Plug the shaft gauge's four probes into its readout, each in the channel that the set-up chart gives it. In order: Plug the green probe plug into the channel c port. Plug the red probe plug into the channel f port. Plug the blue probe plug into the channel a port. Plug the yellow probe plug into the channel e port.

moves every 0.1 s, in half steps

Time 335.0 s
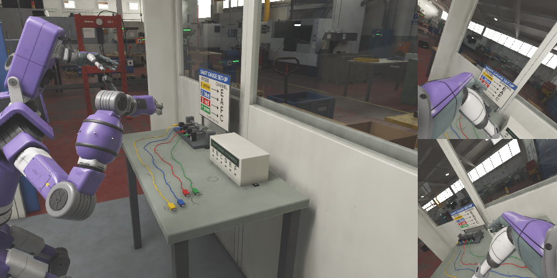C519 R440563515469546583592493539096t515488623i521606624m504606625r487607622e412603425 L388536600588545486481507402096t515512623i521394624m504394625r487393622e276537615

hold
R500496500 L500496500
R498484500e494476490 L498484500e492480492
R498468500500500498500e490456483 L497468497500500498500e487460485
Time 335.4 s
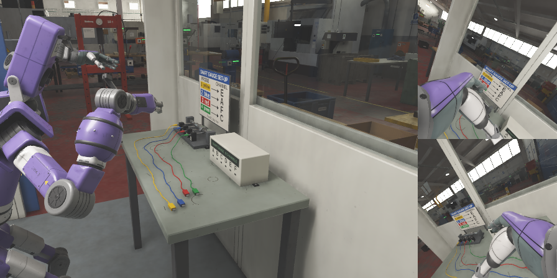C519 R440560515469547583592493539096t515488623i521606624m504606625r487607622e411601424 L387533600588545486480507402096t515512623i521394624m504394625r487393622e276535614

R499454498e489444485 L497454497e486448482
R499446498e495440488 L496446499e488442481
R498446500e494442492 L498446500e488442483
R498450500e493446494 L498450500e489444485
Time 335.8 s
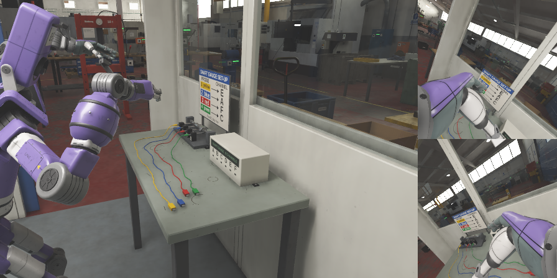C519 R439549515469546583592492539096t515488623i521606624m504606625r487607622e410589422 L387522599589544486480507402096t515512623i521394624m504394625r487393622e273524610

R498456500500500498500e491452494 L498456500500500498500e489446487
R498458500e489454493 L499460498e489448487
R500458500e491454496 L499458498e491446487
R500458498e489454495 L498458500e491444487
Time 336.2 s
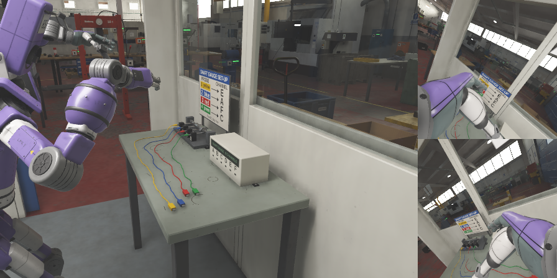C519 R439539515469546583592491539096t515488623i521606624m504606625r487607622e408578421 L386512599589543486481508402096t515512623i521394624m504394625r487393622e271512608

R498456500e489452495 L498456500e489442485
R498460500e486454497 L498460500e489442485
R500458500e486452497 L498458500e490440483
R502462500e486452497 L501462502e492438482
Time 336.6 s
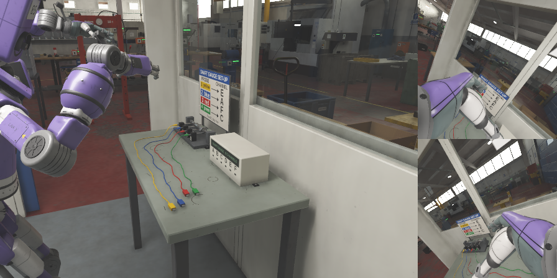C519 R439530514469546583592491539096t515488623i521606624m504606625r487607622e406567420 L386503599589543486481508402096t515512623i521394624m504394625r487393622e268499604

R503474503e484458498 L505474503e495442485
R505486503500500502500e480466497 L507486504500500502500e499446487
R507502504499500504500e488482497 L509500506499500504500
R505508503 L507506504
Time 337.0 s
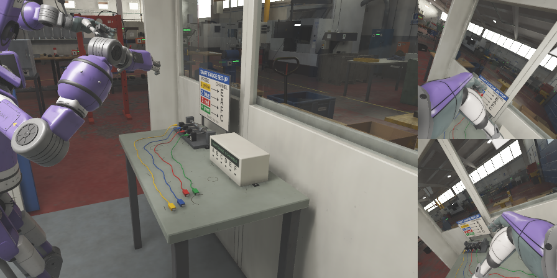C519 R440528515468546583592493539096t515488623i521606624m504606625r487607622e402560420 L388501600588545485480507402096t515512623i521394624m504394625r487393622e268488601

L503508503
R499490498
hold
hold
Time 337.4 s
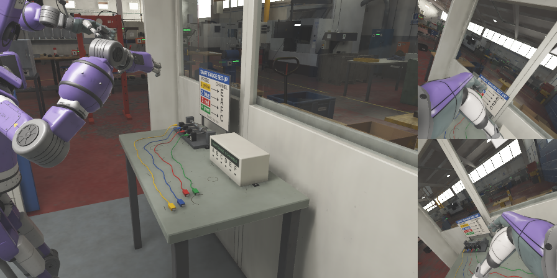C519 R440528515468546583592493539096t515488623i521606624m504606625r487607622e403561420 L387501600588545486480507402096t515512623i521394624m504394625r487393622e269489602

B501498499
B504495496
B508490492
B511485489
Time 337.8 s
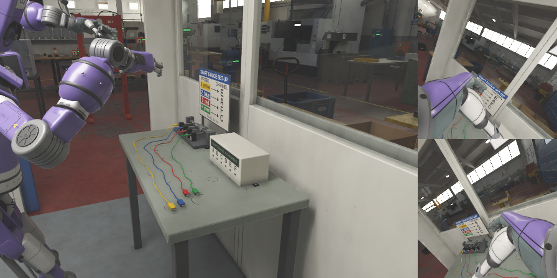C519 R443528512470546583592493538096t515488623i521606624m504606625r487607622e404561418 L392501597588545484479507403096t515512623i521394624m504394625r487393622e272489601

B514480486
B517477483
B520474481
B522470478
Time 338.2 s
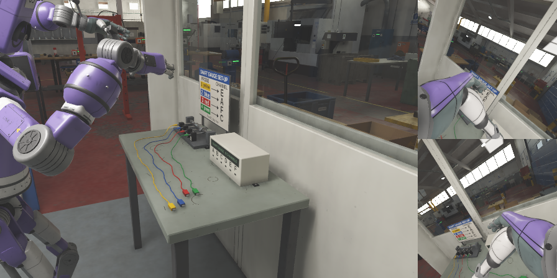C519 R457528498475546585594493532096t515488623i521606624m504606625r487607622e413560405 L411501586587545479473507404096t515512623i521394624m504394625r487393622e293489597

B523467477
B525464474
B527463473
B528462472
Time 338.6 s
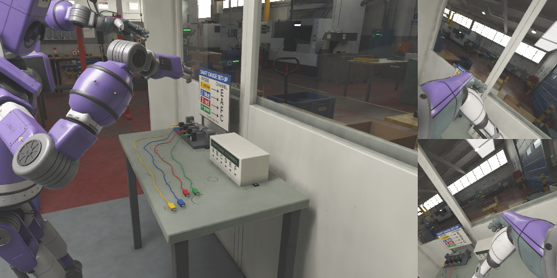C519 R472528480481546587596493525096t515488623i521606624m504606625r487607622e419560393 L432501571585545473466507406096t515512623i521394624m504394625r487393622e311489592

B528462472
B528462472
B527462473
B527462473
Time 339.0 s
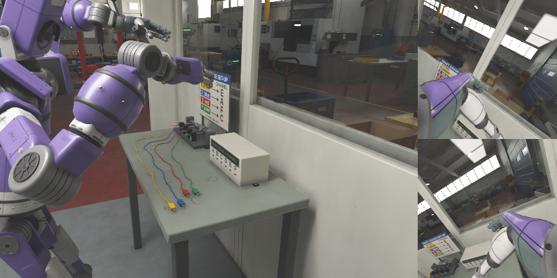C519 R489528455489546588598493516096t515488623i521606624m504606625r487607622e430560372 L458501550582545465458507410096t515512623i521394624m504394625r487393622e343489580

B525465474
B524467475
B522470478
B520473480
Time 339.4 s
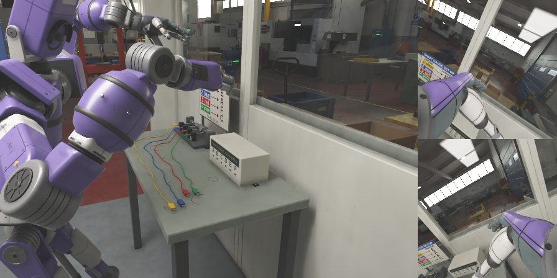C519 R499528438494546588599493510096t515488623i521606624m504606625r487607622e434560360 L474501535580545460452507412096t515512623i521394624m504394625r487393622e359489573

B517477483
B514480486
B511485489
B508489492
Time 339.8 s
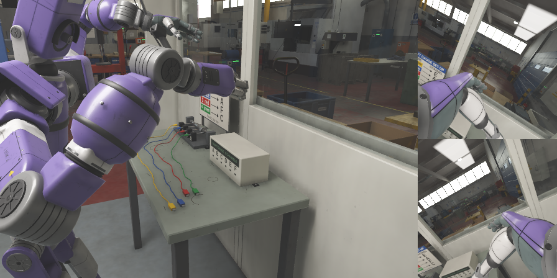C519 R505528427498546589600493506096t515488623i521606624m504606625r487607622e438560350 L484501524578545457449507414096t515512623i521394624m504394625r487393622e372489567

B504494495
hold
hold
hold
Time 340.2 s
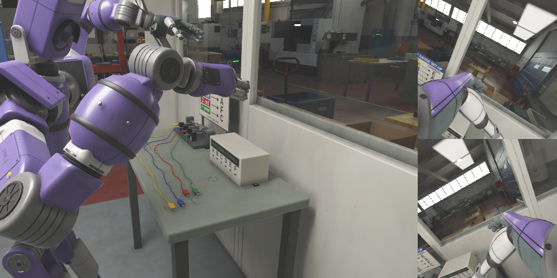C519 R505528426499546589600493506096t515488623i521606624m504606625r487607622e438560349 L485501523578545456448507415096t515512623i521394624m504394625r487393622e374489565

hold
hold
hold
hold
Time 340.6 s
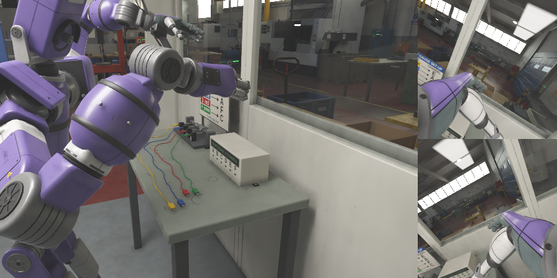C519 R506528426499546589600493506096t515488623i521606624m504606625r487607622e438560349 L485501523578545456448507415096t515512623i521394624m504394625r487393622e374489565

hold
E505502
E524508
E555519
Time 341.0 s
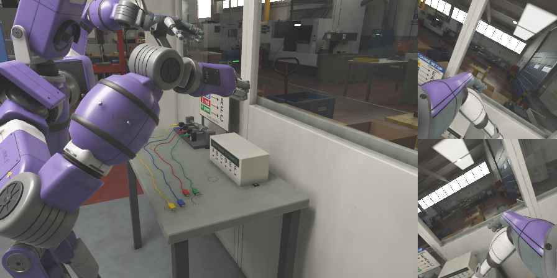C519 R506528426499546589600493505096t515488623i521606624m504606625r487607622e438560349 L485501523578545456448507415096t515512623i521394624m504394625r487393622e374489565

E589531
E617541
E631546
E630545
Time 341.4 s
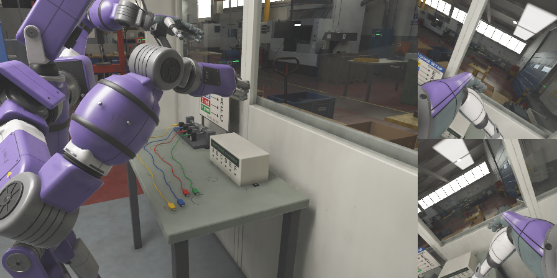C519 R506528426499546589600493506096t515488623i521606624m504606625r487607622e438560349 L485501523578545456448507415096t515512623i521394624m504394625r487393622e374489565

E614539
E582528
hold
hold
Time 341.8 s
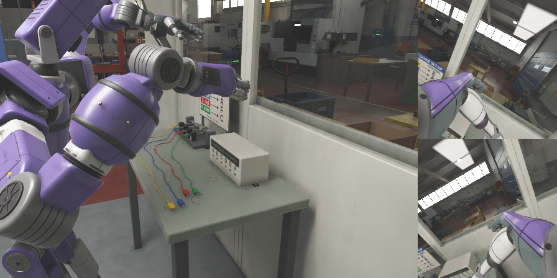C519 R506528426499546589600493506096t515488623i521606624m504606625r487607622e438560349 L485501523578545456448507415096t515512623i521394624m504394625r487393622e374489565

hold
hold
hold
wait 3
Li499500500m500513500r500505501
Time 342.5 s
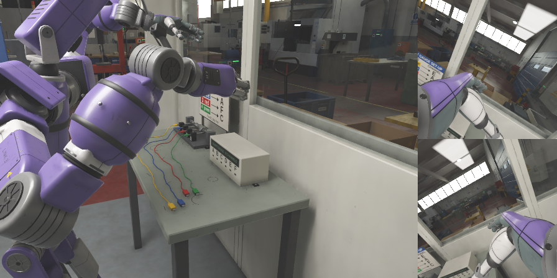C519 R506528426499546589600493506096t515488623i521606624m504606625r487607622e438560349 L485501523578545456448507415096t515512623i521394624m504394625r487393622e374489565

Li496500500m500539491r500528499
Li495500500m501556468r501560478
Li496500500m502545454r502558452
Lm502521461r505532448
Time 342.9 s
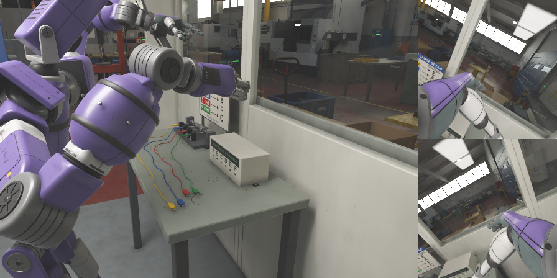C519 R506528426499546589600493506096t515488623i521606624m504606625r487607622e438560349 L485501523578545456448507415072t515512623i516395624m505455586r490459587e374489565

Lr502507472
Lr500501492
Lr500500496
L501502501
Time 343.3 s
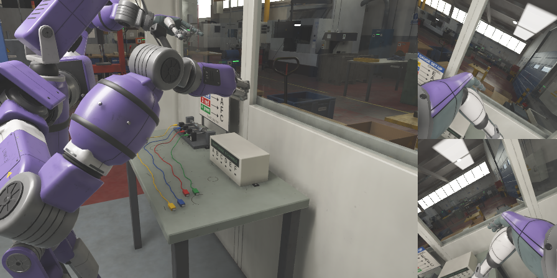C519 R506528426499546589600493506096t515488623i521606624m504606625r487607622e438560349 L485501523578545456448507415072t515512623i516395624m506456575r490461567e374489565

L501506510
L500516528500496503500
L502530552501492507500
L502546572501490510500
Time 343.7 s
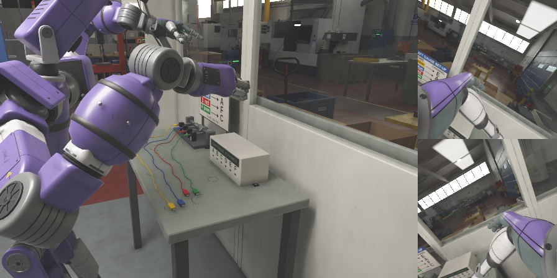C519 R506528425499546589600493506096t515488623i521606624m504606625r487607622e438560349 L485506531578548460451506413072t515512623i516395624m506456575r490460566e373492568

L501568588500490514500
L498590593502490518500
L496614595503492523500e492572540
L492638588502494527500
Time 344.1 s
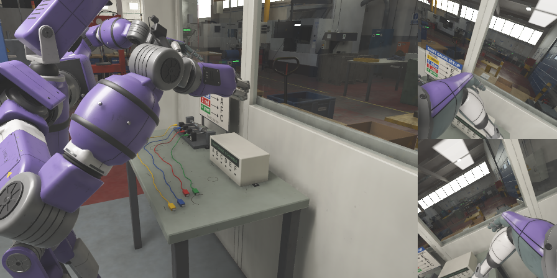C519 R506528426499546589600493506096t515488623i521606624m504606625r487607622e438561349 L484532553571561465456499410072t515512623i516395624m506456575r490460566e371511579

L488662569499498533500
L485680547499506535500e506606534
L487682521502514535500e511610528
L496668501504524527500e518598518
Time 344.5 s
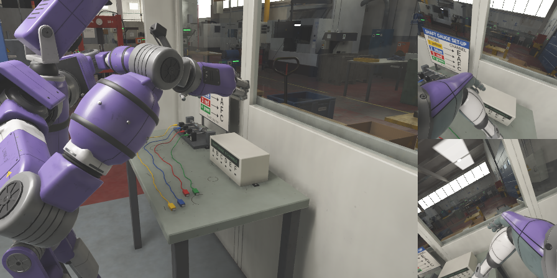C519 R506528426499546589600493505096t515488623i521606624m504606625r487607622e438560349 L482566559553575460451489414072t515512623i516395624m506456575r490460566e373529584

L507650490507530516500e518582510
L511636483510536507500e517576503
L510636470510538507500e521572498
L505622460513538504500e523562497
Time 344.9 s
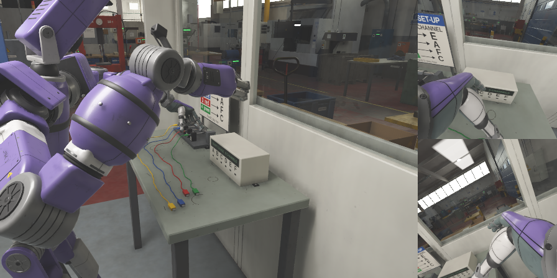C519 R506528426499546589600493505096t515488623i521606624m504606625r487607622e438561349 L483595554536581454430491429072t515512623i516395624m506456575r490460566e377546585

L503614452513540501500e523558494
L497606452511538500500e518550493
L497584460511532497500e516538493
L496572465508528497500e514530494
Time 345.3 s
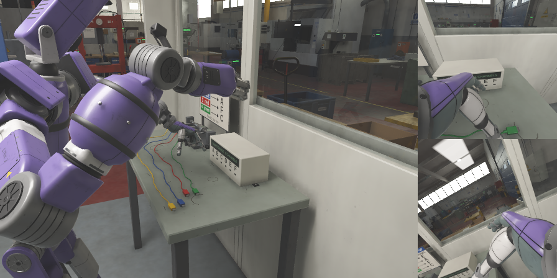C519 R506528426499546589600493505096t515488623i521606624m504606625r487607622e438560349 L482617544524585453413497450072t515512623i516395624m506456575r490460566e381557584

L494558469508526497500e513524496
L494538477506518497500e510516496
L496524484504512499500
L497510494
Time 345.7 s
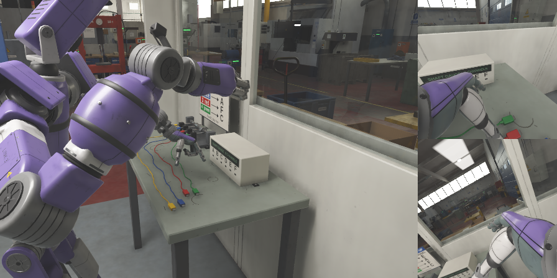C519 R506528426499546589600493505096t515488623i521606624m504606625r487607622e438560349 L481625540519587454408500461072t515512623i516395624m506456575r490460566e383561583

hold
L500500500
hold
Lt500499500i499505501
L501506496t500494501i499511501
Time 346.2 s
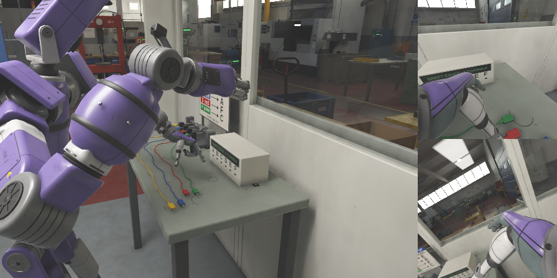C519 R506528426499546589600493505096t515488623i521606624m504606625r487607622e438560349 L481625540519586454408500461071t515512623i515396624m506456575r490460566e383561583

L504516490t500489501i500515501
L507532482t500485501i500513500
L511546474t500487500i500513500
L511548472499500499500t500488500i500513500
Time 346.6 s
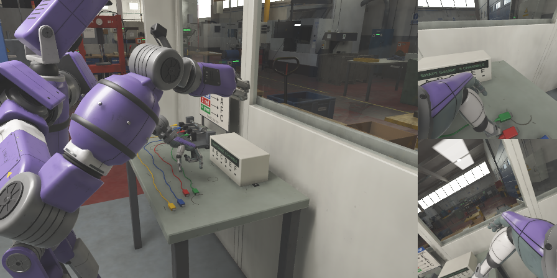C519 R506528426499546589600493505096t515488623i521606624m504606625r487607622e438560349 L482631537519586454408500461046t515496624i515414625m506456575r490460566e386567581

L511544472t500487500i500513500
L510532482t500487500i500511500
L506520489t500489500i500505500
L501512493t500499500i500501500
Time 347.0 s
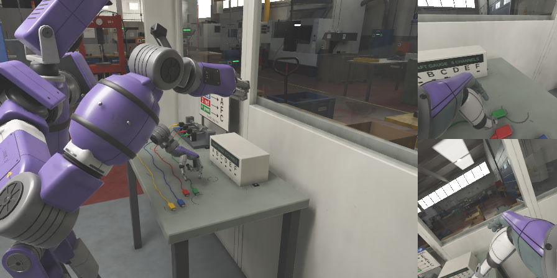C519 R506528426499546589600493505096t515488623i521606624m504606625r487607622e438560349 L484638532520586453408500461024t515481624i515428625m506456575r490460566e388575578

Lt500492499i501512498m500500498r500499499
Lt500499500i500502500m500500499r500499500
Lt500499500
Lt500501500i500497501m500500501r500500501
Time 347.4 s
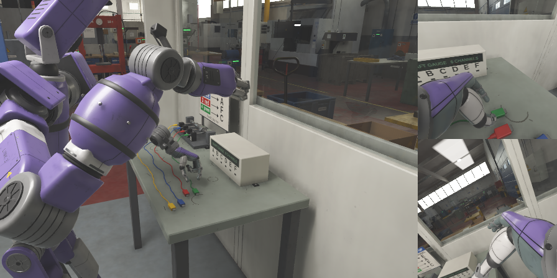C519 R506528426499546589600493506096t515488623i521606624m504606625r487607622e438560349 L484639532520586453408500461019t515478624i515432625m507456573r490459566e388575577

L503508497t500498500i500499500
L504518493t501490498i501509498m500500499r500500499
L506528486t500497500i500501500m499500500r500501500
L508532483t500494499i500505499r500500499
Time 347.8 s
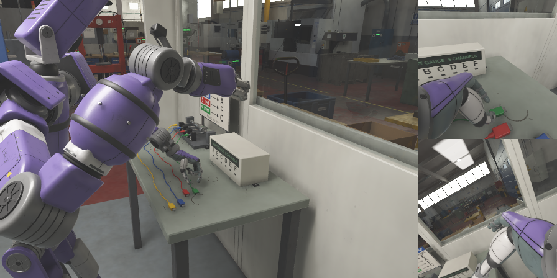C519 R506528426499546589600493505096t515488623i521606624m504606625r487607622e438560349 L485642530520586453408500461012t516473623i516436624m506456573r490460566e389578576

L508530486t499504501i499496501m500500501r500500501
L506526486t500499500i500502500r499500500
L503520491t501490498i501510498m500500498r500500498
L503516494t500500501i500498500m500500501r500501500
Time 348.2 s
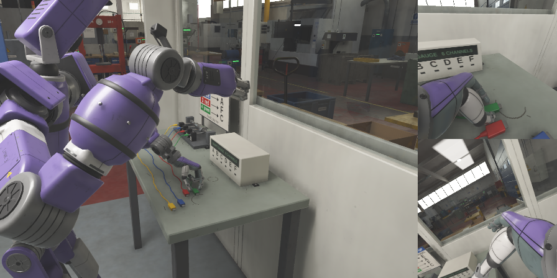C519 R506528426499546589600493505096t515488623i521606624m504606625r487607622e438560349 L486648527520586453408500461009t516471623i516438624m506456574r490460565e390583573

L503510497i499495501m500500501r500500501
Lt499505501i499493501m500500501
hold
hold
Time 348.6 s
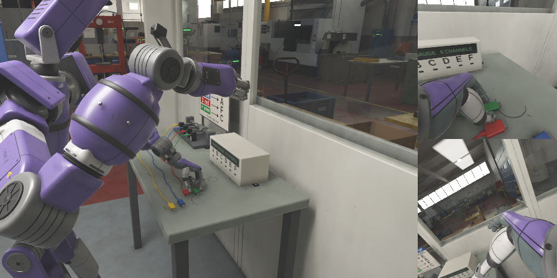C519 R506528426499546589600493505096t515488623i521606624m504606625r487607622e438560349 L487649527520586453408500461014t515473624i515432625m506456574r490460566e391584572

L499502499i499500500
L499506499t499502500
Li500501500
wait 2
Lt499497500i500504500
hold
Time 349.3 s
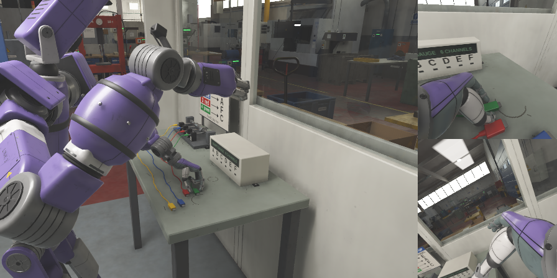C519 R506528426499546589600493506096t515488623i521606624m504606625r487607622e438560349 L487649527520586453408500461013t516473624i515434625m506457574r490460566e391584572

Li500505500
Lt499496500i500505500
Li500505500
Lt499496500i500506500
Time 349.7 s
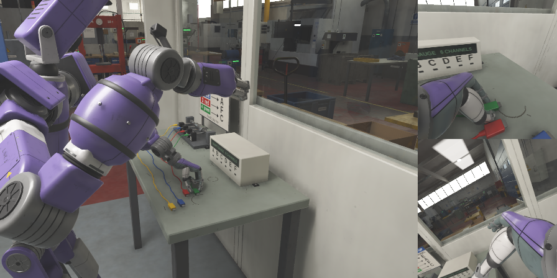C519 R506528426499546589600493506096t515488623i521606624m504606625r487607622e438560349 L487649527520586453408500461009t516471624i515437626m506457574r490460566e391584572

Lt499496500i501506500
Lt500498500i501504499
Lt500491497i502510496m500500498r500500498
Lt500485495i502516494m500500497r500500497
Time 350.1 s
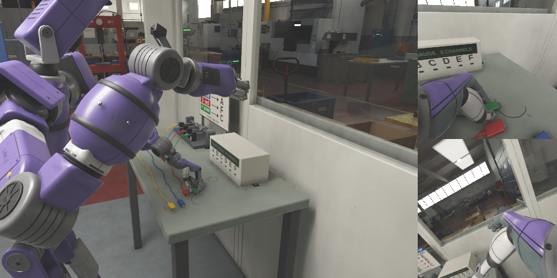C519 R506528426499546589600493506096t515488623i521606624m504606625r487607622e438560349 L487649527520586453408500461006t516470625i516440626m506456574r490460566e391584572

Lt500483494i502517493m500500497r500500497
Li503517494m500500497r500500497
L500498500500496500500m500500497r500500497
L500488500500492500500m500500497r500500497e497496503
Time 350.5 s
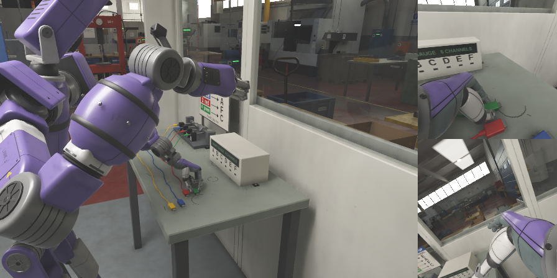C519 R506528426499546589600493506096t515488623i521606624m504606625r487607622e438560349 L487649527520586453408500460005t516469624i516440626m506456570r490460562e390584572

L500468500500484500500t501486496i502515495m500500497r500499497
L499448504500476500500t501492498i500510497m500500497r500499497
L497448511500468500500i500509497m500500497r500499497
L502458521500464500500t502490497i501511496m500500497
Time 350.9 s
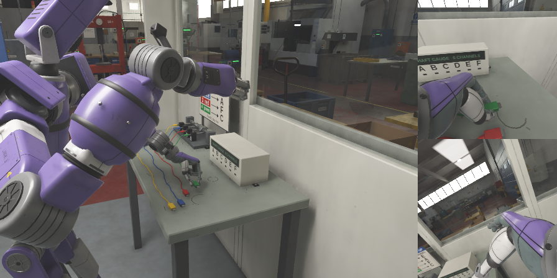C519 R505528425499546589600492506096t515488623i521606624m504606625r487607622e438560349 L487639529530586458418500442006t515469624i515440626m506456566r490459557e388584572

L503474531500464500500t502488497i502513496m500500497r500499498
L504486538500464500500t502486496i503514495m500499498
L503494542501462501500t501488497i502512496r500499499
L505496544500462500500t501486496i502514495m500499499
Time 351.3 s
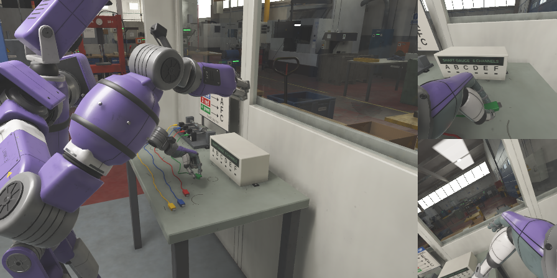C519 R506528426499546589600493506096t515488623i521606624m504606625r487607622e438560349 L488636536538586467435500424006t516469624i516440626m506455563r490458556e387587570

L506498545500462500500t501485495i502515494r500499500e507512490
L506502548501462501500t501486496i502513495
L507502547501462501500t501491498i501508498
L507500547500462500500t501493498i501507498
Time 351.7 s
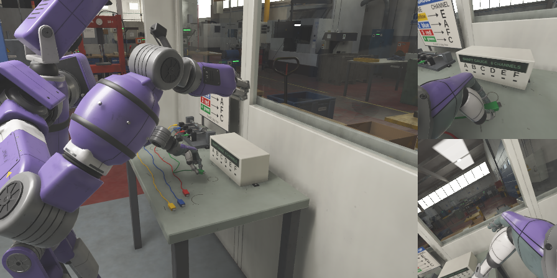C519 R506528426499546589600493505096t515488623i521606624m504606625r487607622e438560349 L489636547546586479458500409007t516469624i516440625m507455563r490457556e389590568

L506500545500462500500t501491498i502510497
L506498545501464499500t500493498i501508497
L506500545503464500500t500491498i501510497
L507500547501462501500t501492498i501508498m500500501e527512484
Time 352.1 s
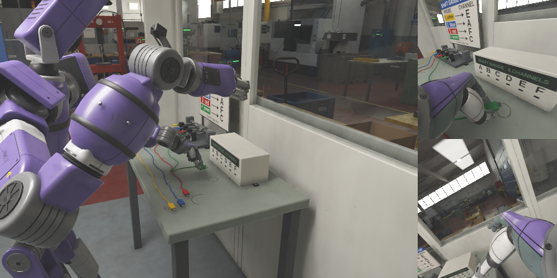C519 R506528426499546589600493505096t515488623i521606624m504606625r487607622e438560349 L491636557551586492484500401007t516470624i516440625m507455563r490457556e392593564

L507502547500462500500
L509502545500462500500
L513502541500462500500t500492498
L520506537501466501500
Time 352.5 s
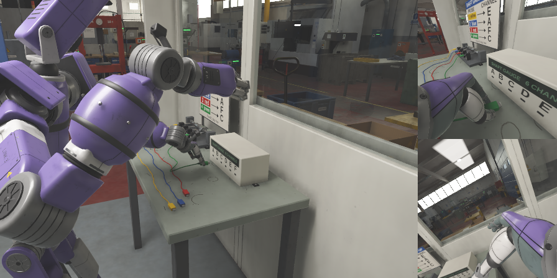C519 R506528426499546589600493505096t515488623i521606624m504606625r487607622e438560349 L493636568551586506513500401007t516469624i516440626m507455563r490457556e399596560

L528510531501468501500
L533514524500470500500t500491498i501509497
L533514518501472499500t501490497i502511496
L533514513501476499500t501488497i502512496
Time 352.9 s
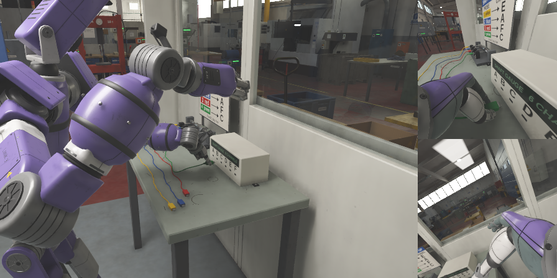C519 R506528426499546589600493505096t515488623i521606624m504606625r487607622e438560349 L499639574548586518535500406007t516469624i516440626m507455563r490457556e411598552

L527512510500482500500t501486496i502514496m500500499
L518508507500488500500t501484495i502515495
L509504503500492500500t501486496i502514495
Lt500492498i501509497
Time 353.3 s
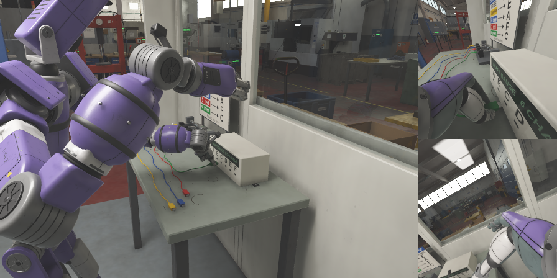C519 R506528426499546589600493505096t515488623i521606624m504606625r487607622e438560349 L504641575546586522545500411006t516469624i516440626m507455562r490457556e418597547

Lt500493498i501508497
Lm500500501
hold
Li501507498
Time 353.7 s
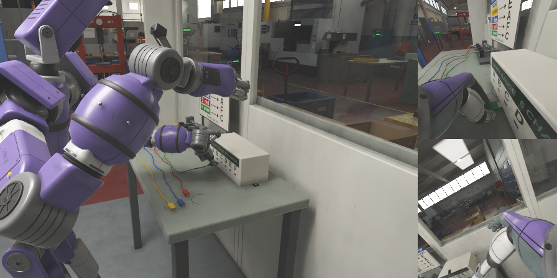C519 R506528426499546589600493505096t515488623i521606624m504606625r487607622e438560349 L504641575546586522545500411007t516470624i516440625m507455563r490457556e418597547

L501500501
L507500504
L514500506
L514500506501500501500
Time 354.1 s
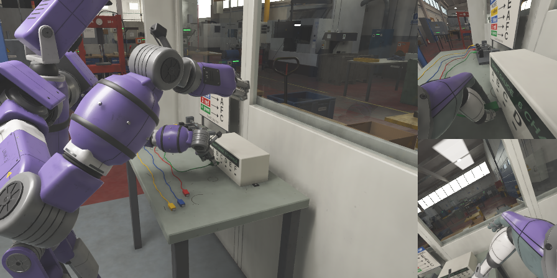C519 R506528426499546589600493505096t515488623i521606624m504606625r487607622e438560349 L505641576545586522545500411007t516470624i516440626m507455563r490457556e420596546

L510500504
L506500503
L506500503
L509500503
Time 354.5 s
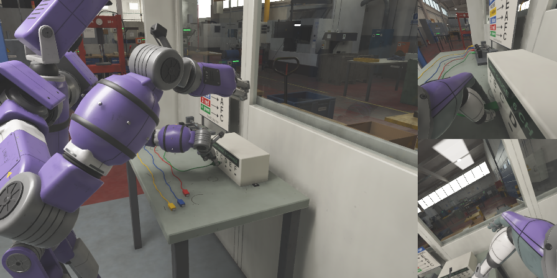C519 R506528426499546589600493506096t515488623i521606624m504606625r487607622e438560349 L506641577545586523545501411007t515469624i516440626m507455563r490457556e422596546

L509500503
Lt502491498i501509497
Lt503490498i502511497
Lt504488497i502512496
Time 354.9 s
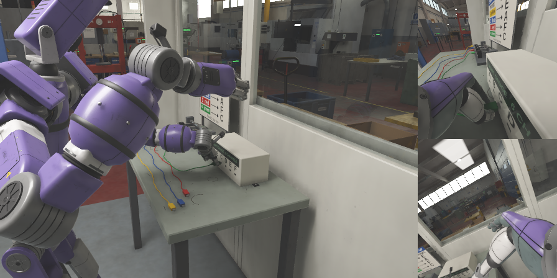C519 R505528426499546589600493506096t515488623i521606624m504606625r487607622e438560349 L507641577545586523545501411007t515469624i515440626m507455563r490457556e422595545

Lt504486496i503514495
Lt504482494i503519493
L506500503t505472488i505528487
L509500503t505468486i506532484
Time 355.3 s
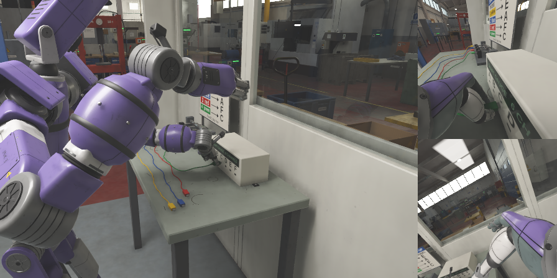C519 R505528425499546589600493506096t515488623i521606624m504606625r487607622e438560349 L507641577545586523545501411005t515468624i516440625m507455563r490457556e422595545

L509500503t506468486
L509500503
L511500503m500500499
L511500503
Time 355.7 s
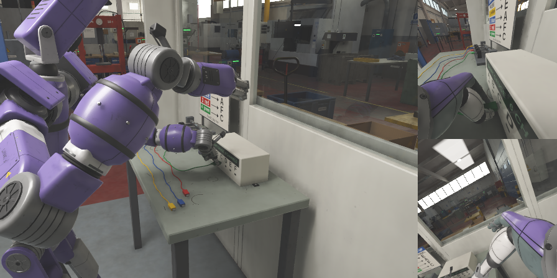C519 R505528425499546589600492506096t515488623i521606624m504606625r487607622e438560349 L508641578544587523545501411005t514467624i516440625m507455563r490457556e423595545

L511500503
L514500503499502499500
hold
L516500501
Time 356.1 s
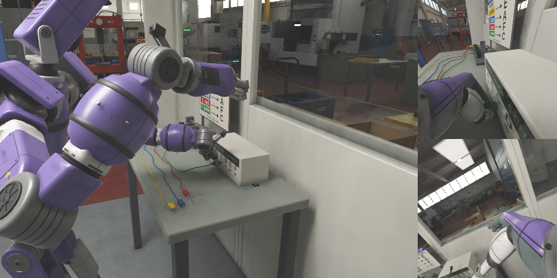C519 R505528425499546589600492506096t515488623i521606624m504606625r487607622e438560349 L508641578544587523545500411004t513467623i516440626m507455562r490457556e424595545

L517500503t510469486
L518500501
L513500501
hold
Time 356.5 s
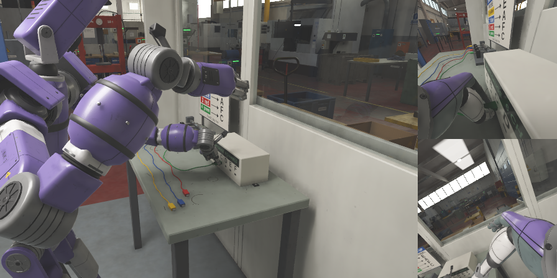C519 R505528425499546589600492506096t515488623i521606624m504606625r487607622e438560349 L509641578544587523545500411005t514467624i515440626m507455562r490457556e425594544

hold
L507500501e503494506
L503500500
L497500500
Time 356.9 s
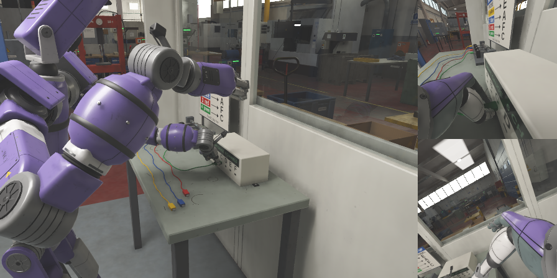C519 R505528426499546589600492505096t515488623i521606624m504606625r487607622e438560349 L509641578545587523544500410005t515467624i516440626m507455562r490457556e424594545

L496500499
L497498500
L497498500
hold
hold
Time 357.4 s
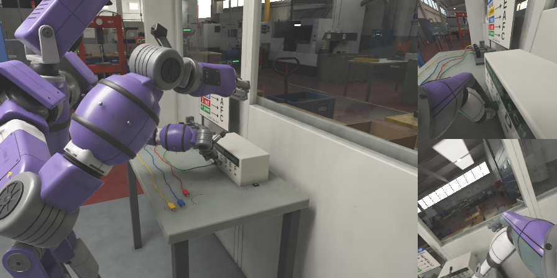C519 R506528426499546589600493505096t515488623i521606624m504606625r487607622e438560349 L508641578545586522544500410005t517468624i516440626m507455562r490457556e423594546

L500500500t504476490i504525489
Lt501491497i501509497
Lt500501500i500499500
Lt500501500i500499500
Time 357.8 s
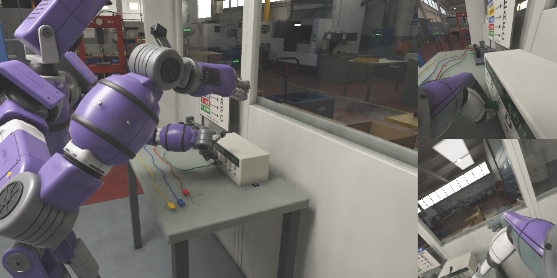C519 R506528426499546589600493506096t515488623i521606624m504606625r487607622e438560349 L508641578545586522544500410007t517469624i516439626m507455562r490457556e423594546

Lt500501500i500498500
L500498500t501501500i500498500
L496490499500504500500t500505500i499495500m500500502r500501501
L489478494500512500500t499506500i499494500r500501505
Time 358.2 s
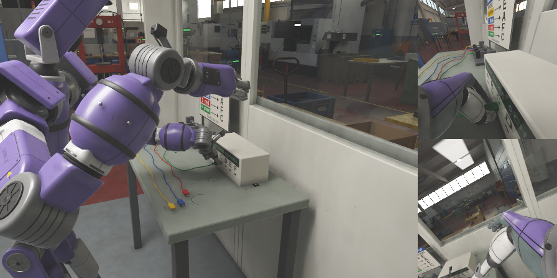C519 R506528426499546589600493506096t515488623i521606624m504606625r487607622e438560349 L508640577546586521542500409013t517473624i516435626m507455563r490457557e422594546

L477466489500522500500t498504500m500502507r500501505
L470458482500530500500t499501500m500501504r500501505
L466470472500536500500m500500504r500501505
L467486465500538500500m500500502r500501504
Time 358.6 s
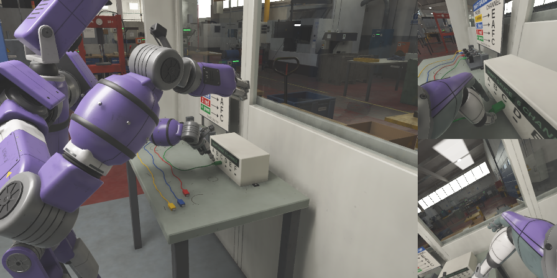C519 R506528426499546589600493506096t515488623i521606624m504606625r487607622e438560349 L501633572549586511520501402017t516475624i515431626m507456569r490459564e411595555

L469496461500540500500r500501503e439492541
L469500461499540501500m500500502
L467502459499538501500m500500502
L470500459500538500500
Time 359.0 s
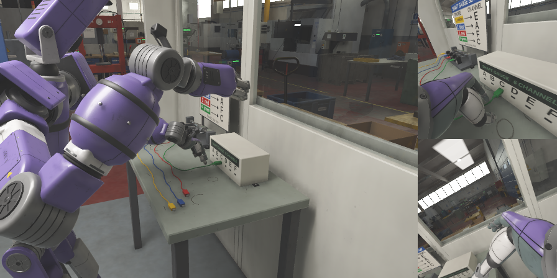C519 R506528426498546589600493506096t515488623i521606624m504606625r487607622e438561349 L494632563550587496491501400017t516475624i515431626m507457571r490460566e398593563

L470502459500538500500m499500502
L470502459497540500500m499500502
L470502459497540500500m500500502
L471502461500538500500m500500502
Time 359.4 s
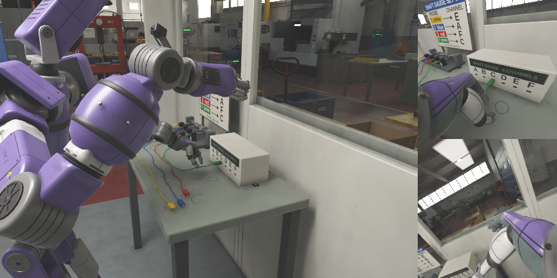C519 R506528426499546589600493506096t515488623i521606624m504606625r487607622e438560349 L487633552546587480460501408016t516475624i515431626m506457574r490460566e386587570

L470502459500540500500e466462528
L470502459499540499500e470458530
L470502459499540499500
L469504458499540501500
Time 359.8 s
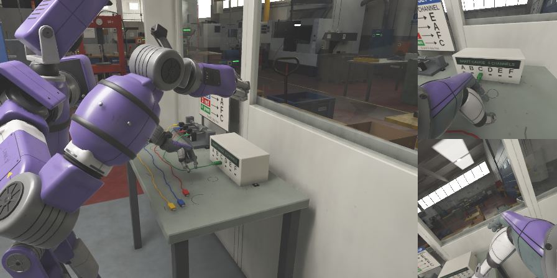C519 R506528426498546589600493506096t515488623i521606624m504606625r487607622e438561349 L481633544540586469438501422016t516475624i515431626m506457574r490460566e381581574

L473498459500538500500
L470502459500538500500
L473506459499538501500
L480510463499536501500
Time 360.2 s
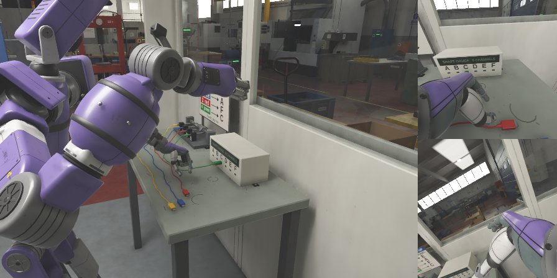C519 R506528426499546589600493506096t515488623i521606624m504606625r487607622e438561349 L475634535529587459418500442016t516475624i515431626m506457574r490460566e378575578

L490518468500532500500
L498526476500526500500
L503524483499518499500
L504516490499512499500
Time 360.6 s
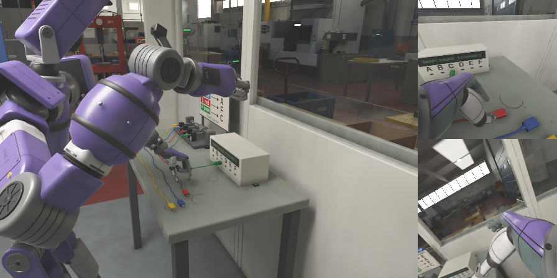C519 R506528426499546589600493505096t515488623i521606624m504606625r487607622e438561349 L474639530522586455410501457016t516475624i515431626m506457574r490460566e379575578

L504508496
hold
L500500500
hold
L500502500
L503510494
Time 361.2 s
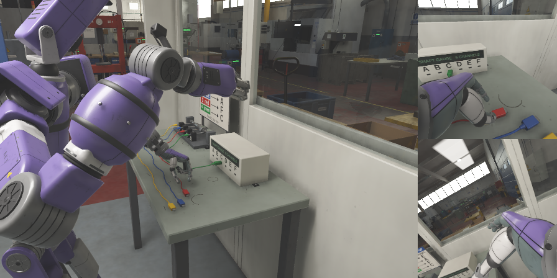C519 R506528426499546589600493506096t515488623i521606624m504606625r487607622e438560349 L475640529522586454409501458016t516475624i515431626m506457574r490460566e380575578

L504520487
L508530483
L508534483
L508530486
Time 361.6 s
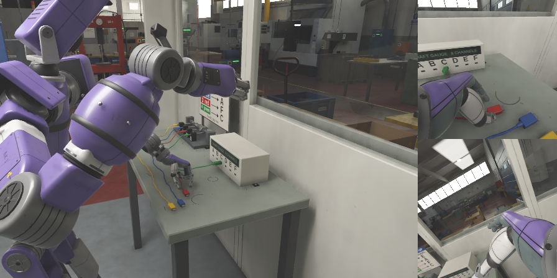C519 R506528426499546589600493505096t515488623i521606624m504606625r487607622e438561349 L476645526521586454409501459016t516475624i515431626m506457574r490460566e381581574

L506524489
L504518490
L501514493
hold
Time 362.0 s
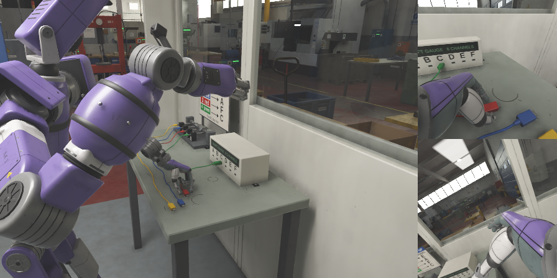C519 R506528426499546589600493505096t515488623i521606624m504606625r487607622e438560349 L477649524522586454409501458016t516475624i515431626m506457574r490460566e382585572

L500504500t499499500
Li500501499
hold
Lt499498500i500504499
Lt499496500i499503500
hold
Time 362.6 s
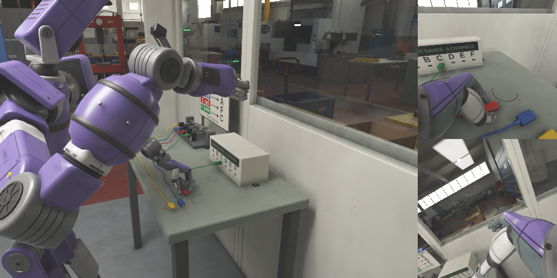C519 R505528426499546589600493506096t515488623i521606624m504606625r487607622e438561349 L477649524521586454409500458014t516474624i515434625m506457574r490460566e382585572

Lt499495500i500503501
Lt499495500i500504500
Lt499495500i501505500
Lt499495500i501506500
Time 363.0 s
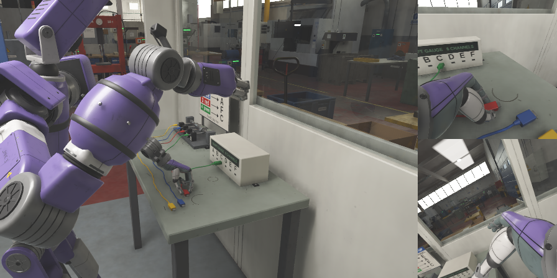C519 R506528426499546589600493506096t515488623i521606624m504606625r487607622e438561349 L477649524521586454409500458008t516471625i516438626m506457574r490460566e382585572

Lt499494500i501505500
Lt499496499i500503499
Lt499490497i501509497m500500498r500500499
Lt500483494i502515494m500500497r500500497
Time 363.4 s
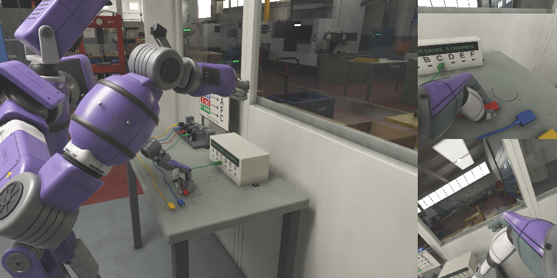C519 R506528426499546589600493506096t515488623i521606624m504606625r487607622e438561349 L477649524521586454409500458006t517470625i516440625m506457573r490460565e382585572

Lt500481494i502516494m500500497
Lt500481494i503517494m500500497r500500497
Lm500500497r500500497
L501502501m500500497
L500492500501496501500m500500497r500499497
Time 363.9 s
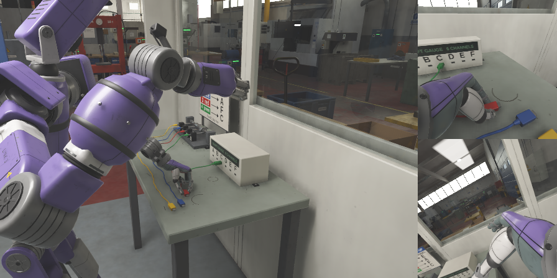C519 R506528426499546589600493506096t515488623i521606624m504606625r487607622e438561349 L477649524521586454409500458006t517469625i516441625m506456569r490460561e382585572

L500480500501488501500
L501458501500480500500t500484495i502514495m500500497r500499497e496496501
L501446501500472500500t500489497i501509497m500500497e497500500
L510452504500466500500t501490497i501508497m500500497r500499498e503514489
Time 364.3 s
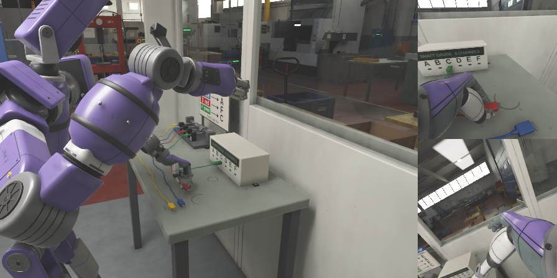C519 R505528426499546589600492506096t515488623i521606624m504606625r487607622e438560349 L477642524527587458416500446006t515469625i516440625m506456566r490458557e381585572

L518468507500462500500m500499498e510530479
L526478511500462500500t502488497i502511497m500499498r500499499
L526488511500464500500t501491497i501510497
L530492513501464499500t501492498i501509498
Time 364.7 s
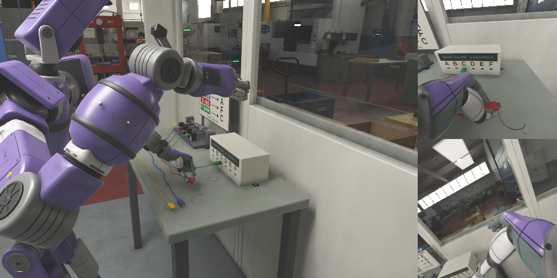C519 R506528426499546589600493506096t515488623i521606624m504606625r487607622e438560349 L482636527537586466433500426006t516468624i515439626m506455563r490457556e384592566

L531498514500462500500t501491498i502510497
L534500514500462500500
L533500515501464501500t501491498i502509497
L533500515501462501500t501490497i501509497
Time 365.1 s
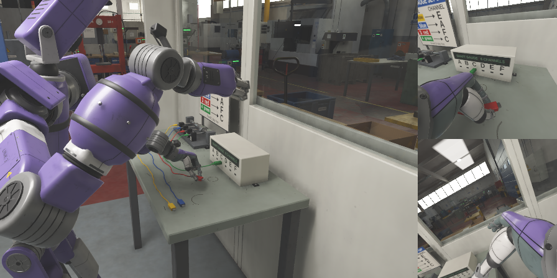C519 R506528426499546589600493505096t515488623i521606624m504606625r487607622e438560349 L490636531546587479459500409007t516469625i516440626m506455563r490457556e394602554

L533500513501464499500t501491497e545524457
L533502513501464499500t501490497e548518457
L533500515500462500500t501491498e551514454
L534500514500462500500
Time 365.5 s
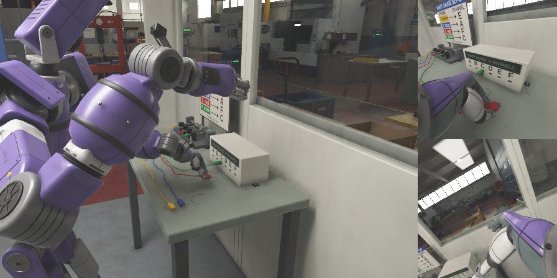C519 R506528426499546589600492505096t515488623i521606624m504606625r487607622e438560349 L498636535550586493486500401007t516469625i516440626m506455563r490457556e405605545

L534500514500464500500t501489497i501510497
L534502514501464501500t501491498i501508498
L535502515501464501500
L538506515500464500500t501490497i501510497
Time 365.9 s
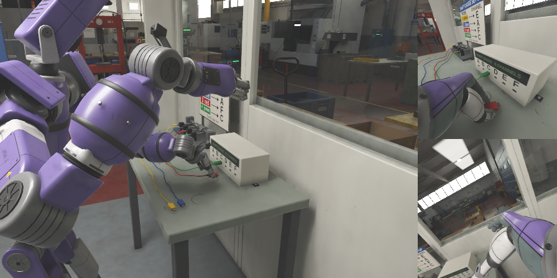C519 R506528426499546589600493505096t515488623i521606624m504606625r487607622e438560349 L504636538550587505510500400006t516469625i515439626m506455563r490457556e413605537

L538508515501466499500t501492498i501509497
L538510515501468499500t502490497i502511496
L537512514500472500500t502488497i502513496
L535514513500476500500t501486496i502514496
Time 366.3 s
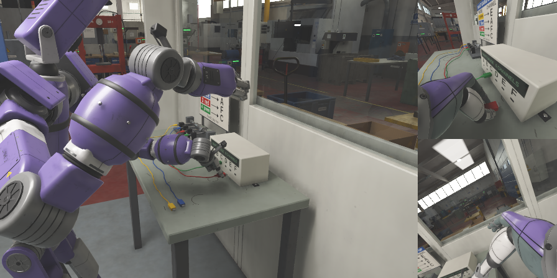C519 R506528426499546589600493505096t515488623i521606624m504606625r487607622e438560349 L513639542547586517533500406006t516469625i516440625m506455563r490457556e425602528

L531514511500478500500t501484495i502515495
L521510507500484500500t501483495i503517494
L513506504500490500500t502482494i503518493
Lt502485495i503515494
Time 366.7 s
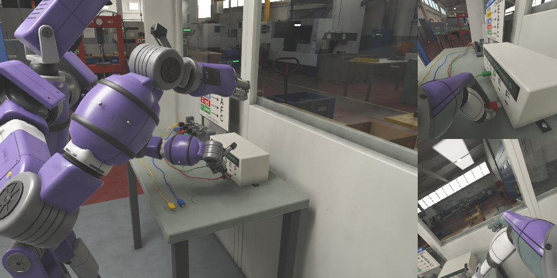C519 R506528426499546589600493505096t515488623i521606624m504606625r487607622e438560349 L517641544545587522545500410006t516468625i515440626m506455563r490457556e433597522

Lt501490497i501510496
L500500500t501492498i501508498
hold
hold
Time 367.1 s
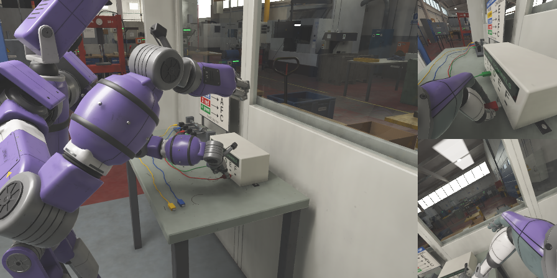C519 R506528426499546589600493505096t515488623i521606624m504606625r487607622e438560349 L518641544545586523545500411006t516468625i515439626m506455563r490457556e434597522

Lm500500501
hold
hold
L506500506
L511500508
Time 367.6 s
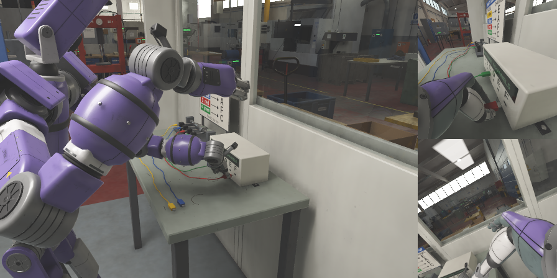C519 R506528426499546589600493506096t515488623i521606624m504606625r487607622e438560349 L518641545545587523545500411006t516469625i515439626m506455564r490457556e434596522

L513500507
L510500504
L509500503
L506500503
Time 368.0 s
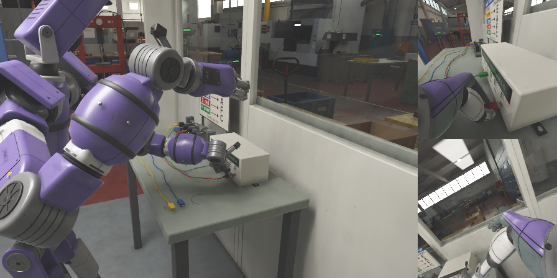C519 R506528426499546589600493506096t515488623i521606624m504606625r487607622e438560349 L521641545545587522545500411006t516469625i515439626m506455564r490457556e436594521

L506500503
L506500503
L506500503
L506500503
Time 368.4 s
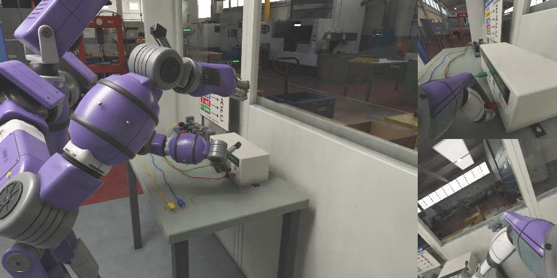C519 R505528426499546589600493506096t515488623i521606624m504606625r487607622e438560349 L521641546545587522545500411006t515468624i515439626m506455564r490457556e437593521

Lt502490497i502512496
L504500501t503489497i502513495
Lt503487497i502515495m500500499
Lt504485496i503516495
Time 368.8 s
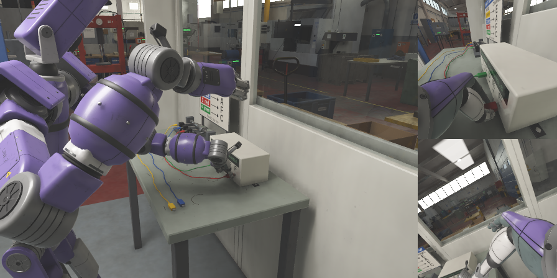C519 R505528425499546589600493506096t515488623i521606624m504606625r487607622e438560349 L522641546545587522545500411006t515468625i515440625m507455563r490457556e438593521

Lt504482494i503518493
Lt505473489i505527487m500500501
L507500501t506467485i507533483
Lm500499500
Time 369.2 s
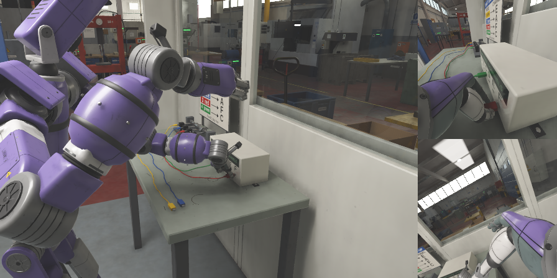C519 R505528425499546589600493506096t515488623i521606624m504606625r487607622e438560349 L522641546544587523545500411005t515467624i516440625m507455563r490457556e438593521

L510500501m500500499
L511500503
L511500503
L511500503
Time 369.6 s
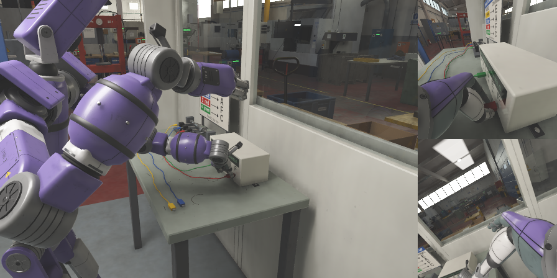C519 R505528425499546589600492506096t515488623i521606624m504606625r487607622e438560349 L522641546544587523545500411004t514467624i515440625m507455562r490457556e439592520

L511500503
L514498503
L514500503
L516500504
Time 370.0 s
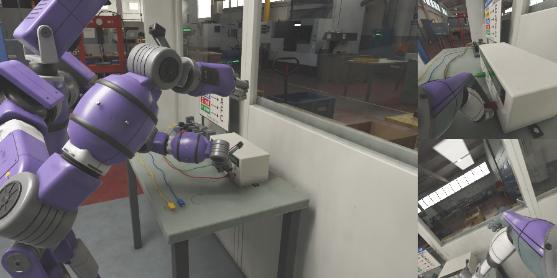C519 R505528425499546589600492506096t515488623i521606624m504606625r487607622e438560349 L523641546544587523545500411004t514467624i515439626m507455562r490457556e440591520

L516500504
hold
L511500503
hold
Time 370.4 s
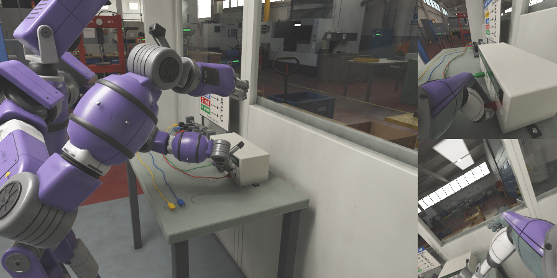C519 R505528425499546589600492506096t515488623i521606624m504606625r487607622e438560349 L524641547544587523545500411004t515467624i515439625m507455562r490457556e440590519

Lt508469486
hold
L507500501
L503500500
L500500500
L496500499
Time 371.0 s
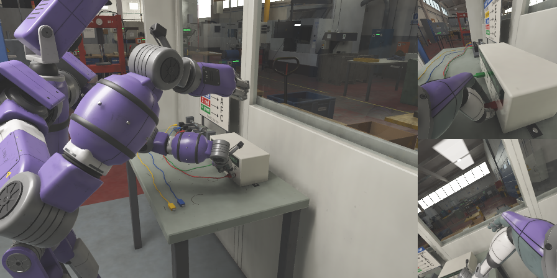C519 R506528426499546589600493506096t515488623i521606624m504606625r487607622e438560349 L523641546545587523545500411004t516467624i515440625m507455562r490457556e439591520

L496500499
hold
hold
L500500500t503478492i504522491
Lt501495499i501506499
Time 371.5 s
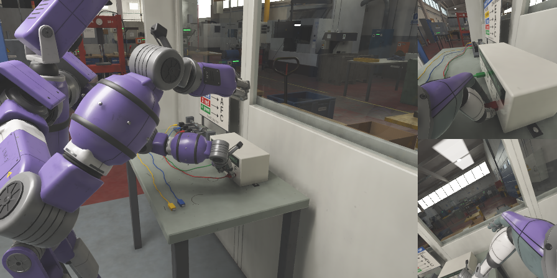C519 R506528426499546589600493505096t515488623i521606624m504606625r487607622e438560349 L523641546545587522544500410005t517467624i516440625m507455562r490457556e439592520

Lt500501500i500499500
Lt500501500i500499500
Lt500501499i499499499
L500498500t500502500i499498500
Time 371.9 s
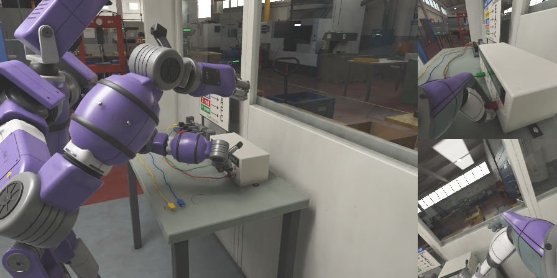C519 R506528426499546589600493506096t515488623i521606624m504606625r487607622e438560349 L523641546545587522545500411009t517470625i515437626m507455562r490457556e439592520

L496490499500504500500t500506500i500494500m500500502r500501502
L490478496500510500500t499506500i500494500m500503504r500501505e478518528
L476466490500520500500t499503500i500496500m500501507r500501505e458530543
L465460485500530500500i500499500m500500506r500501506e442538550
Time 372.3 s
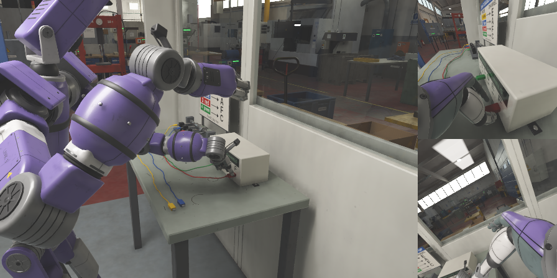C519 R506528426498546589600493506096t515488623i521606624m504606625r487607622e438561349 L520637545546587519537500407016t516475624i515431626m507457567r490458560e434596525

L459468479500534500500m500500503r500501505e435536548
L452484475501536501500t499500500m500500502r500501504e432534548
L450494471500538500500t499500500m500500502e432528546
L450500468500538500500m499499503
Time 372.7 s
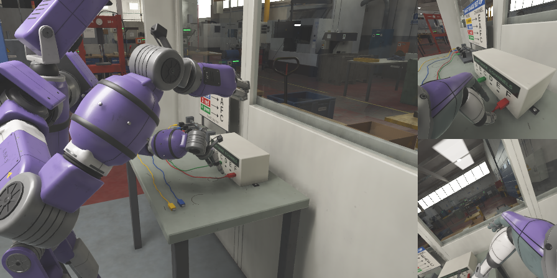C519 R506528426498546589600493506096t515488623i521606624m504606625r487607622e438560349 L509632538550586505508500400016t515475624i515431626m507457571r490460566e416604538

L450502471500538500500m500500502
L450504471499538501500m500500502
L450502471499538501500m500500502
L450502471500538500500e441496546
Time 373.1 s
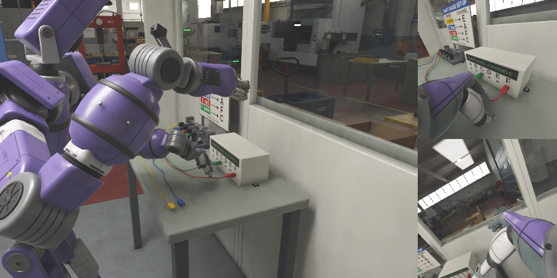C519 R506528426499546589600493506096t515488623i521606624m504606625r487607622e438560349 L500632532549587492484500401016t515475625i515431626m506457573r490460566e406605544

L453502471500538500500e445490547
L453504471500538500500e448486544
L453502471499536501500e451482541
L450502471499538501500
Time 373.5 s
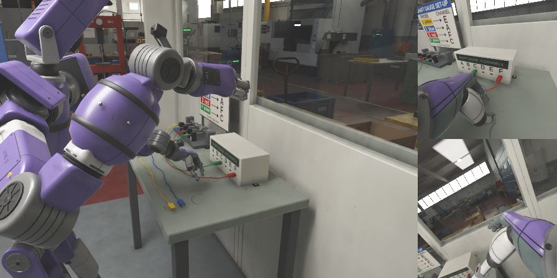C519 R506528426498546589600493506096t515488623i521606624m504606625r487607622e438561349 L489633525545587479457501410016t515475625i515431626m506457574r490460566e394603554

L452502469500538500500
L453504471500536500500
L453502471499536501500
L455502469499538501500
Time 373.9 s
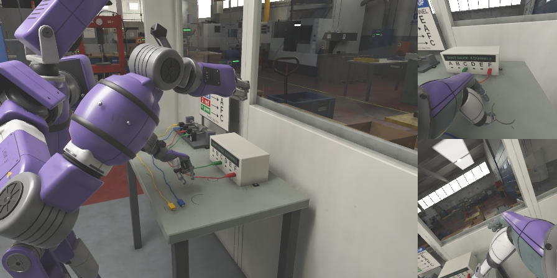C519 R506528426499546589600493506096t515488623i521606624m504606625r487607622e438560349 L477634517536587466431500427016t515475625i515431626m506457574r490460566e383595564

L459504471500536500500
L464510473500534500500e482466530
L481520476499530501500e493476521
L497526480499524501500e503490508
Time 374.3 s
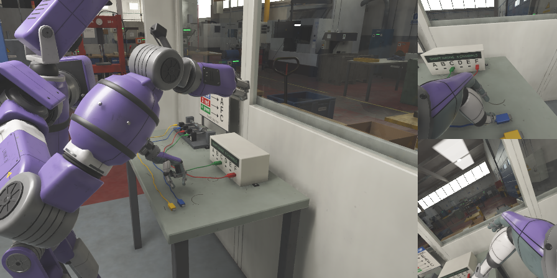C519 R506528426499546589600493506096t515488623i521606624m504606625r487607622e438561349 L471636512528587460417500444016t515475625i515431626m506457574r490460566e380591568

L503522486500516500500
L504516493500510500500
L503508497
hold
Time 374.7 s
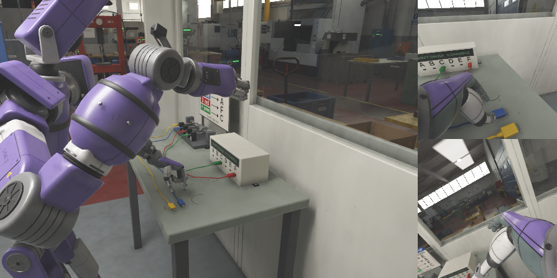C519 R506528426499546589600493506096t515488623i521606624m504606625r487607622e438560349 L472640510524587457413500451016t515475625i515431626m506457574r490460566e381591568

hold
L503510494t500499500i500502500
L504522490t500495499i500506499m500500499
L507532484t500498500i500502500m500499500
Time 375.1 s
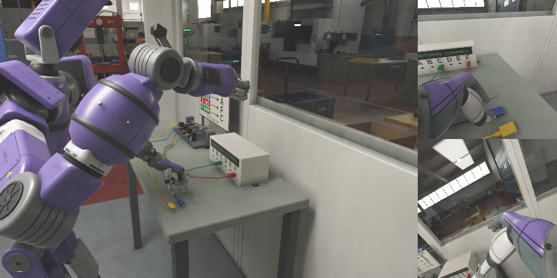C519 R506528426499546589600493505096t515488623i521606624m504606625r487607622e438560349 L472643508524587457413500451011t515472624i515435625m506457574r490460566e382594565

L508534483
L508530486m500500501
L506524489
L504518493
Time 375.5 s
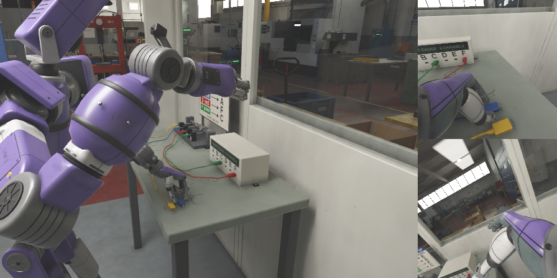C519 R506528426499546589600493505096t515488623i521606624m504606625r487607622e438560349 L474649505524587457413500451013t515473625i515434626m506456575r490460566e382597562

L503512497
L501506499
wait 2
Lt500495500i500506500
hold
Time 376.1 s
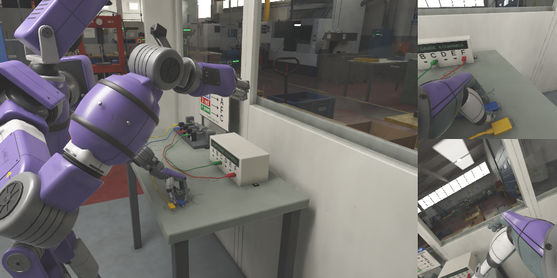C519 R506528426499546589600493505096t515488623i521606624m504606625r487607622e438560349 L474649505524587457413500451012t515472625i515434626m506457575r490460566e382598561

Lt499495500i500507500
Lt499495500i500508500
L499506499t500496499i501506498
Lt501489496i502512495m500500497r500500498
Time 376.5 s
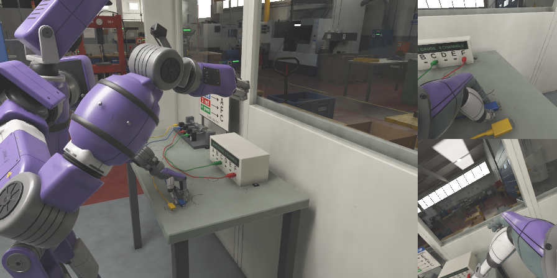C519 R506528426499546589600493506096t515488623i521606624m504606625r487607622e438560349 L474649505524587457413501451007t515469625i515439627m506457575r490460566e382598561

Lt501483494i503517493r500500497
Lt501482494i503518493m500500497
Lt501483495m500500497r500500497
L500504500m500500497r500500497
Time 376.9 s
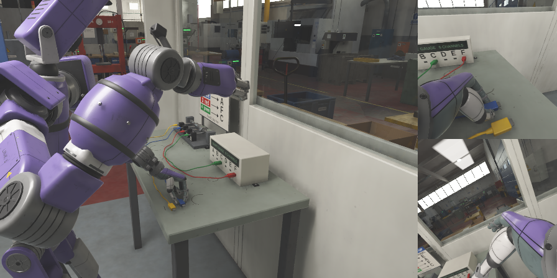C519 R506528426499546589600493506096t515488623i521606624m504606625r487607622e438560349 L474649505524587457413500451005t516468624i516440625m507456570r490460562e382598561

L500498500500498500500i503517494m500500497
L500486500500494500500m500500497r500499497
L499466501500484500500t501485495i503515495m500500497
L499444504500474500500t500491497i501510497m500500497r500499497e503506491
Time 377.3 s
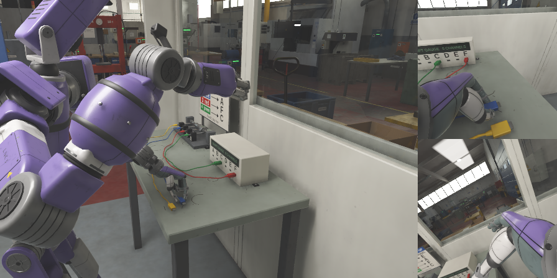C519 R506528426499546589600493506096t515488623i521606624m504606625r487607622e438560349 L474645505527587459417500444005t515468624i516439626m507456567r490459558e382599560

L500444520500468500500i501509497m500500497e504506493
L503454545500464500500t501490497i501511496m500500497r500499498e500502497
L506476571501462501500t501488497i502513496m500499498e493496507
L508488592501462499500t502486496i503514496r500499499e489486514
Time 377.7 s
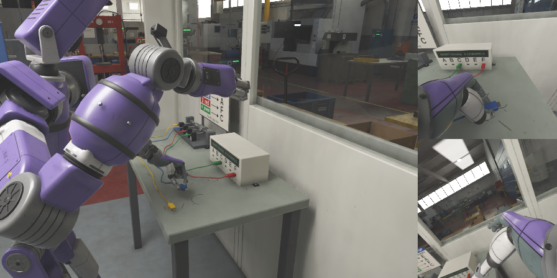C519 R506528425499546589600493506096t515488623i521606624m504606625r487607622e438560349 L475636515536587467432500426006t515469624i515440625m507456563r490458556e382599560

L509498602500462500500t502487496i502512496m500499499e486484517
L511500606500462500500t501492498i501508498e490484516
L511500603501464501500t501491498i501509497e496486513
L509502607501462501500t501492498i501508497e497488511
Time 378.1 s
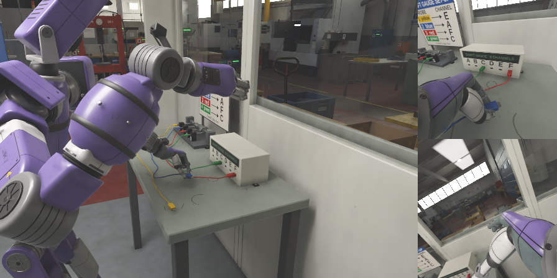C519 R506528426499546589600493505096t515488623i521606624m504606625r487607622e438560349 L478636540544587479458500409007t516469624i516439626m507455563r490457556e379595564

L509500605501462499500t501491498i501509497e503492508
L511500603501462499500t501492498i501508498m500500501e507494507
L511500603501462501500
L511498606501462501500t501490497i502510497
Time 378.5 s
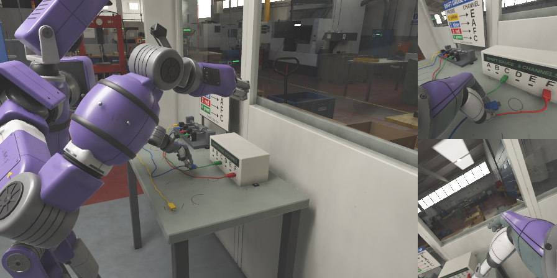C519 R506528426499546589600492505096t515488623i521606624m504606625r487607622e438560349 L480636563548587493485500401007t516469624i516439626m507455563r490457556e381594565

L510500600500464500500t500491497i501509497
L510500600500464500500t500492498e525500500
L509500585501468501500t500491498e528498500
L509500568503472500500t501489497i502511497e528500497
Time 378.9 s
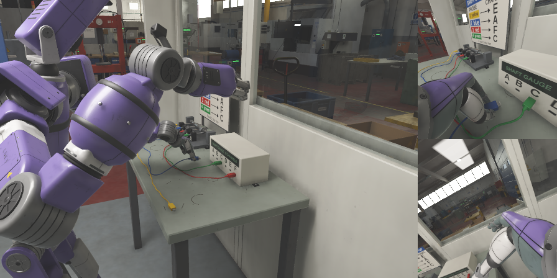C519 R506528426499546589600493505096t515488623i521606624m504606625r487607622e438561349 L482636582548587503508500400007t516469624i515439626m507455563r490457556e386594565

L513502552501476499500t501487496i502512496m500500499
L519508541500478500500t500492498i501508498
L526510534500476500500t500491498i501509498
L531512525501474501500t500492498i501508498
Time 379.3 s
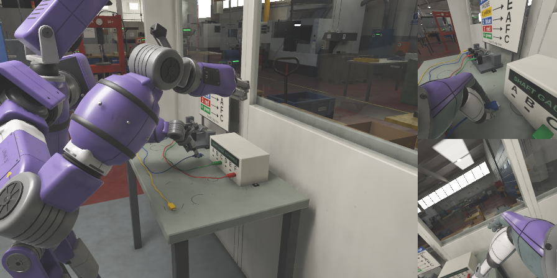C519 R506528426499546589600493505096t515488623i521606624m504606625r487607622e438560349 L486638592547587512526499403007t516468624i515439626m507455563r490457556e394595562

L533514518503476500500t501490497i502510496
L534514514501476499500t501489497i502512496
L530512510500480500500t501487496i502514495
L520508506500488500500t501485495i502515495
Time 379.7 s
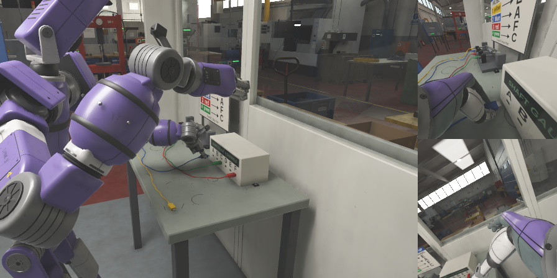C519 R506528426499546589600493505096t515488623i521606624m504606625r487607622e438560349 L493641596544587521543500410006t516468624i515439625m507455562r490457556e408597555

L509504503500494500500t501487496i502513496
Lt501493498i501508498
L500500500
Lm500500501
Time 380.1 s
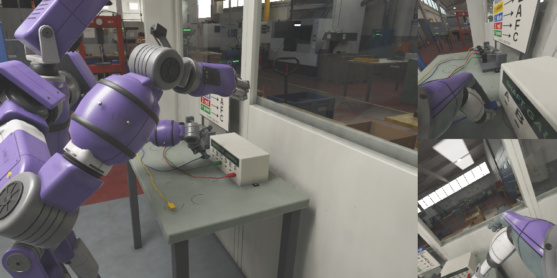C519 R506528426499546589600493505096t515488623i521606624m504606625r487607622e438560349 L494641596544587521544500410007t516468624i515439626m507455562r490457556e409597555

Lr500500501
L503500500
L509500503
L514500506
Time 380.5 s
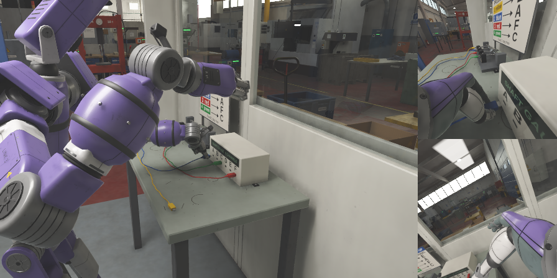C519 R506528426499546589600493505096t515488623i521606624m504606625r487607622e438560349 L495641597544587521544500410007t516468624i515439626m507455563r490457557e411596554

L514502506
L511500506
L507500504
L506500503
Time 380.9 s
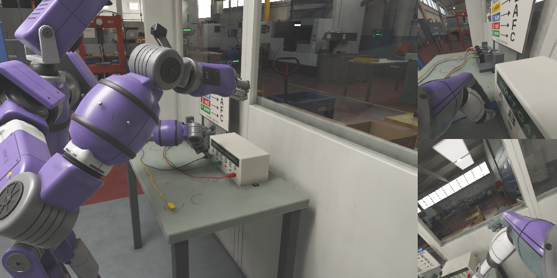C519 R506528426499546589600493506096t515488623i521606624m504606625r487607622e438560349 L497641597544587521544500410007t516468624i515439626m507455563r490457557e413596553

L506500503
L506498503
L506498503t501492498i502509497
L506500503t501490498i502511497
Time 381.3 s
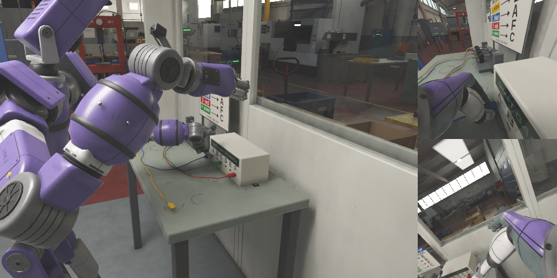C519 R505528426499546589600493506096t515488623i521606624m504606625r487607622e438560349 L498641598544587521544500410006t515468624i516439626m507455563r490457557e414595553

Lt502488497i502513496r500500499
Lt503486496i502514495
Lt503485495i502516494m500500499
Lt503483495i503518494
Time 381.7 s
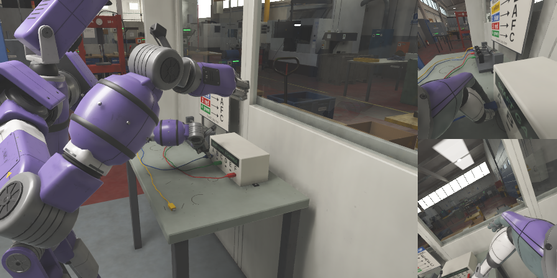C519 R505528426499546589600493506096t515488623i521606624m504606625r487607622e438560349 L498641598544587521544500410006t514468624i515439626m507455563r490457556e414595553

L504500501t504478492i504523491
L507500501t505469486i506532484m500500501
Lt506468486
L510502501t507468485i507533483
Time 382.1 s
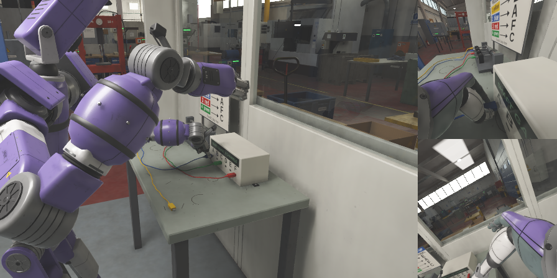C519 R505528425499546589600492506096t515488623i521606624m504606625r487607622e438560349 L498641598543587522544500410004t514466624i516439626m507455563r490457556e414595553

L511500500t507469486m500500499
L513500501501500499500
L513500501
L513500501
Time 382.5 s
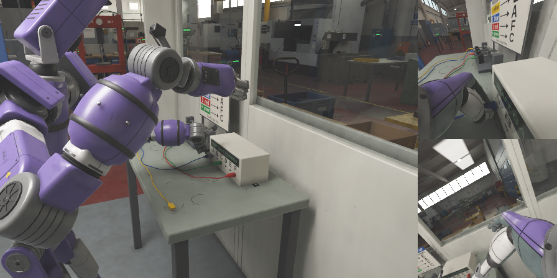C519 R505528425499546589600492506096t515488623i521606624m504606625r487607622e438560349 L499641599543587522545501411004t513466624i515439626m507455562r490457556e415595553

L516500501
L516500501
L517500500
L518500501
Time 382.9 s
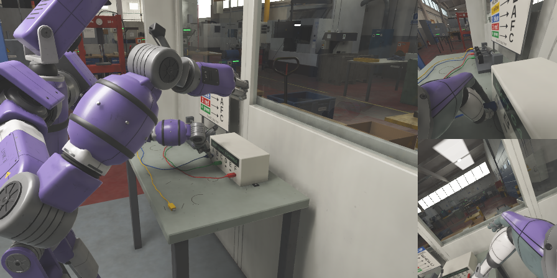C519 R505528425499546589600492506096t515488623i521606624m504606625r487607622e438560349 L500641599543587522545501411004t513466624i515439626m507455562r490457556e416594552

Lt510469486
hold
L513500501
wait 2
L508500500
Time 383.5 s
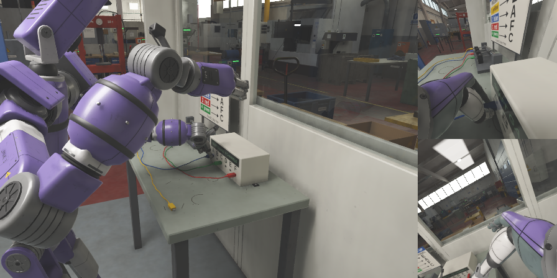C519 R505528425499546589600492506096t515488623i521606624m504606625r487607622e438560349 L500641599543587522545501411004t514466624i515439626m507455562r490457556e417594552

L503500500
L499500499
L496500499
L496500499
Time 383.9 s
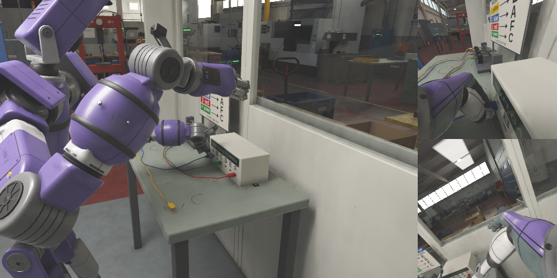C519 R506528426499546589600493505096t515488623i521606624m504606625r487607622e438560349 L499641599544587522544501410004t516467624i515439626m507455562r490457556e415595553

hold
hold
hold
L500500500t503483494i503518494
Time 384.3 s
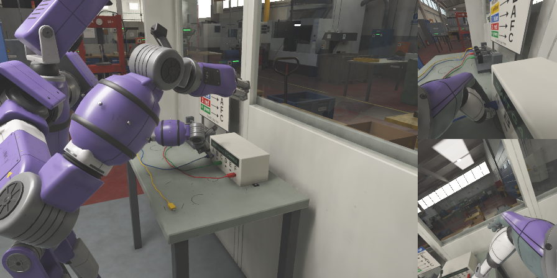C519 R506528426499546589600493505096t515488623i521606624m504606625r487607622e438560349 L499641598544587522544500410005t517467624i515440626m507455562r490457556e415595553

Lt499500500i500500501
L500500500t500501500i500499500
Lt500501500i500499499
Lt501501500i500499499
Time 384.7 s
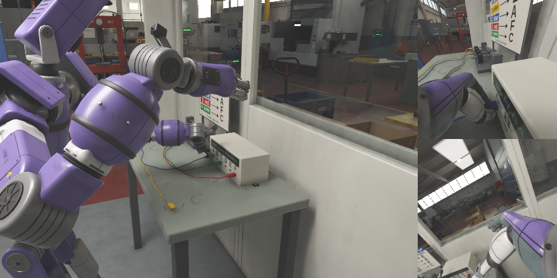C519 R506528426499546589600493506096t515488623i521606624m504606625r487607622e438560349 L499641599544587522544500410008t516469624i515437626m507455562r490457556e415595553

L500498500t500502500i499498500
L496488499500504500500t500506500i500494500m500501504r500501504
L489478494500512500500t499506500i500495500r500502506
L479464485500522500500t499503500m499501508r500503507e448496536
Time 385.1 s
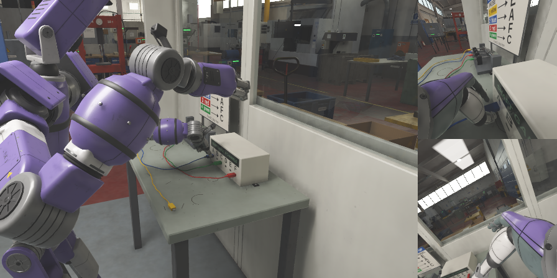C519 R506528426499546589600493506096t515488623i521606624m504606625r487607622e438560349 L498638597545587520539500408016t516475624i515432626m507456566r490459560e412595554

L469456472500530500500r500501505
L464468445499536501500m499499504r500500504
L463488421499538501500m500500502
L466496410500538500500m500500502
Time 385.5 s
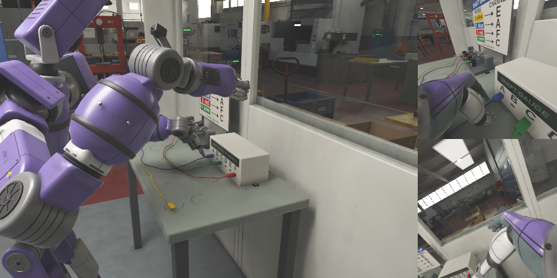C519 R506528426498546589600493506096t515488623i521606624m504606625r487607622e438560349 L490632584548587507514501401016t515475624i515431626m506456571r490460565e397595561

L467500408500538500500m500500502r500500501e439496519
L466502407499538501500m500500502
L464504405499540501500m500500502
L466502407499540499500
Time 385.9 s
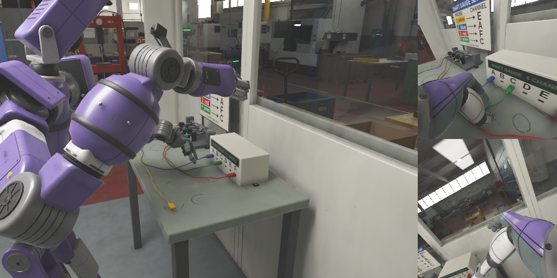C519 R506528426498546589600493506096t515488623i521606624m504606625r487607622e438561349 L483633564548587494486501401016t515475624i515431626m506457574r490460566e385594565

L466502407499538499500
L467502405499538501500e469488511
L468504407499538501500e476486510
L467502408499538501500e477490506
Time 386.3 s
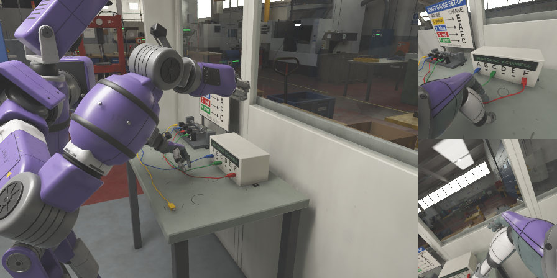C519 R506528426499546589600492506096t515488623i521606624m504606625r487607622e438560349 L475633543544587480459500409016t515475624i515431626m506457574r490460566e378592566

L467502405500540500500e480494503
L468504407499538499500e484498502
L467502405497538500500
L468500407499538501500
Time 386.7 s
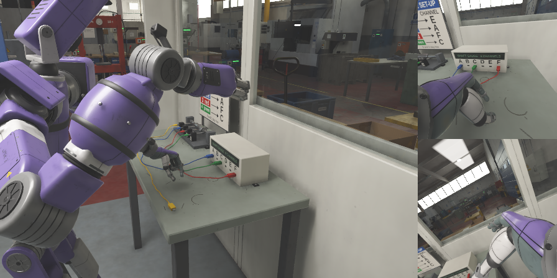C519 R506528426498546589600493506096t515488623i521606624m504606625r487607622e438560349 L468633522537587469435500424016t515475624i515431626m506457574r490460566e375592566

L470502411500538500500
L473506422500534500500
L481508436499528501500
L493518453499524501500
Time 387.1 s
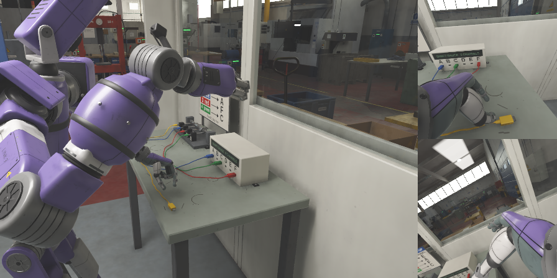C519 R506528426499546589600493506096t515488623i521606624m504606625r487607622e438560349 L463635506529587461419500441016t515475624i515431626m506457574r490460566e374594564

L501528467499524499500
L506526480499518499500e510498504
L506516491500510500500
L503508497
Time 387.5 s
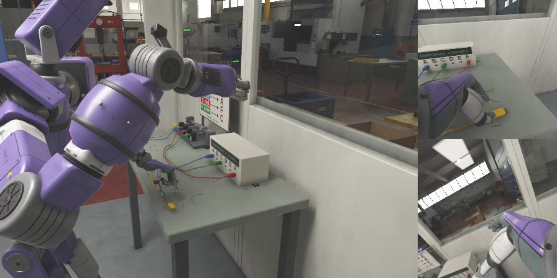C519 R506528426499546589600493505096t515488623i521606624m504606625r487607622e438561349 L463639503524587458413500451016t515475624i515431626m506457574r490460566e376595564

hold
hold
hold
L504510496
L507522490
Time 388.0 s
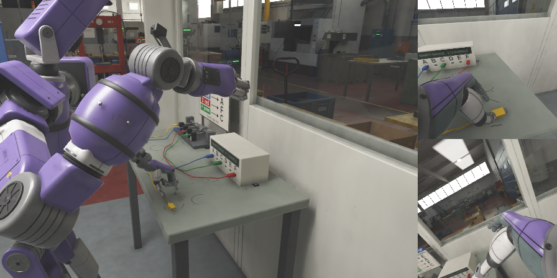C519 R506528426499546589600493505096t515488623i521606624m504606625r487607622e438560349 L464641502524587458413500451016t515475624i515431626m506457574r490460566e376597562

L508530486
L508534483
L507530487
L506524489
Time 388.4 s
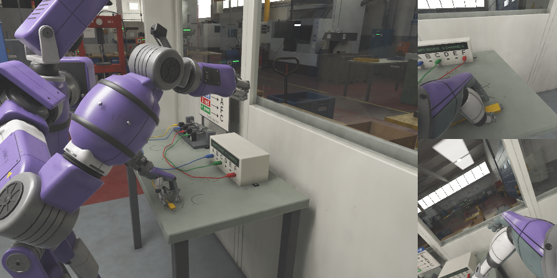C519 R506528426499546589600493505096t515488623i521606624m504606625r487607622e438560349 L465648499524587458413500450016t515475624i515431626m506457574r490460566e377601558

L504516493
L503512494
L501508499
L500504500
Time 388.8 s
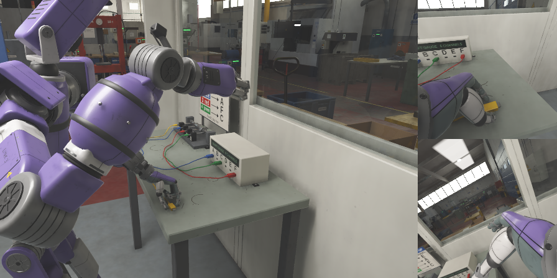C519 R506528426499546589600493506096t515488623i521606624m504606625r487607622e438560349 L466649498525587458413501451016t516474624i515431626m506457574r490460566e377601557

hold
L500504500i500501499
Lt499498500i500504500
Lt499496500i500505500
Lt499496500
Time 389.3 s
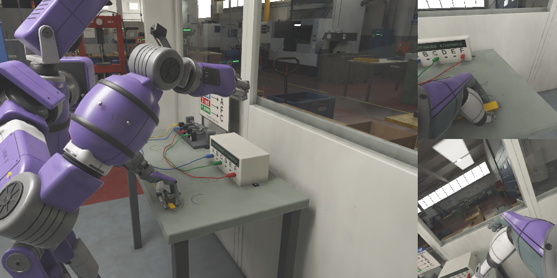C519 R505528426499546589600493506096t515488623i521606624m504606625r487607622e438561349 L466649498524587458413500451013t516474624i516434626m506457574r490460566e377601557

L500504500500500500500t499495500i500506500
Lt499495500i500505500
L501504501t499495500i500506500
Lt499494500i501506500
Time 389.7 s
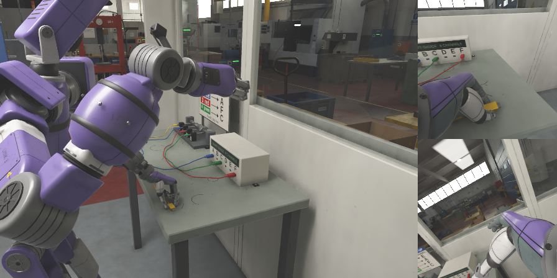C519 R506528426499546589600493506096t515488623i521606624m504606625r487607622e438561349 L466649498524587457413500451008t516471625i515439626m506456574r490460566e377601557

Lt499494498i501505498
Lt500487496i502511496m500500497r500500498
Lt500481493i502516493r500500497
Lm500500497r500500497
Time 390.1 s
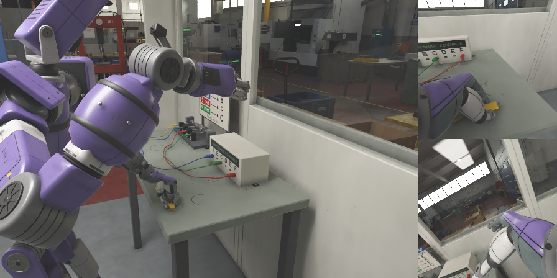C519 R506528426499546589600493506096t515488623i521606624m504606625r487607622e438561349 L466649498524587457413500451006t517470625i516441625m506456572r490459564e377601557

Lt500481494i503517494m500500497r500500497
Lm500500497r500500497
L500492500500494500500m500500497r500500497
L499478501500488500500m500500497r500499497
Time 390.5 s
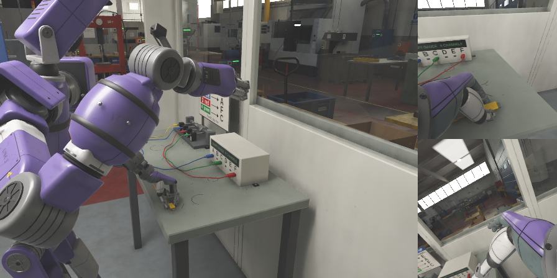C519 R506528426499546589600493506096t515488623i521606624m504606625r487607622e438561349 L466649498525587458414500449006t516469624i516441626m506456569r490459560e377602556

L500458503500480500500t501484495i503515494m500500497r500499497e503508489
L503444506500472500500t501490498i502510497m500500497r500499497e510514482
L513448518500466500500t501491498i501509497m500500497
L523464534501464501500t501489497i501511496m500500497r500499498
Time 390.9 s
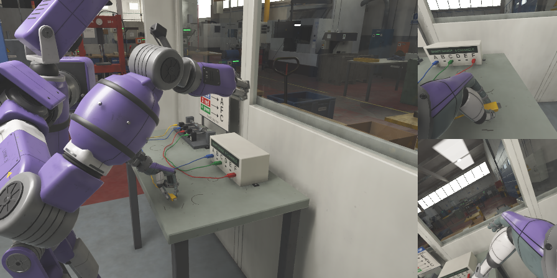C519 R506528426499546589600493506096t515488623i521606624m504606625r487607622e438561349 L467639500533587463425500434007t515470625i516440626m506456565r490458557e378605553

L533480546501464501500t501486496i501513496m500499498
L539490555500462500500t501488497i502511497r500499499
L543498559500462500500t501490497i501509497
L544500561501462499500e531510480
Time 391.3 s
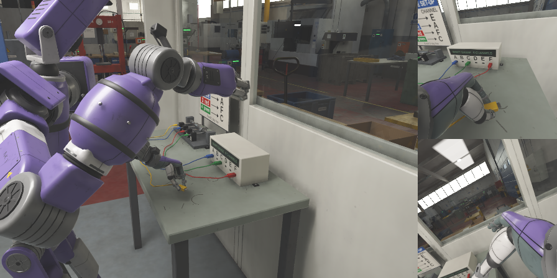C519 R506528426499546589600493505096t515488623i521606624m504606625r487607622e438560349 L476636512541587473446500416007t516469625i516440626m506455563r490457555e382608548

L543500559501464499500
L543498562500462500500t501491498i501509497
L541500561501462501500t501490498r500500501
L544500561501462501500
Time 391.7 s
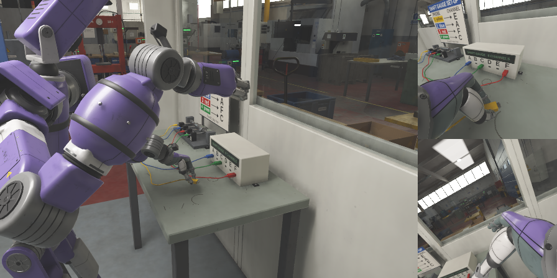C519 R506528426499546589600493505096t515488623i521606624m504606625r487607622e438560349 L485636525547587486471500404007t516470625i516440626m506455563r490457556e390610543

L544500561500464500500t501488497i502511497
L544500561501464499500t501487496i502513496e552498484
L543500559501464499500t502485496i503515495e555494484
L541500558500464500500t501487496i502513495r500500499e555492481
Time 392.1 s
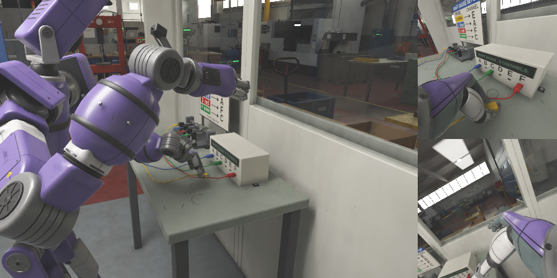C519 R506528426499546589600493505096t515488623i521606624m504606625r487607622e438561349 L495636539549587499498500400006t516469625i516440626m506455563r490457556e401610539

L537498548500468500500t501489497i502512496
L534502539501472501500t501487496i501513495
L530506530500476500500t501485496i502515495
L533508527501476499500t501487496i502513496
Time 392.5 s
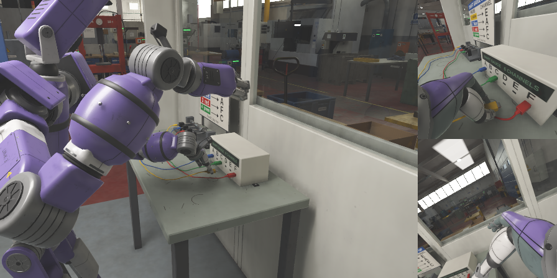C519 R506528426499546589600493505096t515488623i521606624m504606625r487607622e438560349 L502637548548588509519500402006t516469625i516440626m506455563r490457555e411608534

L535512524501476499500t502485495i503514495
L535514518500476500500t501487496i502513495
L534514514500476500500t501486496i502515495
L530512513500478500500t502484495i502516494
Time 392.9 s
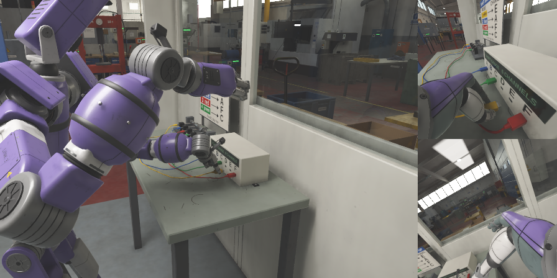C519 R506528426499546589600493505096t515488623i521606624m504606625r487607622e438560349 L510640553545587518537500407006t516469624i516440626m506455563r490457555e423604528

L523508508500484500500t502482494i503518493
L513504504
L506502503500496500500t502485496i503515495
Lt501490497i502510497
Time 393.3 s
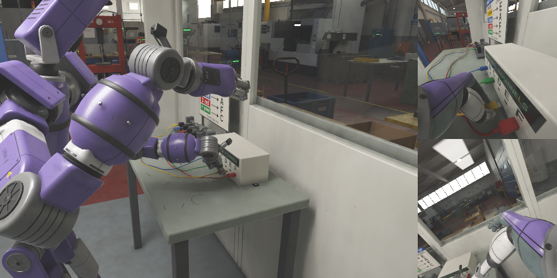C519 R506528426499546589600493505096t515488623i521606624m504606625r487607622e438560349 L513641554544587521544500410006t516469624i516440626m506455563r490457555e428600526

L500500500t501492498i501509498
Lr500500501
hold
L506500503
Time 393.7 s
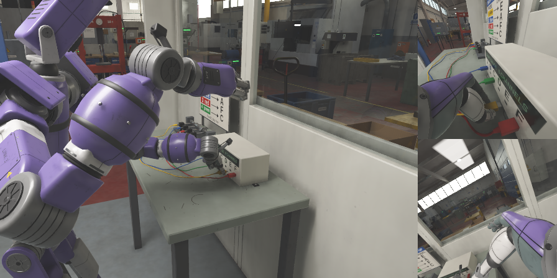C519 R506528426499546589600493505096t515488623i521606624m504606625r487607622e438560349 L513641554544587521545500411007t516469625i515440626m506455563r490457556e428600526

L513500507500498500500
L514500508
L511502506
L509500503
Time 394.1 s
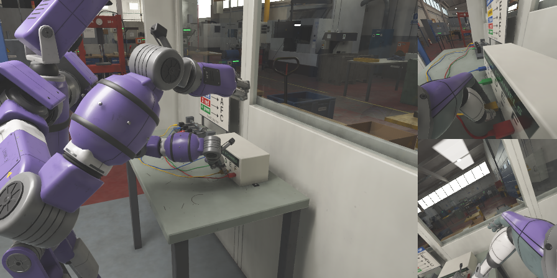C519 R506528426499546589600493505096t515488623i521606624m504606625r487607622e438560349 L515641556543587522545500411007t516469625i515440626m506455563r490457556e431598525

L506498503
L506500503
L506502503
L506500503
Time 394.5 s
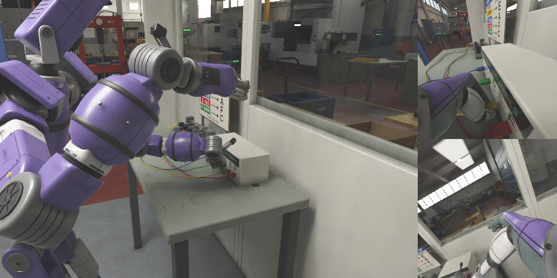C519 R506528426499546589600493506096t515488623i521606624m504606625r487607622e438560349 L517641556543588522545500411007t516469624i515440626m506455563r490457556e432597525

L506500503i502511496m500500501
Lt502489497i502512495
L504498501501500499500t502487497i502514495
L504498501t503486496i503515495m500500499
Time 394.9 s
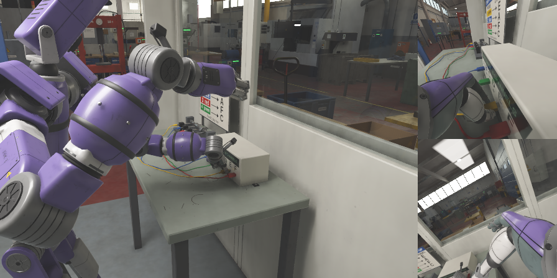C519 R505528426499546589600493506096t515488623i521606624m504606625r487607622e438560349 L517641556543587522545500411006t515469624i516440625m507455564r490457556e433597525

Lt503484495i503517494
Lt503483494i503519493r500500499
Lt504478492i504523490
L507500501t505469486i506531484m500500501
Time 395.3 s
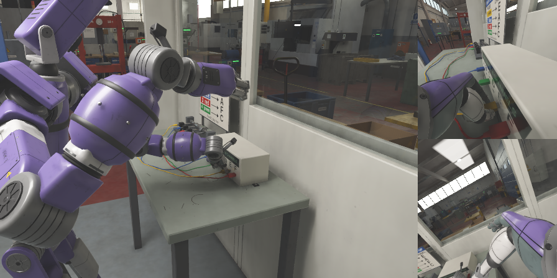C519 R505528426499546589600493506096t515488623i521606624m504606625r487607622e438560349 L517641557543587522545500411006t515468624i515440626m507455563r490457556e433597525

Lt506468486i507533483
L509498503
L510500504m500500499
L511500503
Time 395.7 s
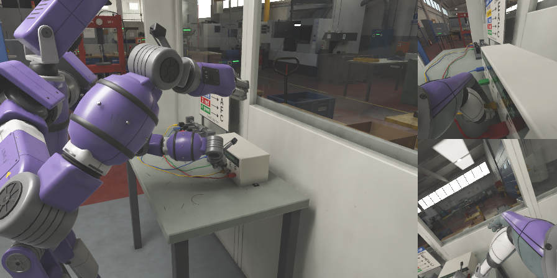C519 R505528425499546589600492506096t515488623i521606624m504606625r487607622e438560349 L518641557543587522546500411005t515468624i516440625m507455563r490457555e434596524

L511500503
L513498504
L514498503
L514498503
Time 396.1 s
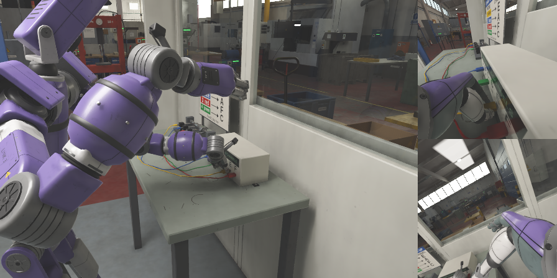C519 R505528425499546589600492506096t515488623i521606624m504606625r487607622e438560349 L518641557543588522546500411005t514467624i516440626m507455562r490457555e434595524

L517500503
L517500503
L517498503
hold
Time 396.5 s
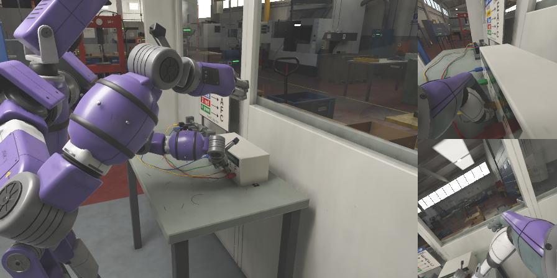C519 R505528425499546589600492506096t515488623i521606624m504606625r487607622e438560349 L519641557543588523546500411005t514467624i515440626m507455562r490457555e436594524

Lt508469486
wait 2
L507500501
L503500500
L499500499
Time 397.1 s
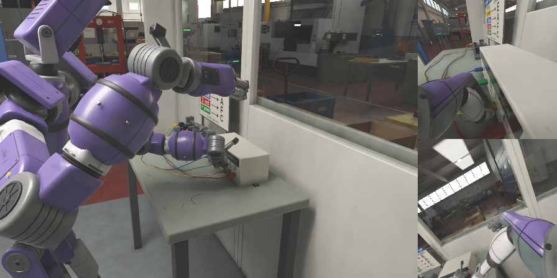C519 R505528426499546589600492505096t515488623i521606624m504606625r487607622e438560349 L519641557543587522546500411005t515467624i516440626m507455562r490457555e435595524

L496500499
L496500499
hold
hold
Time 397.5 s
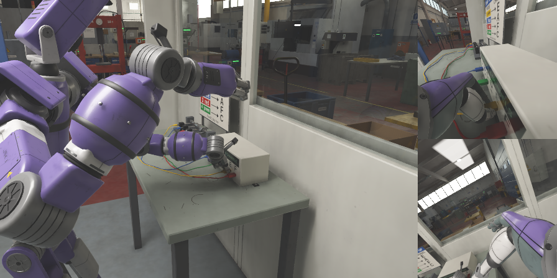C519 R506528426499546589600493505096t515488623i521606624m504606625r487607622e438560349 L518641557544587522545500411005t517468624i516440625m507455562r490457555e434596524

hold
L500500500t503483494i503518493
Lt499500500i500500501
L500500500t500501500i500499500
Lt500501500i500499500
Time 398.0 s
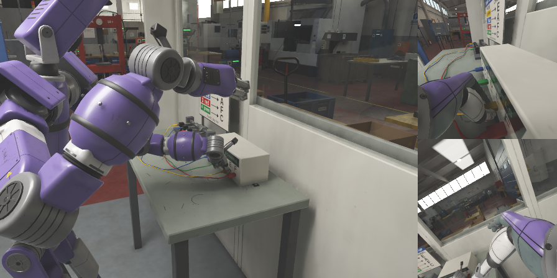C519 R506528426499546589600493506096t515488623i521606624m504606625r487607622e438560349 L518641557544587522545500411008t517470624i515438626m507455562r490457555e434596524

Lt501501500i500499499
L500498500t500502499i499498499
L494488497t499507500i499492499m500501504r500501504
L487474493t499506500r500501505
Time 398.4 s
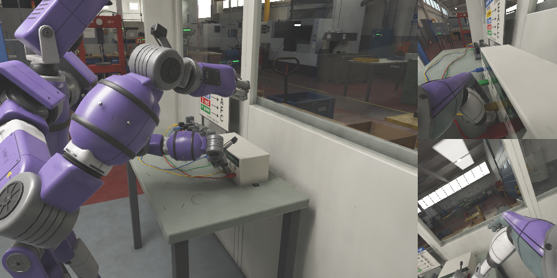C519 R506528426499546589600493506096t515488623i521606624m504606625r487607622e438560349 L517639556544587522545500411015t516474624i515433625m507456564r490458558e433596525

L473454490500502500500t499503500i500495500m500501508r500501506e475516523
L456440490500506500500m500500504r500501505
L436438496499516501500t499500500r500501505
L422442502499526501500i500501500m500500502r500501504
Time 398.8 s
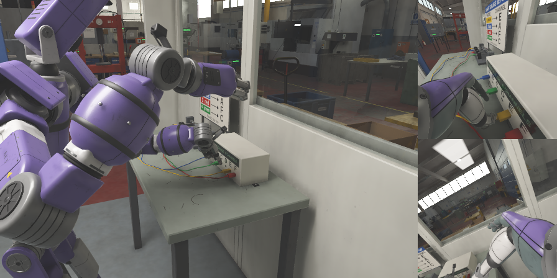C519 R506528425498546589600493506096t515488623i521606624m504606625r487607622e438560349 L507627555545587518538500407018t515476624i515430625m507456569r490459564e424602531

L415444506501530501500
L417448508501530501500e417514561
L426454506500526500500m499500502e428504556
L443464503500520500500
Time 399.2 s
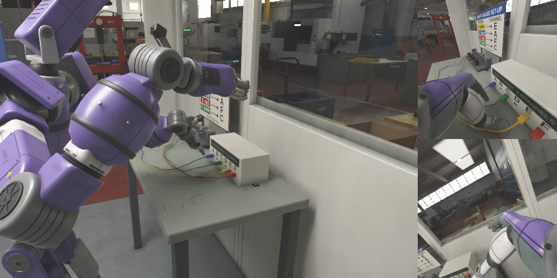C519 R506528426498546589600493506096t515488623i521606624m504606625r487607622e438561349 L490617556549587509519500402017t515476624i515431625m506457572r490460566e407605543

L460474503501516501500m500500502
L477484503500510503500m500500502
L490494501499504501500
hold
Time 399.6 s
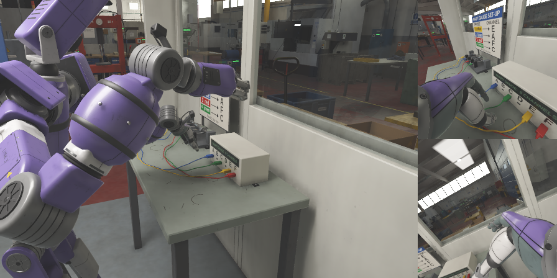C519 R506528426499546589600493506096t515488623i521606624m504606625r487607622e438561349 L486614556548587506512500401017t515476624i515431625m506457574r490460566e401605547

hold
L500500500
hold
hold
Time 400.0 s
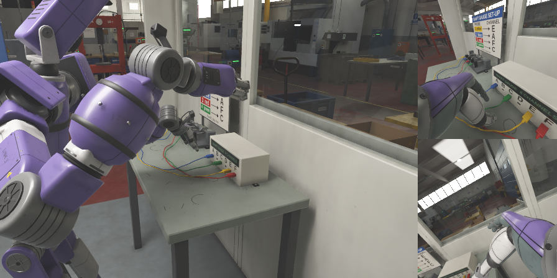C519 R506528426499546589600493506096t515488623i521606624m504606625r487607622e438560349 L486614556548587506512500401017t515476624i515431625m506457574r490460566e401605547

hold
hold
hold
hold
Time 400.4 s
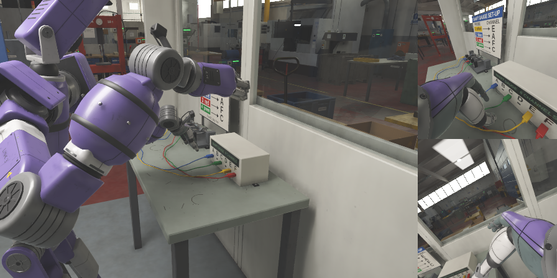C519 R506528426499546589600493506096t515488623i521606624m504606625r487607622e438560349 L486614556548587506512500401017t515476624i515431625m506457574r490460566e401605547

done
